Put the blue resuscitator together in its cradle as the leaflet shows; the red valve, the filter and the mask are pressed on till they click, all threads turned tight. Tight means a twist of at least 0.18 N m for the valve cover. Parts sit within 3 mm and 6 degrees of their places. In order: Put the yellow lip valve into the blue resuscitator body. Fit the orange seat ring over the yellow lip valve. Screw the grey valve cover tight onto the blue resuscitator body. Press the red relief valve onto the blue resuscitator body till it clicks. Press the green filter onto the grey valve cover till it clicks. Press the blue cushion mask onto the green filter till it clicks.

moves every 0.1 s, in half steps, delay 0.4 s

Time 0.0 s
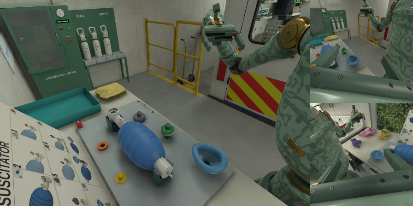C534 R559540398499530405400501501110e605580455 L561553278491514599597525506110e624589223

hold
B500498503
B500492510
B501484519
B502475529
B503467539
R499500504 B504460547
B505454554
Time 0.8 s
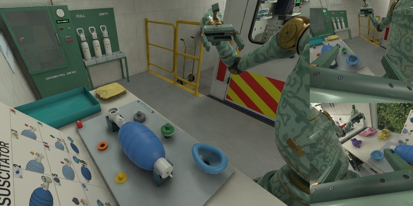C534 R558540398501530405400501499110e604580455 L562553278489513598597525507110e625589224

B505449560
L500498502 B506446566
B506443569
B507441570
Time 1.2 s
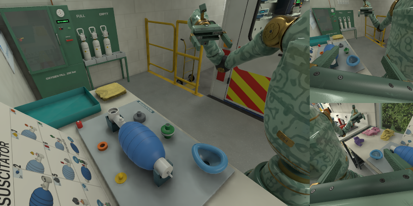C534 R549540403512530405401501487110e589580464 L567553284477513596595525519110e635589236

B506441570
B507442569
B506444567
B506448562
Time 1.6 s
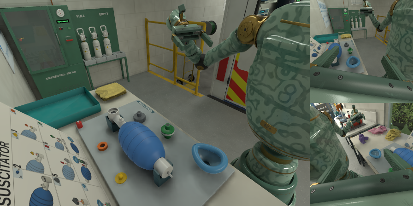C534 R533540407530530410405501469110e562580474 L574553294459513590590525537110e649589259

B505452558
B504458551
B503464542
B502472533
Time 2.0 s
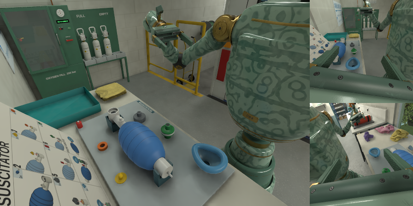C534 R516540408548530417413501451110e531580480 L578553305442514581581525554110e659589286

B501480524
B501488514
hold
hold
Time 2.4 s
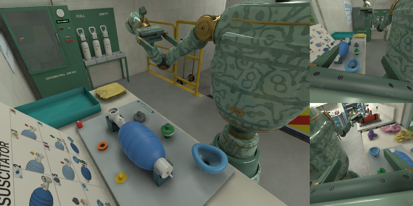C534 R504540407559530425421501439110e508580480 L580553313432514572572525564110e664589307

hold
hold
hold
hold
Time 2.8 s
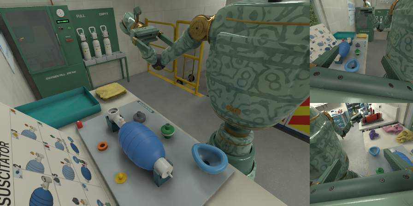C534 R501540406561530427423501436110e500580479 L580553315429514569570525567110e664589314

hold
R494508479504504501500
R484518454508508499490
R475526435516516499500
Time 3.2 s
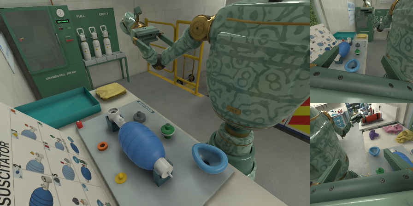C534 R501540406561530427423501436110e500580479 L580553315429514569570525567110e664589314

R473530426522524500491
R471532424526530501500
R471532426526530501493e471484468
R469532425526530501500e468484462
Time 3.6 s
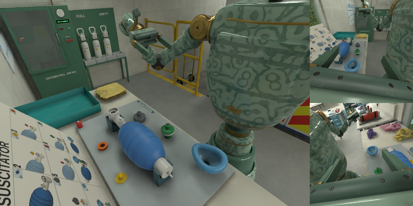C534 R499543400559533426421504439100e499579478 L580553315429514569570525567110e664589314

R469532425526530501492
R471534428528532501500
R471534428526532501492
R471534428526532501500
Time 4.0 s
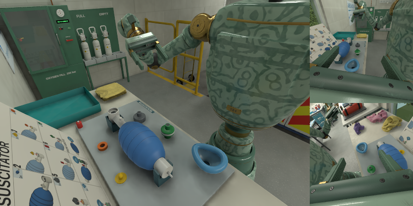C534 R494550384544547424411514457085e493576473 L580553315429514569570525567110e664589314

R471534428527530499493
R470536429529530499500e475478426
R470538431528530501492e481482423
R471538434526530501500
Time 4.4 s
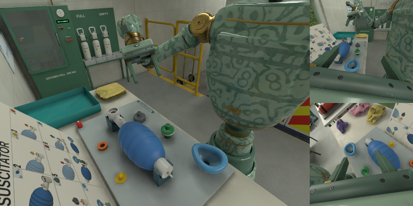C534 R488557369528562427404520480069e486571463 L580553315429514569570525567110e664589314

R471540434526530501493
R473542436528530501500
R475544436528530501492e491464429
R475548438526530501500e492456433
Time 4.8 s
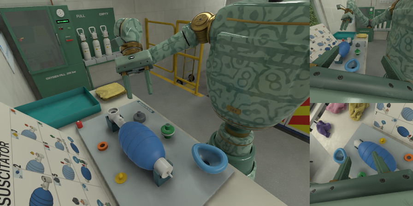C534 R482565354514576437403522505054e481567449 L580553315429514569570525567110e664589314

R476552443526530501497e496454432
R477556449526530501500e503456429
R476560451528530501500e510458425
R477564457528528501500e516462424
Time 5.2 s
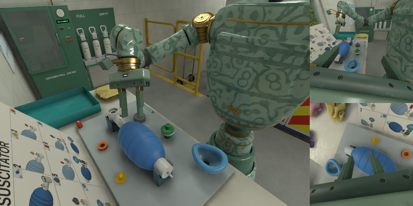C534 R476574340503587451406519529039e479561433 L580553315429514569570525567110e664589314

R481570462526528501500e525468421
R483572470524528500500e532478427
R486574477522526500500e537490430
R490564486516516501500e534506449
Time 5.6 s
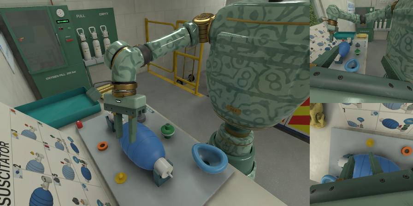C534 R472586330495595470415511551036e480552418 L580553315429514569570525567110e664589314

R493546493508508501500
R496526497
hold
hold
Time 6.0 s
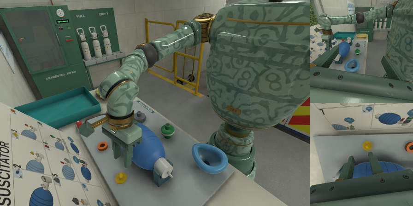C534 R468601324491599488425501567036e486547403 L580553315429514569570525567110e664589314

hold
R495504503500508500500
R491510506500516500500
R488516508500524500500e500500502
R488520510500530500500
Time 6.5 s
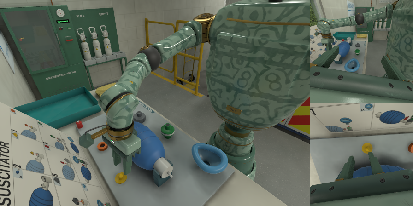C534 R468606323490599490427500568036e490549399 L580553315429514569570525567110e664589314

R488520508500534500500
R491522506500536500500
R491524504500536502500
R491524504500534502500e510502490
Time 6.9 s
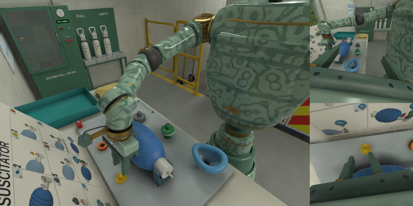C534 R466608324490599491434500575036e490549399 L580553315429514569570525567110e664589314

R493526503500530500500e512500488
R496526501500522500500
R498530500500512500500
R496528499
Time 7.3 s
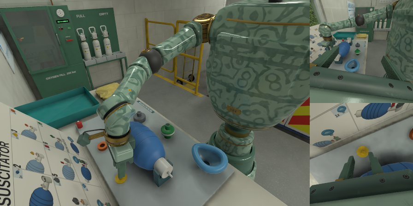C534 R464613326488599494455500589036e491551398 L580553315429514569570525567110e664589314

R498520500
R500506500
hold
hold
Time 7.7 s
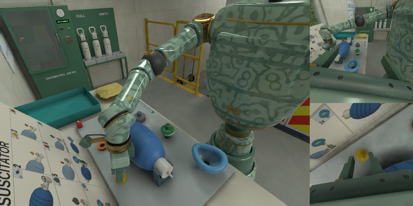C534 R462619326487599496470500596036e494552395 L580553315429514569570525567110e664589314

hold
hold
R500498500
hold
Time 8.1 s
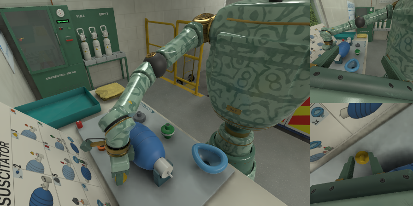C534 R462622326487599496470500596036e495554394 L580553315429514569570525567110e664589314

hold
R500498500500500500473
hold
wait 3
R502498502500500500495
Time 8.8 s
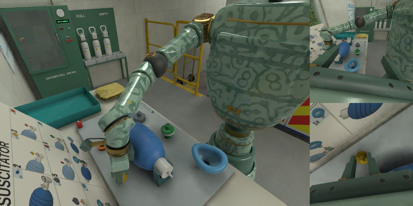C534 R462621326487599496470499596015e495553394 L580553315429514569570525567110e664589314

hold
R500500502
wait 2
R500476500
R500450502500496500500
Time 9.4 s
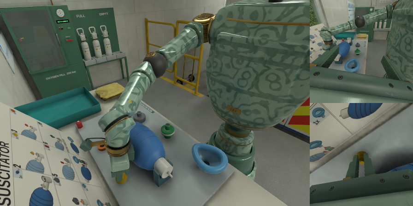C534 R462621326487599496470499596014e495553394 L580553315429514569570525567110e664589314

R499422506500484500500
R501408514500474500500
R500398524500468500500
R497400538500466498500
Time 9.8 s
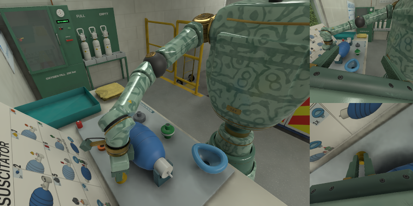C534 R462620326487599496470499596014e495553394 L580553315429514569570525567110e664589314

R496412556500466498500
R495426574500464498500
R494448590500464498500
R494468601502466498500
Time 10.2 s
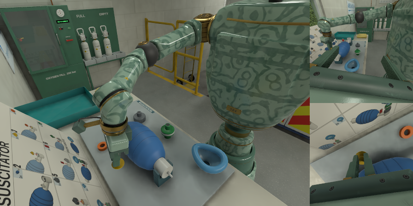C534 R462602328487599494456500590014e486544402 L580553315429513569570525567110e664589314

R493490606502466498500
R492504608502466498500
R490516608500466498500
R491522606500466498500
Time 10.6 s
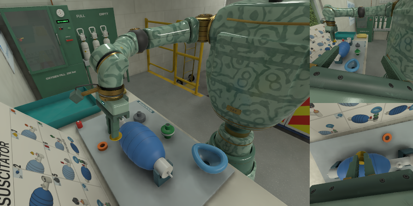C534 R461586342489599490435500576014e477535419 L580553315429513569570525567110e664589314

R490526600500468498500
R490524588500472498500
R490520565500482500500
R490514543
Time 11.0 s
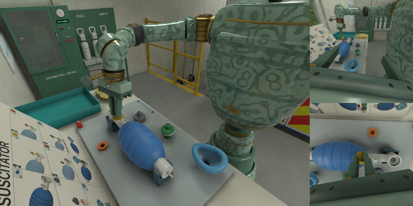C534 R459586364491599488418500558014e472535441 L580553315429513569570525567110e664589314

R494508521502498500500
hold
hold
hold
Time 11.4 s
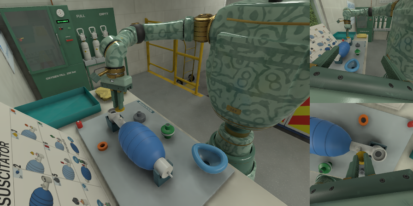C534 R456591382494599486409500541014e474536459 L580553315429514569570525567110e664589314

R482500511
R462506521
R457516525
R463524522
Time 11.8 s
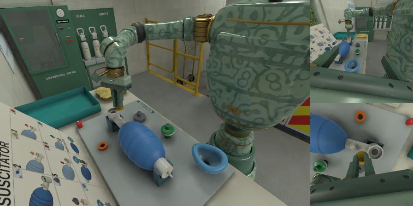C534 R455592384494599487408500540014e474536461 L580553315429514569570525567110e664589314

R479524512
R493524505
R500524500
R500524500
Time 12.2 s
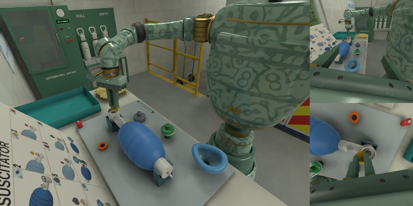C534 R449594387495599487408500540014e475537463 L580553315429514569570525567110e664589314

R502522500
R500516500
R500512500
hold
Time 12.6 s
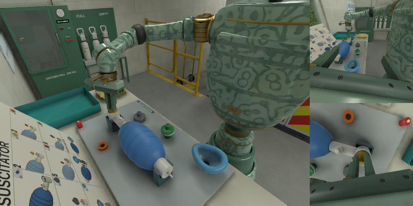C534 R446599389494599487408500540014e475539463 L580553315429514569570525567110e664589314

hold
R500508500
R500502500
R500500500
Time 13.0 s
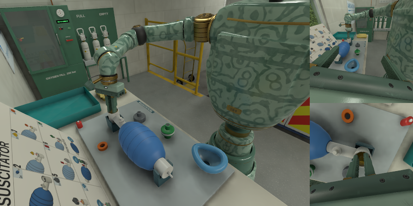C534 R446601389494599487409500540014e475540463 L581553315429513569570525567110e664589314

R500498500500500498510
R502498500500500500504
hold
R502500500500500500497
hold
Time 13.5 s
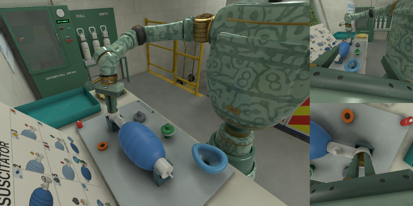C534 R446601389494599487409500540014e475540463 L580553315429514569570525567110e664589314

hold
hold
hold
R500482502
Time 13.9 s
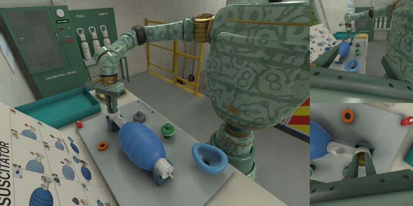C534 R446601389494599487409500540017e475539463 L580553315429514569570525567110e664589314

R498466498500500500507
R498468479498506502500
R498484455495514503521
R496504432493524507500
R493522417490532508515
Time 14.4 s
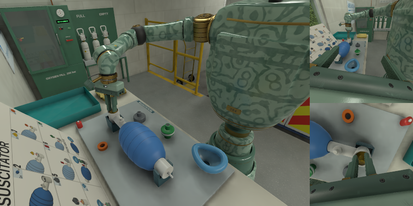C534 R446599389494599487409500540017e475539463 L580553315429514569570525567110e664589314

R489538415488536508500
R488550421488536508505
R486558434488534508500
R483560450488530508500
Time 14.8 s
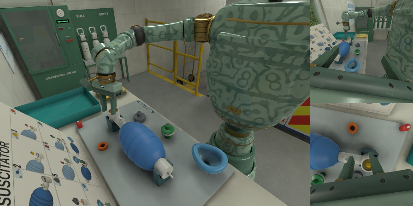C534 R446597379490598485414499551051e474539457 L580553315429514569570525567110e664589314

R485554469493522507500
R489542484495514505500
R495522495
R498506500
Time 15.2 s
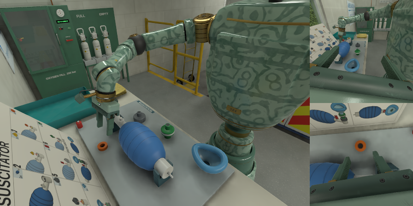C534 R443608363481596481430500571058e474546444 L580553315429514569570525567110e664589314

hold
hold
R494516499
R488530500
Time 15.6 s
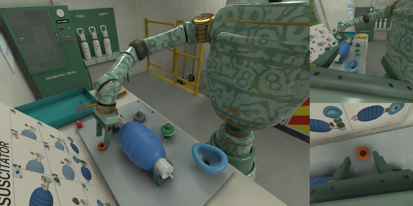C534 R441615360476595480436500577058e475551439 L580553315429514569570525567110e664589314

R488534498
R491528496
R496516497
hold
R500498500
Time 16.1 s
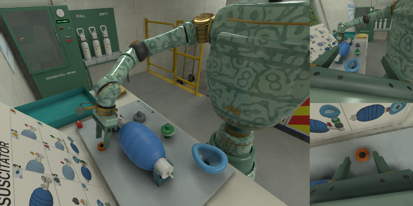C534 R440618360477595480436500577058e476553438 L580553315429514569570525567110e664589314

hold
R500500500500500500474
hold
hold
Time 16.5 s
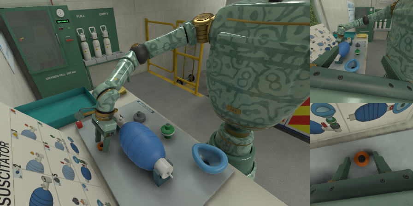C534 R438622359476595480436500577058e477555436 L580553315429514569570525567110e664589314

hold
R500494502
R500476502500502500492
R502450502500504500500
R506422509500510500500
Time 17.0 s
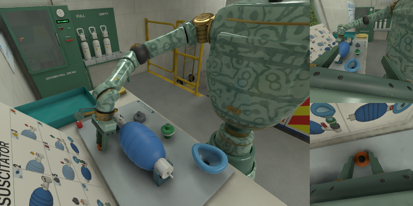C534 R438622359476595480436500577038e477555436 L580553315429514569570525567110e664589314

R513404519500514500500
R524402535500516500500
R536410549502516500500
R549430566502518500500
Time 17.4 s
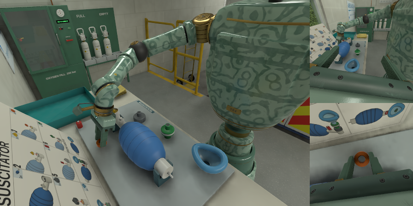C534 R438615360476595480438500578037e476553437 L580553315429514569570525567110e664589314

R557450578500518498500
R560470584500516498500
R555484579502514498500
R539494564502510498500
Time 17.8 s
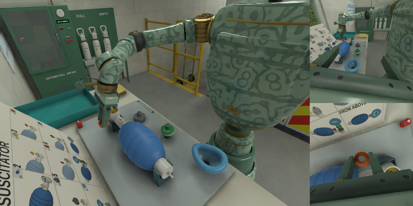C534 R444596367473595483447500585037e473543446 L580553315429513569570525567110e664589314

R522500545502506498500
R510502524
hold
hold
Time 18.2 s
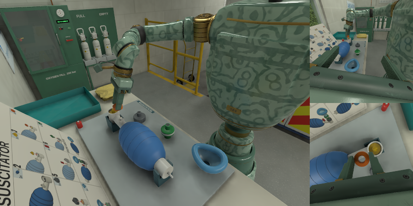C534 R455590383471595486457500590037e475539461 L580553315429513569570525567110e664589314

hold
R481500505
R460504509
R449512511
R451520511
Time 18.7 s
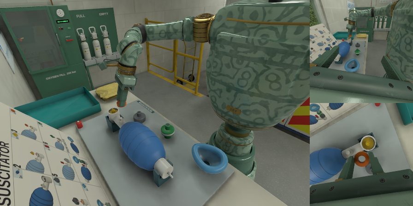C534 R457590388472595487458500591037e476538467 L580553315429514569570525567110e664589314

R468524508
R487524504
R500524500
R502524500
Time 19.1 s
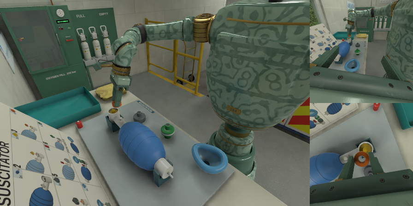C534 R450591389472595487458500591037e476539467 L580553315429514569570525567110e664589314

R502522500498500500500
R502520500
hold
hold
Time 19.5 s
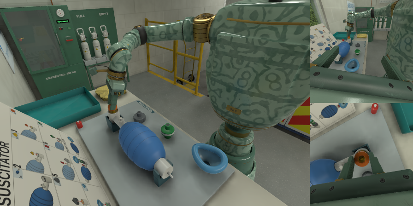C534 R446597390472595487458500591037e476541467 L580553315429514569570525567110e664589314

R500500500
hold
R500500500500500500511
hold
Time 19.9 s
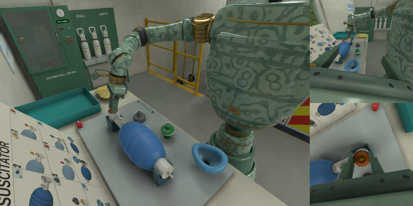C534 R446601390472595487458500591037e477542467 L580553315429514569570525567110e664589314

hold
hold
R502496500
R502480500
R504464503502496498505
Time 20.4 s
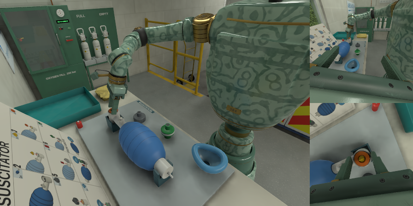C534 R446601390472595487458500591048e477542467 L580553315429514569570525567110e664589314

R515466507505486497500
R528478513507478493506
R538496517510470492500
R543510520510466490507
R547520521510464488500
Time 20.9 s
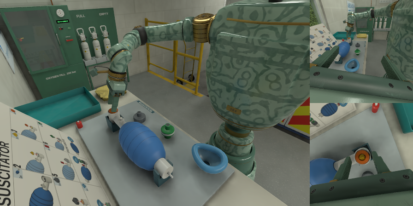C534 R447596390473595487456500590053e476541468 L580553315429514569570525567110e664589314

R545522520510464488506
R545524520512464490500
R543526520512466490506
R543528520510466490500
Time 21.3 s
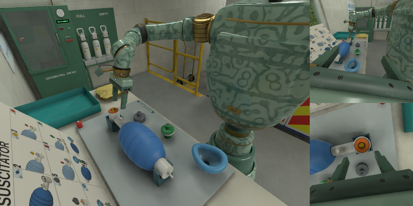C534 R455596394481598488438497578066e477539471 L580553315429514569570525567110e664589314

R541530520510466490500
R539528519510466490500
R534526516510470490500
R528526513507478493500
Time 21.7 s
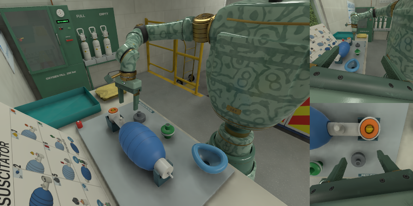C534 R464601398491599493420497559078e478539473 L580553315429514569570525567110e664589314

R521522510505486495500
R511514506502492498500
R504504503
hold
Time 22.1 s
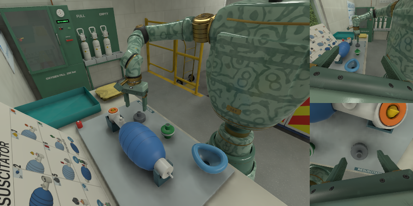C534 R471607401499600499408499540078e478540473 L580553315429514569570525567110e664589314

hold
R498516498
R499534496
R501546496
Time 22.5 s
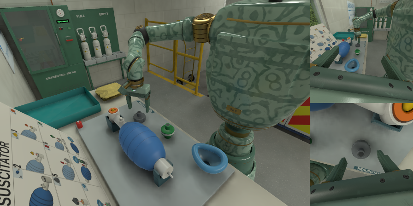C534 R473610403500600500406500535078e478541473 L580553315429514569570525567110e664589314

R500546498498500500500
R500540500
R500530502
R502516500
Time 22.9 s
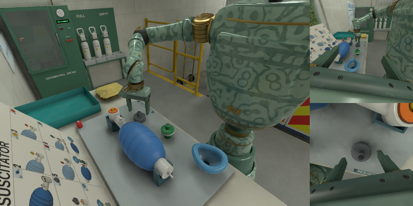C534 R473615402500600500406500535078e478543472 L580553315429514569570525567110e664589314

hold
hold
hold
R500500500500500500471
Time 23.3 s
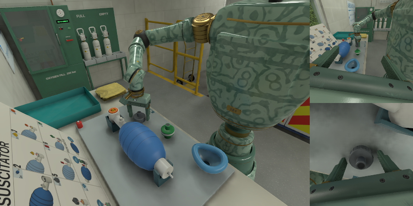C534 R473622402500600500406500535078e478546471 L580553315429514569570525567110e664589314

hold
hold
hold
R500488500500498500500
R498466502500494500500
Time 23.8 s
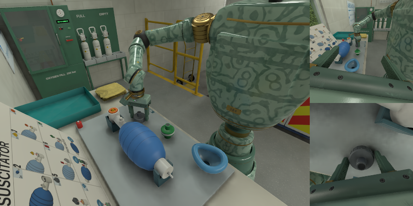C534 R473623402500600500406500535057e478546471 L580553315429514569570525567110e664589314

R496448501500484500490
R491440502500470500500
R481438503502462500500
R473440503502460500500
R467444504500462498500
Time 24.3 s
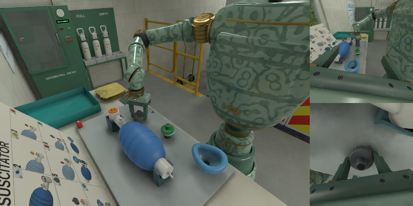C534 R473620402500600500406500533057e478545471 L580553315429514569570525567110e664589314

R460448505500462498500
R455454504500460500500
R451458503500460500500
R447462500500462500500
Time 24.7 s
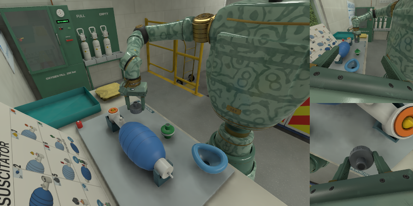C534 R469607402500600500400500509057e478540473 L580553315429513569570525567110e664589314

R449466501500464500500
R454472498502470502500
R463480493502480502500
R475488491500488500500
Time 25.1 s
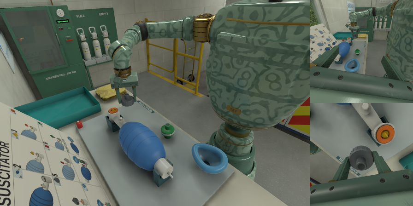C534 R460597403501600500402501481057e478536473 L580553315429514569570525567110e664589314

hold
hold
R502500500500500502500
hold
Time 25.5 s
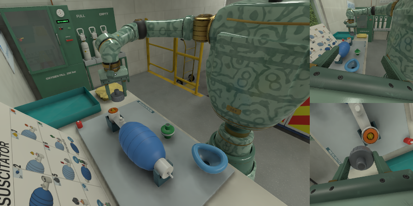C534 R451591402500600500408500461057e476533469 L580553315429514569570525567110e664589314

hold
R496500479
R491504458
R490514445
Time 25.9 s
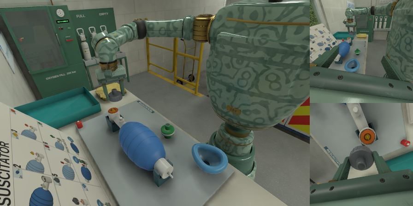C534 R449591402500600500409500458057e476533468 L580553315429514569570525567110e664589314

R491522450
R495524471
R500524490
R500524500
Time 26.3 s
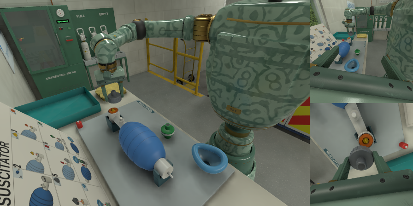C534 R448591397500600500409500458057e475533464 L580553315429514569570525567110e664589314

R502524502
R500524500
R502520500
R502512500
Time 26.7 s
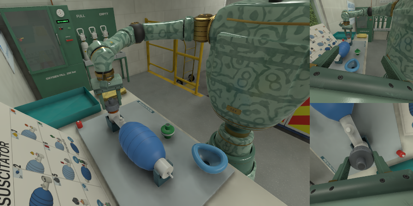C534 R447596390500600500409500458057e473536457 L580553315429514569570525567110e664589314

hold
hold
hold
R502504500500542500500
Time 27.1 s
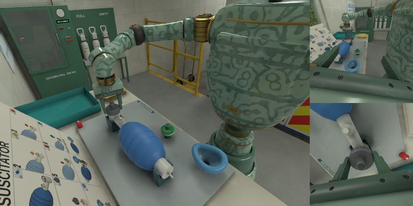C534 R447601390500600500409500459057e474538457 L580553315429514569570525567110e664589314

R502504500500586500500
R502502500500606500500
R502502500500608500500
R502502500500608500500
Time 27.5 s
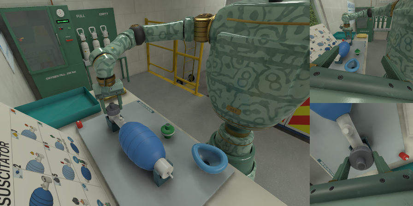C534 R447601390500600500408500461057e474538457 L580553315429514569570525567110e664589314

R502502500500608500500
R502502500500608500500e500506500
R502502500502606500500
R502502500502608500500
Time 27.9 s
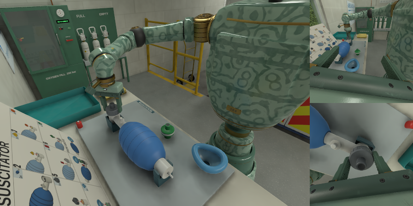C534 R447601390500600500406500533057e474540457 L580553315429514569570525567110e664589314

R502502500502608500500
R502502500502608500500
R502502500502608500500
R502502500502608500500
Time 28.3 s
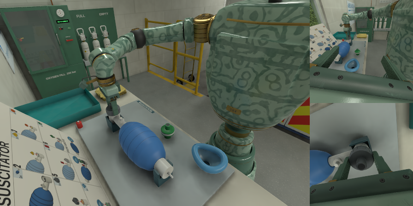C534 R447601390500600499455501589057e474542457 L580553315429514569570525567110e664589314

R502502500502606500500
R500502500502608500500
R500502500502608500500
R500502500502608500500
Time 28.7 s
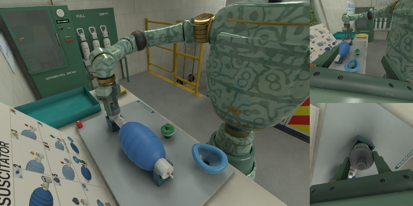C534 R447602390500600499530501595057e475545457 L580553315429514569570525567110e664589314

R500502500502608500500
R502502500500608500500
R502502500500602500500
R502502500500574500500
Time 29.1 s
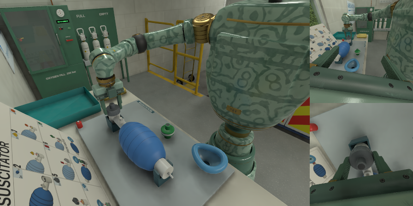C534 R447602390500600500588500548057e475548457 L580553315429514569570525567110e664589314

R500502500500540498510
R500502500500516498500
hold
hold
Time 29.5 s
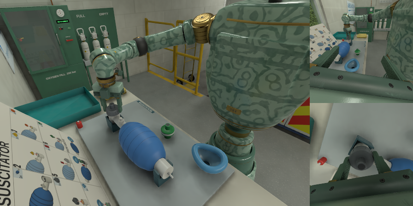C534 R447602390499600500597500477057e476552457 L580553315429514569570525567110e664589314

R502498502500492500500
R502498500500454500500
R500498500500414500500
R500498500500392500500
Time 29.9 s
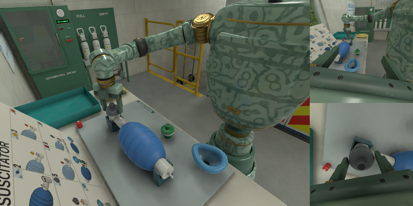C534 R447602390500600500594500466067e476553456 L580553315429514569570525567110e664589314

R502500502500388500500
R502500500500388500500
R500498500500388500500
R500498500500386500500
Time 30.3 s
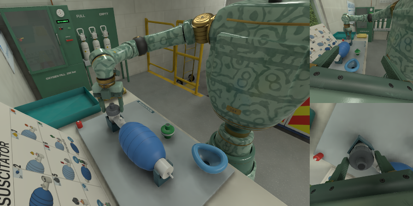C534 R447602390500600500600500506067e476551456 L580553315429514569570525567110e664589314

R500498502498386500500
R500500502498388500500
R500500502500388500500
R502500500500388500500
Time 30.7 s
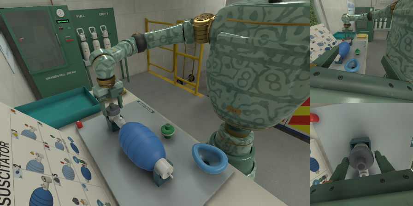C534 R447602390500600500564500577067e475547457 L580553315429514569570525567110e664589314

R502498498500388498500
R502498500500388498500
R500498500500386500500
R500498502498388500500
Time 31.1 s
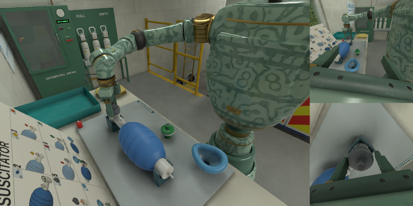C534 R447602390500600500489500599067e474544457 L580553315429514569570525567110e664589314

R500500502498388500500
R500500500500388500500
R502500500500388500500
R502498500500386498500
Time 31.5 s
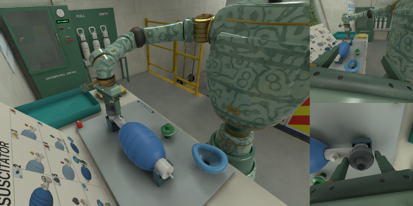C534 R447602390500600500420500560067e474541457 L580553315429514569570525567110e664589314

R500498502500388498500
R500500500500388500500
R500500500498386500500
R502498500500386498500
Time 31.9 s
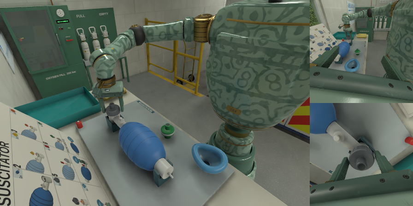C534 R447602390500600500401500483067e474538457 L580553315429514569570525567110e664589314

R500498500500388498500
R500500500500388500500
R500500500500394500500
R502498502500426500500
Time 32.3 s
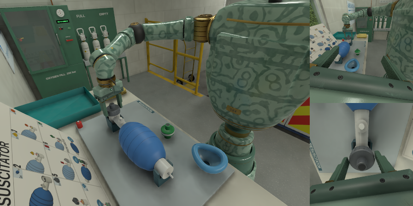C534 R447602390500600500444500417067e473536457 L580553315429514569570525567110e664589314

R502498502500460498500
R500500500500484498500
R500500500500496500500
hold
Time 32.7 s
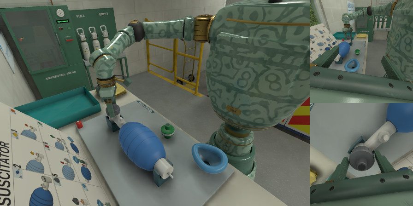C534 R447602390500600500518500402067e473534456 L580553315429514569570525567110e664589314

R502498502500502500484
R500498500500500500500
R500500500
hold
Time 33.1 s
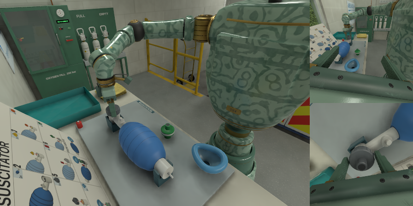C534 R447602390500600500528500404067e473533456 L580553315429514569570525567110e664589314

hold
R502500500500500500492
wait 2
R500500500500544500500
R500500500500590500500
R500500500500610502500
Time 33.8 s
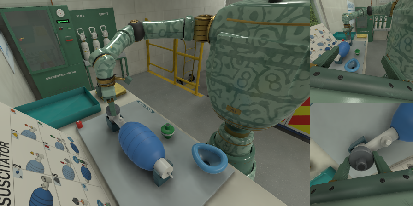C534 R447602390500600500528500404057e473533456 L580553315429514569570525567110e664589314

R500500500500610502500
R500500500500612502500
R500500500502612500500
R500500502502612500500
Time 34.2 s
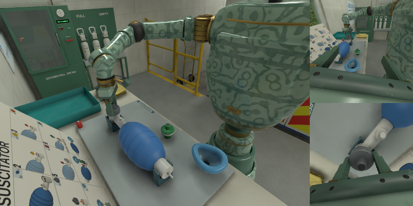C534 R447602390500600500488500401057e473534456 L580553315429514569570525567110e664589314

R500500500502610502500
R502500502502612502500
R502500500500612502500
R502500500500612500500
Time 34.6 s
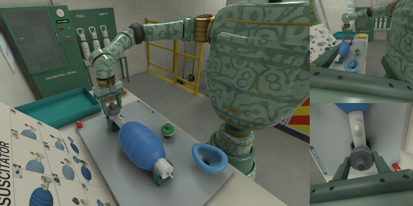C534 R447602390501600500420501440056e473536456 L580553315429514569570525567110e664589314

R502500500502610500500
R502500500502612500500
R502500500502612500500
R502500500502610502500
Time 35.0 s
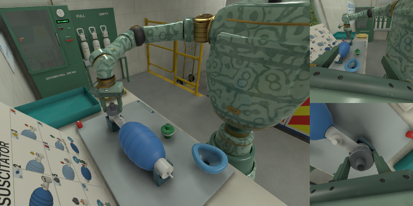C534 R447602390500600499401500516056e474539457 L580553315429514569570525567110e664589314

R502500502502610502500
R500500502504612501500
R500500502504612501500
R502498500504612501500
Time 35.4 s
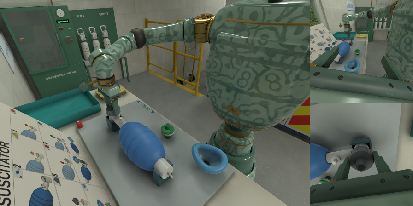C534 R447602390501600499443501582056e474542457 L580553315429514569570525567110e664589314

R502500500502610500500
R502500500500612500500
R502500502500612500500
R500498500500610500500
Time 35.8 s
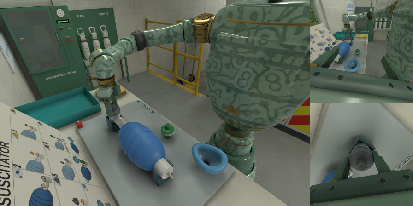C534 R447602390500600499519501598056e475545457 L580553315429514569570525567110e664589314

R500498500500612498500
R500498500500612500500
R500498500500606500500
R502498500500574500500
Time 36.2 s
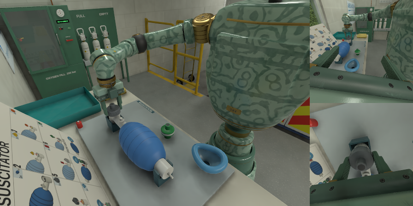C534 R447602390499600500584501555056e475548457 L580553315429514569570525567110e664589314

R502500500500540500510
R500498500498516500500
hold
R500500502500500500500
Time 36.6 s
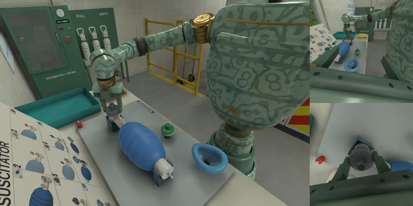C534 R447603390500600500598500482056e476552456 L580553315429514569570525567110e664589314

R502500500500492500500
R502500500500454500500
R500498500500412500500
R500498502500392500500
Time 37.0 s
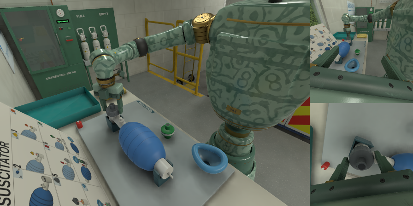C534 R447602390500600500596500471066e476553456 L580553315429514569570525567110e664589314

R500500500500388500500
R502500500500388500500
R502498500500388500500
R500498502500386500500
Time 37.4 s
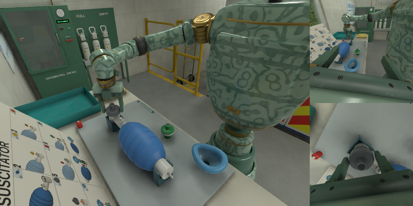C534 R447602390500600500599500511066e476551457 L580553315429514569570525567110e664589314

R500498502500388500500
R500500500500388498500
R502500500500388498500
R502498500500388500500
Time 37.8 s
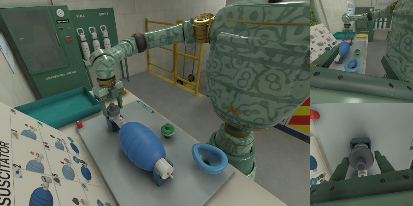C534 R447602390500600500560500580066e475547457 L580553315429514569570525567110e664589314

R500498500498388500500
R500498500498388500500
R500500500500386500500
R502500500500386500500
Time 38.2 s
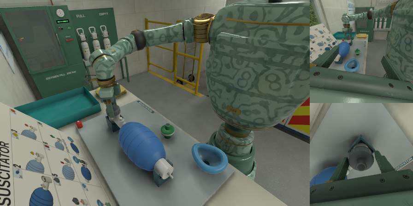C534 R447603390500600500484500599066e474544457 L580553315429514569570525567110e664589314

R502500500500386498500
R500498502500388498500
R500498502500388500500
R500498500498388500500
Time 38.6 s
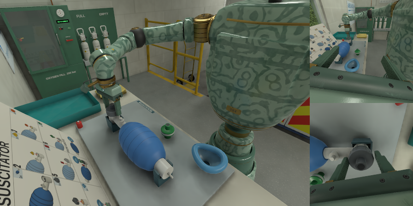C534 R447603390500600500417500556066e474541457 L580553315429514569570525567110e664589314

R502498500498388498500
R500500502500388498500
R500500502500388500500
R500500500500388500500
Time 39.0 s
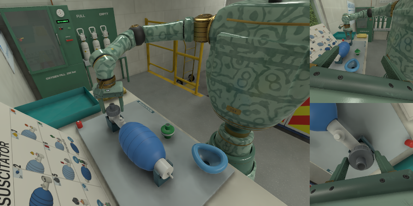C534 R447602390500600500402500478066e474538457 L580553315429514569570525567110e664589314

R502498500500388500500
R502498500500386498500
R500498500500394498500
R500500500500426500500
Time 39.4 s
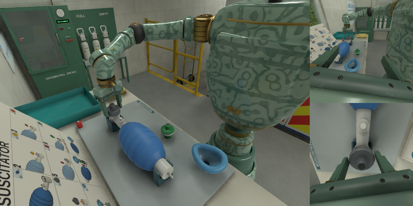C534 R447603390500600500448500415066e473536457 L580553315429514569570525567110e664589314

R500500500500460500500
R502500502500484500500
hold
hold
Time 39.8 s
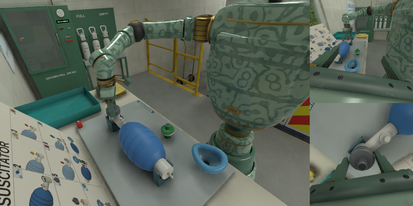C534 R447602390500600500522500402066e473534456 L580553315429514569570525567110e664589314

R500498500500502500485
hold
R500500500500500500500
hold
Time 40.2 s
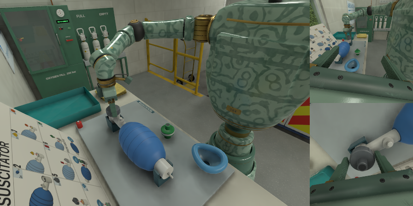C534 R447603391500600500533500406066e473533456 L580553315429514569570525567110e664589314

hold
R500500500500500500490
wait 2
R502500500500544500500
R502500500500590500500
R500500500500610500500
R500500500500612500500
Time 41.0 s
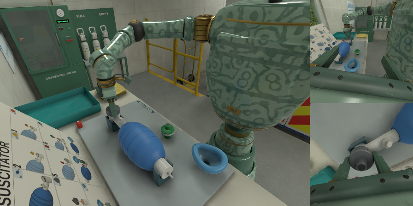C534 R447602390500600500533500406057e473533456 L580553315429514569570525567110e664589314

R500500500500612502500
R500500500502612502500
R500500500502612500500
R500500500502612502500
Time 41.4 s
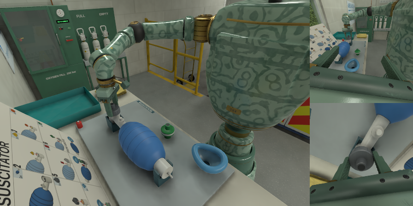C534 R447603390500600500473500404057e473535456 L580553315429514569570525567110e664589314

R502500500502612502500
R502498500500612502500
R502500500500612500500
R502500500500612500500
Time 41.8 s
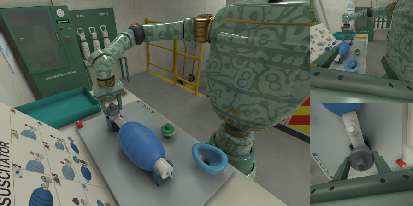C534 R447603390501600500412501453057e473537456 L580553315429514569570525567110e664589314

R502500500502612500500
R502500500502612500500
R502500502502612500500
R502498502502606500500
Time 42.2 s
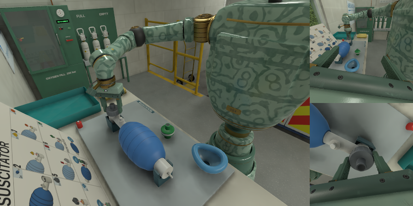C534 R447603390500600500405500530057e474540457 L580553315429514569570525567110e664589314

R502498502502576500500
R502498500502540500500
R502498500502516500500
hold
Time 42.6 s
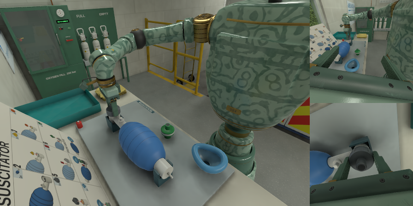C534 R447603390500600499456501590057e474543457 L580553315429514569570525567110e664589314

hold
R502500502502510500500
R502500502502522500500
R502498502502526500500
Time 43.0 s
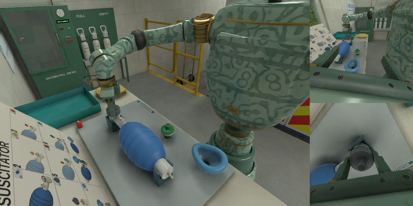C534 R447603390500600499482501598057e474544457 L580553315429514569570525567110e664589314

R502498500502522500500
R502498500502520500500
R502498500502520500500
R502498502502516500500
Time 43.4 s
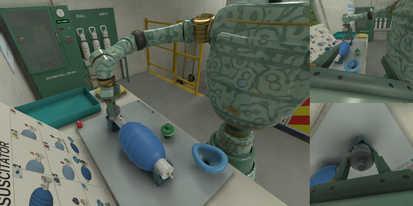C534 R447603390501600499492501600057e474544457 L580553315429514569570525567110e664589314

R502498500500496500500
hold
hold
hold
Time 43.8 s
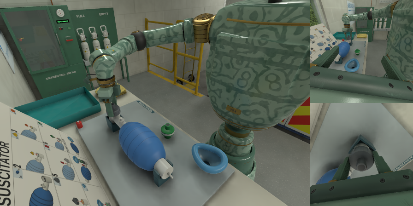C534 R447603390500600499505501600057e475545457 L580553315429514569570525567110e664589314

hold
R500498500500498500515
hold
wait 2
R502496502
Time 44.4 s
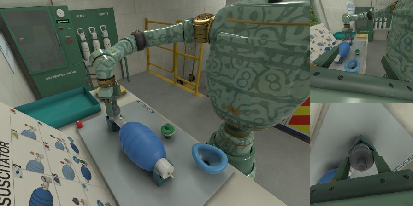C534 R447603390500600499503501600057e475545457 L580553315429514569570525567110e664589314

R502480502
R498462502500498500500
R485454503499496504497
R468456508499492508500
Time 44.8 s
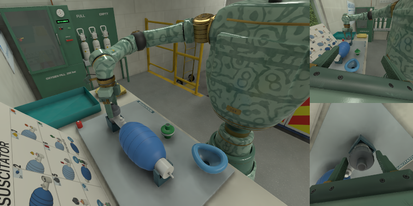C534 R447603390500600499502501600072e474545457 L580553315429514569570525567110e664589314

R438466515497484516493
R413478519496476522485
R401498518495472526500
R400516512495472528492
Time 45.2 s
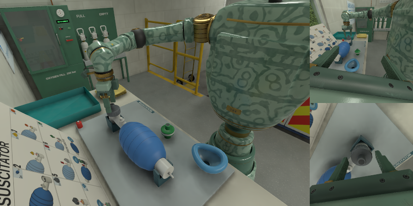C534 R445595391499600498500502600069e474542458 L580553315429514569570525567110e664589314

R408540503495472530500
R420560495495470528500
R435570490495472528500
R450568487496476524500
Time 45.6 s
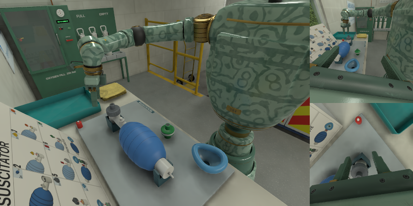C534 R428592394484599494483503598046e474539459 L580553315429514569570525567110e664589314

R466558488497484518500
R479542490498490510497
R491522494497496506497
hold
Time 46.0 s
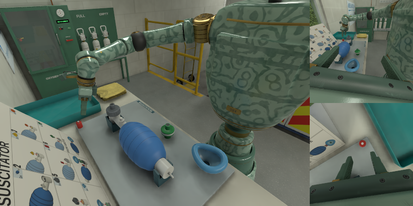C534 R412605393468594487463501593046e474545456 L580553315429514569570525567110e664589314

hold
R502500500
hold
hold
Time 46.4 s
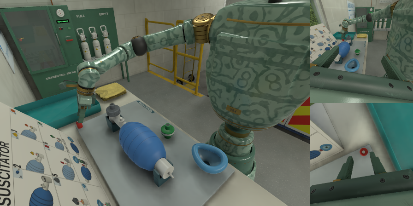C534 R407612392463591483457500591043e475550454 L580553315429514569570525567110e664589314

R500500502
R495510505
R488524510
R485534505
R484536497
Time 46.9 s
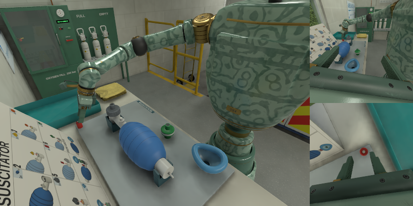C534 R408612392463591483458500591043e475550454 L580553315429514569570525567110e664589314

R489532494
R491526494
R494514499
hold
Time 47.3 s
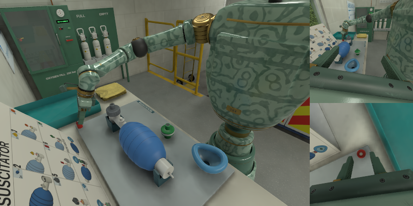C534 R405616393463591483458500591043e476552453 L580553315429514569570525567110e664589314

hold
hold
R500500500500500500469
hold
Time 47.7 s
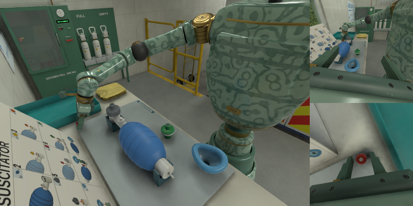C534 R403622392463591483458500591043e476555448 L580553315429514569570525567110e664589314

hold
hold
R502494500
R506474501
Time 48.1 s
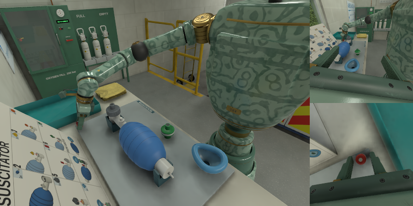C534 R403622392463591483458500591028e476555448 L580553315429514569570525567110e664589314

R512450500
R528424501500498500500
R549408499500494500500
R565404500500494500500
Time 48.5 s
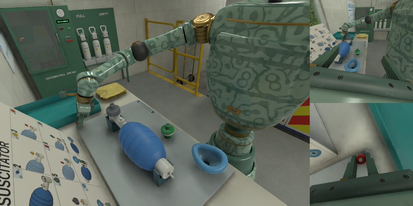C534 R403621392463591483458500591022e476555448 L580553315429514569570525567110e664589314

R575412500500494498500
R584420499500494498500
R592428498502494498500
R600440498500494498500
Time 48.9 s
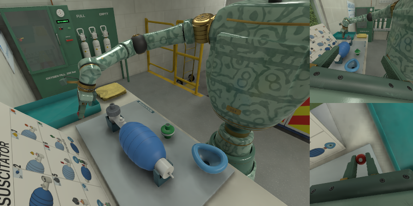C534 R411605391463591482455500589022e475549457 L580553315429513569570525567110e664589314

R607454495500494498500
R611474492500494498500
R612494490500494498500
R604516485500494498500
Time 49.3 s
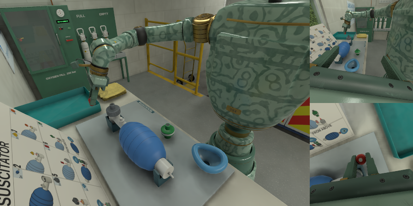C534 R428589391463591481452499588022e476541467 L580553315429513569570525567110e664589314

R591532480500494498500
R559534476
R531526475
R511516484
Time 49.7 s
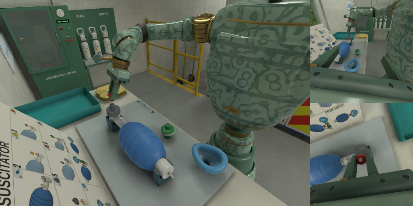C534 R451585389464591479448499586022e478539472 L580553315429513569570525567110e664589314

hold
hold
hold
R491500482
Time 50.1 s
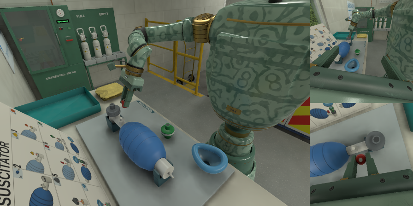C534 R462592385465591479446499584022e477542469 L580553315429514569570525567110e664589314

R482506464
R479514458
R482522464
R489524480
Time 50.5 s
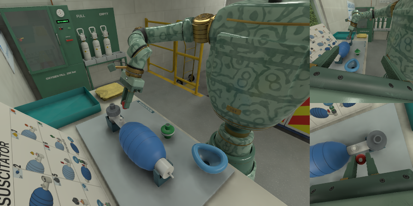C534 R461592384465591479446500584022e477542468 L580553315429514569570525567110e664589314

R497522493
R500522500
R502522500
R500522500
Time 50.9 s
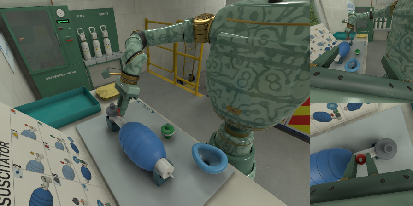C534 R458596376466592479446499584022e475545461 L580553315429514569570525567110e664589314

R500520500
R498518500
R500524500
R498526500
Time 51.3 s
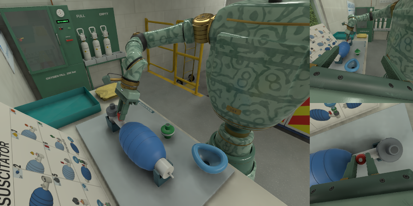C534 R457600376465591479446499584022e475547460 L580553315429514569570525567110e664589314

hold
R498524500
hold
R498522500
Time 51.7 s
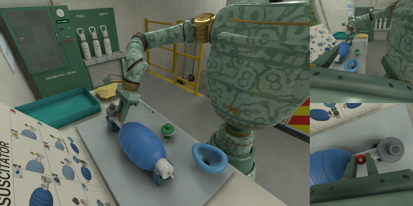C534 R457601376464591478447499584022e476548460 L581553316429513569570525567110e664589314

R500516502
R500508502
R500502502e498492500
R500500502500500498513
R500500502500500500500
hold
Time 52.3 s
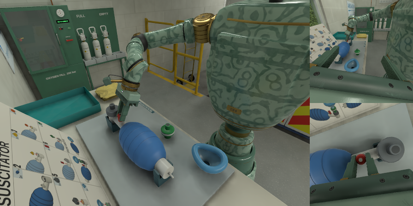C534 R457601376465591478446500584022e476548460 L581553315429513569570525567110e664589314

hold
R502494500
R504480503
R507464505500500500503
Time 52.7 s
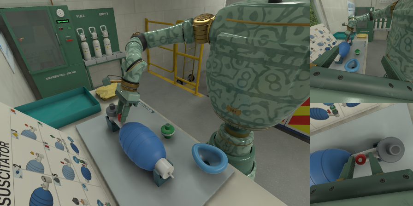C534 R457601376466591478446500584035e475547460 L580553315429514569570525567110e664590314

R515452507500498500500
R527452507502496498511
R560468505505488497500
R593490505505480495512
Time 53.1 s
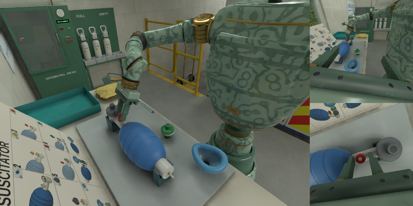C534 R457599376465591478446500584035e475546460 L580553315429514569570525567110e664590314

R611510502505476493500
R616524501505474493512
R616534499508474491500
R614540499508474491503
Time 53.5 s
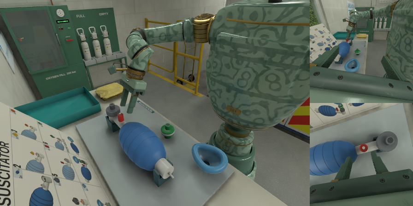C534 R467591378468592478441499581061e475542461 L580553315429514569570525567110e664589314

R604546497505474493500
R590550496505476493500
R562546495503484494500
R534538494503492496500
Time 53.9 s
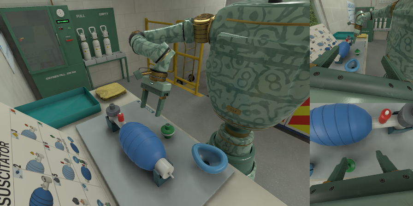C534 R490596378477594477428499569076e475545457 L580553315429514569570525567110e664590314

R513522496
hold
hold
hold
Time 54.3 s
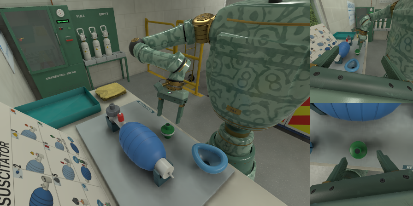C534 R506606377483596477419499558076e475552449 L580553315429514569570525567110e664589314

R496512491
R491526482
R491536480
R492538486498500500500
R494536491
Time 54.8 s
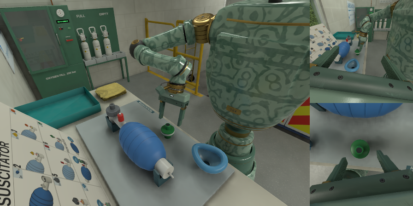C534 R507608376484596478418499558076e475553448 L580553315429514569570525567110e664589314

R495528493
R499516496
hold
R500500502
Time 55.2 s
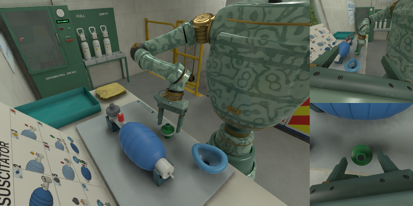C534 R506615373484596478418500558076e477557446 L580553315429514569570525567110e664590314

hold
R500500500500500500468
hold
hold
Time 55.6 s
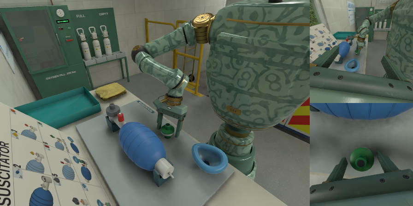C534 R505619372484596477418500558076e477559446 L580553315429514569570525567110e664589314

hold
R500496502
R500478502
R498456502
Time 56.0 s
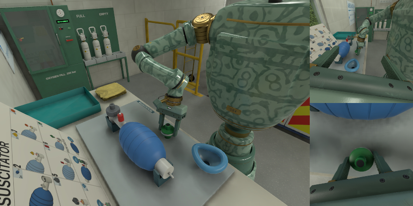C534 R505619372484596477418500558054e477559446 L580553315429514569570525567110e664589314

R487438506500506500500
R469428513502514500500
R443428522502522500500
R422432528500528500500
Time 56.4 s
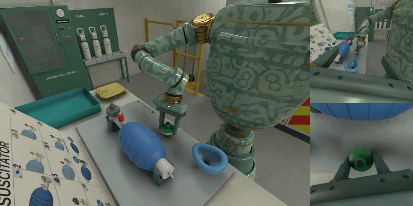C534 R505616372484596477418500558054e477558446 L580553315429514569570525567110e664590314

R407436532500532500500
R402440535502532500500
R402444535502532502500
R402448535500532502500
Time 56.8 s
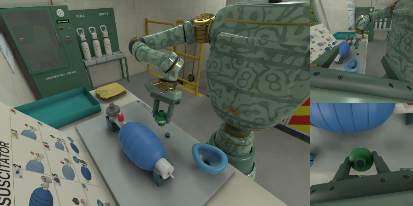C534 R496602375482596479425500567054e475550450 L580553315429513569570525567110e664590314

R404452533500530500500
R411458532502528500500
R431470524502520502500
R452482516500510502500
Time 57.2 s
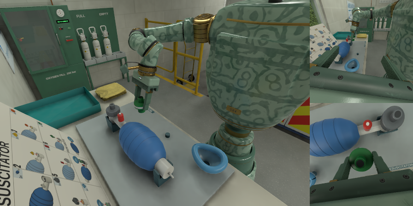C534 R476589382478596484443500582054e475542460 L580553315429513569570525567110e664590314

R476490510
hold
R500500500
hold
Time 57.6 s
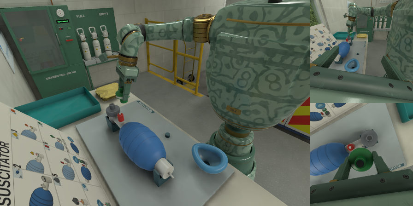C534 R460582388475596488457500590054e475538465 L580553315429514569570525567110e664590314

R498500500
R481502503
R462506505
R452514507
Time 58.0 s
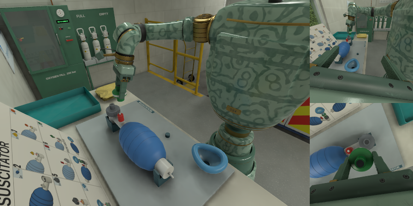C534 R457581388475596488458500591054e476537466 L580553315429514569570525567110e664590314

R454522506
R471526503
R489526502
R500524502
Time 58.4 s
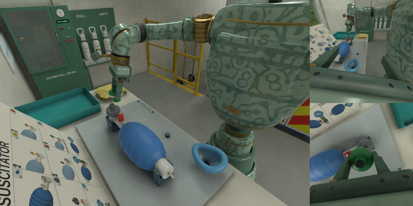C534 R452582389475596488458500591054e476537466 L580553315429514569570525567110e664589314

R502522500e500500500
R502524500
R500522500
R500520500
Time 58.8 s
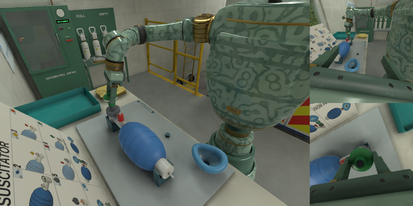C534 R447587390475596488458500591054e476539466 L580553315429514569570525567110e664590314

R500518500
R500526500
R500534500
hold
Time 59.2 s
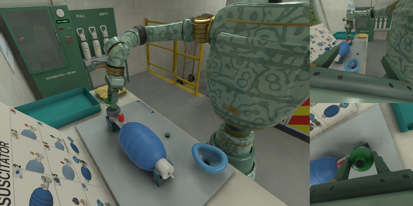C534 R447592390475596488458500591054e476540467 L580553315429514569570525567110e664590314

hold
hold
R500522502
R500510502
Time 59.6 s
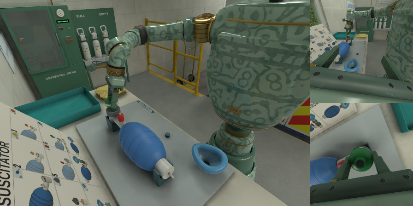C534 R447592390474596487458500591054e476540467 L581553316429513569570525567110e664589314

R499504504
R499500504502500498516
hold
hold
hold
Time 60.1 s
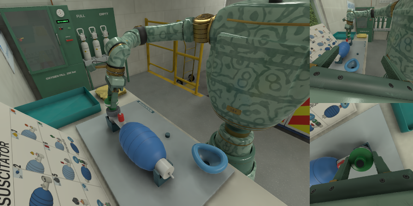C534 R447592390475596487458501591054e476540467 L580553315429513569570525567110e664590314

R500496500
R502480500
R506464503
R509448504500498500500
R514440501500494500504
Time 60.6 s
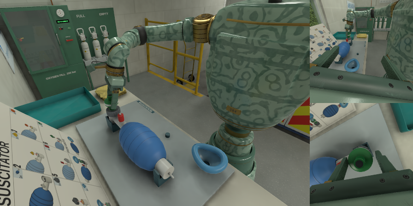C534 R447592390475596488458500591070e476540467 L580553315429514569570525567110e664590314

R526436493500482500500
R540438483500470500504
R554452473500462502500
R563468465498460502504
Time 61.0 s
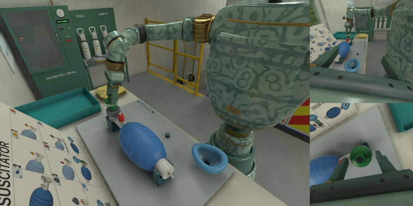C534 R448586390475596488458500591070e476538467 L580553315429514569570525567110e664590314

R566486461498462500500
R567496457498462498504
R567504457498462500500
R567510457498462500504
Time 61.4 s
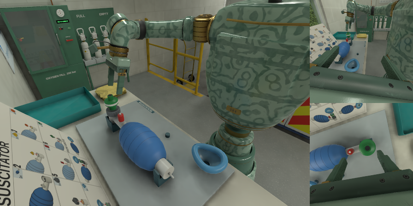C534 R455573387477596483441500581078e476533467 L580553315429514569570525567110e664590314

R566514459498462500500
R564516459498462500504
R565518457498462500500
R564520459498462500503
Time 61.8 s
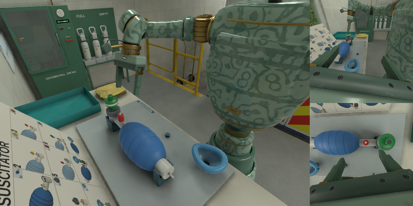C534 R469572379483596476421501562086e474534462 L580553315429514569570525567110e664590314

R564522459498462500500
R564524459498462500504
R562524459498462500500
R562526461498462500504
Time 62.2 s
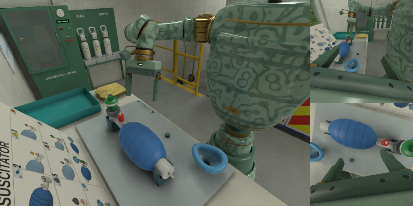C534 R483575370489595472407501538094e473536454 L580553315429514569570525567110e664590314

R562526461498462500500
R562526461496462499504
R562526461498462500500
R562528461498460500500
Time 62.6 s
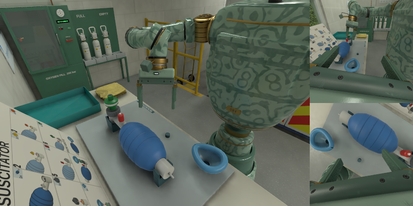C534 R496580361497595469401501511101e473539445 L580553315429514569570525567110e664590314

R562528461498462500500
R562530463498462500500
R560530462496462499500
R559530464496462499500
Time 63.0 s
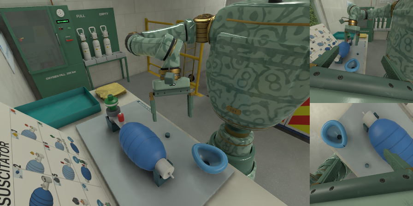C534 R509586353506595468401501483109e474543434 L580553315429514569570525567110e664590314

R560532462498466500500
R557532464498470500500
R548528470498480500500
R535522478498490500500
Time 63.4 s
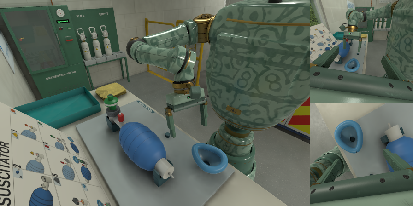C534 R522592344515594470410500457109e477547422 L580553315429514569570525567110e664590314

R516512489
R505502497
hold
hold
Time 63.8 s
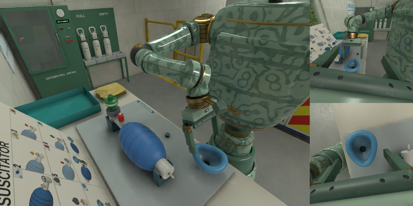C534 R534599337521594473421500438109e482550411 L580553315429514569570525567110e664590314

R498512491500502500500
R497526483500504500500
R501538482
R506540487500502500500
R510536490
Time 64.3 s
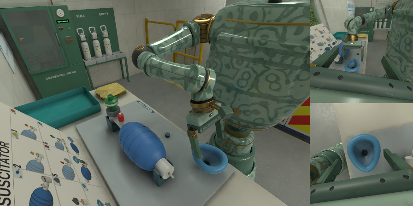C534 R536601335521594473422500437109e483551410 L580553315429514569570525567110e664590314

R508528491
R505516495
hold
hold
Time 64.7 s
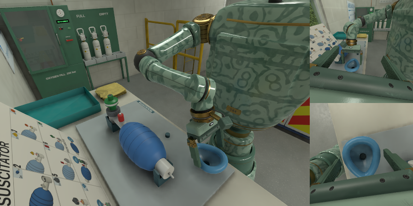C534 R536608332521594473421500439109e486555408 L580553315429514569570525567110e664590314

hold
R500498502500500500479
hold
hold
R500500500
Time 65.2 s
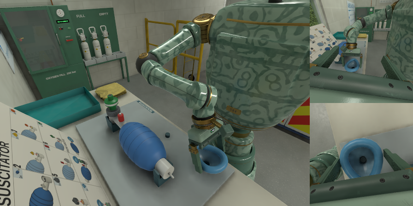C534 R537612331521594473421500439109e487557407 L580553315429514569570525567110e664590314

R500490500
R500470500
R493452505
R481440513
R463438526
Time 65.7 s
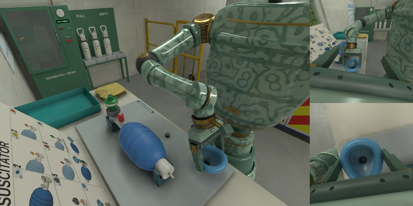C534 R537612331521594473421500439099e487557407 L580553315429514569570525567110e664590314

R440440540
R424446549
R417450554502498500500
R417454556
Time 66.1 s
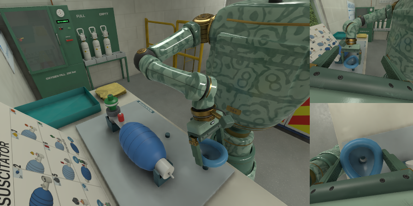C534 R535603332521594472421500439099e485552407 L580553315429513569570525567110e664590314

R415456556
R412458557
R412458557502498500500
R412460557
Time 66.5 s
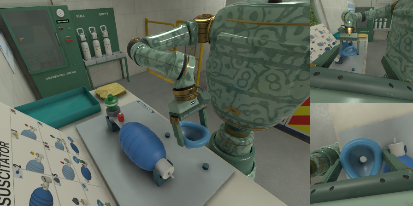C534 R521592341521594472421500439099e477544420 L580553315429513569570525567110e664590314

R413462555
R410462557
R412464557500498500500
R412466557
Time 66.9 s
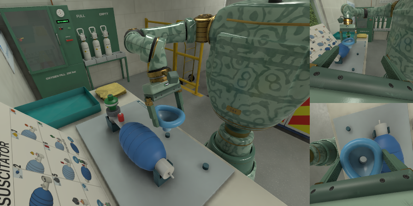C534 R503582353521594473422500438099e473538437 L580553315429513569570525567110e664590314

R412466557
R412468557
R410468557502498500500
R413472555
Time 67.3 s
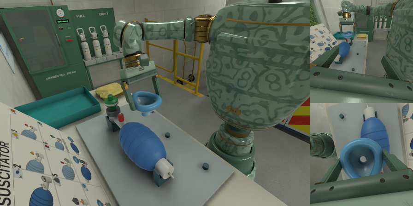C534 R484575364522594473422500437099e472533450 L580553315429513569570525567110e664590314

R417478552
R431488544
R449496533
R470500519
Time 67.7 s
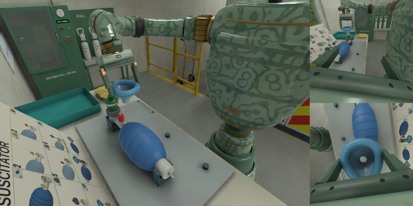C534 R466568376522594473423500436099e474529459 L580553315429513569570525567110e664590314

R488500508
hold
hold
hold
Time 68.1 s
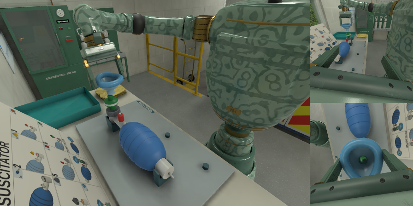C534 R451565385522594473423500436099e474526461 L580553315429514569570525567110e664590314

R502508502
R503514505
R503518507
R503520505
R502522502
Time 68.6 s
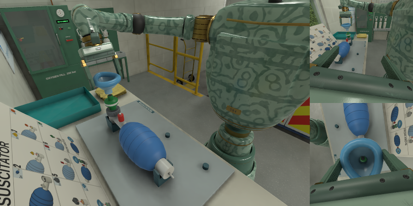C534 R449565386522594474423500436099e474526461 L580553315429514569570525567110e664590314

R502520500
R500520500
R500520500
R502518500
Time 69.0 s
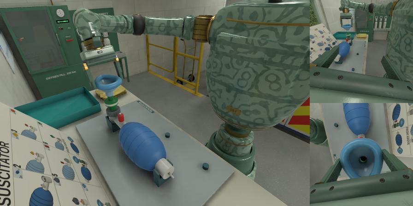C534 R450569387522594474423500436099e474528463 L580553315429514569570525567110e664590314

R502518498
R502524498
R502532498
hold
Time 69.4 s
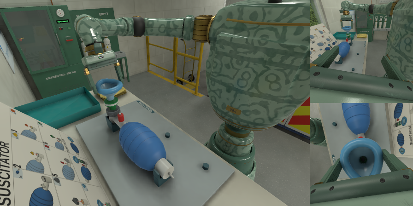C534 R450573387522594474423500436099e474530463 L580553315429514569570525567110e664590314

hold
hold
hold
R500520502
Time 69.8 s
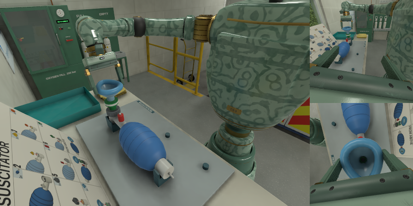C534 R450574387521594473423499436099e475530463 L581553316429513569570525567110e664589314

R497510504
R497504504
R497500506502500500511
hold
hold
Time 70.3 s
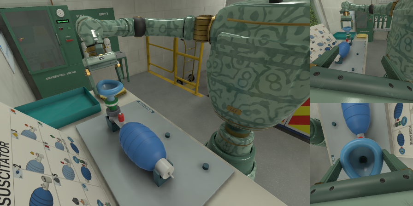C534 R450574387521594473423499436099e475530463 L581553315429513569570525567110e664590314

R502498500500500500500
R502494500
R500480502
R497464506
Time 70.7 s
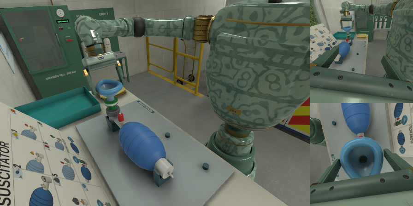C534 R449574388521594474423500436110e475530464 L580553315429514569570525567110e664590314

R501450508
R508442514
R529430521
R550418529
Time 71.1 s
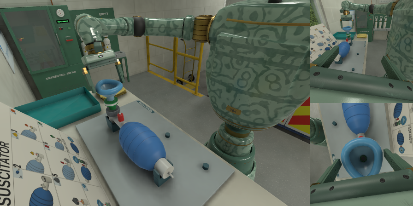C534 R449571388521594473423500436110e475529464 L580553315429514569570525567110e664590314

R561416532
R559422531
R547440523
R532458516
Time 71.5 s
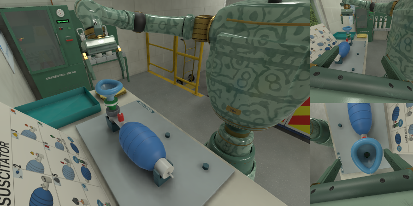C534 R453558392521594473423499436110e475525466 L580553315429514569570525567110e664590314

R517478507
R506492503
hold
hold
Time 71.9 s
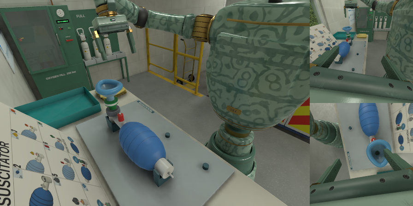C534 R464543397521594473423499436110e478521472 L580553315429513569570525567110e664590314

hold
hold
hold
hold
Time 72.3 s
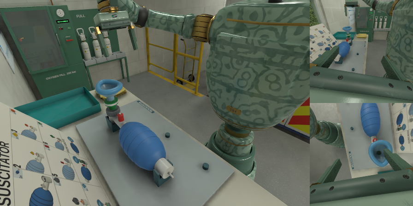C534 R465542398522594473423500436110e478520473 L580553315429514569570525567110e664590314

hold
hold
hold
hold
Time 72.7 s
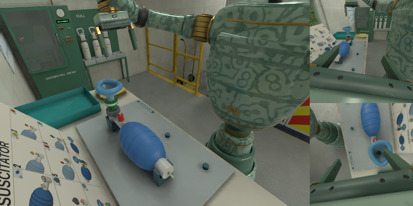C534 R465542398522594473423500436110e478520473 L580553315429514569570525567110e664590314

hold
hold
hold
hold
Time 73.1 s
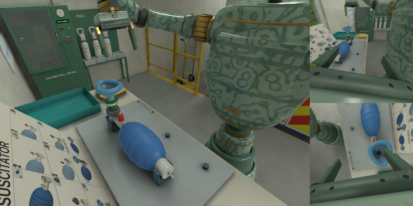C534 R465542398522594473423500436110e478520473 L580553315429514569570525567110e664590314

done
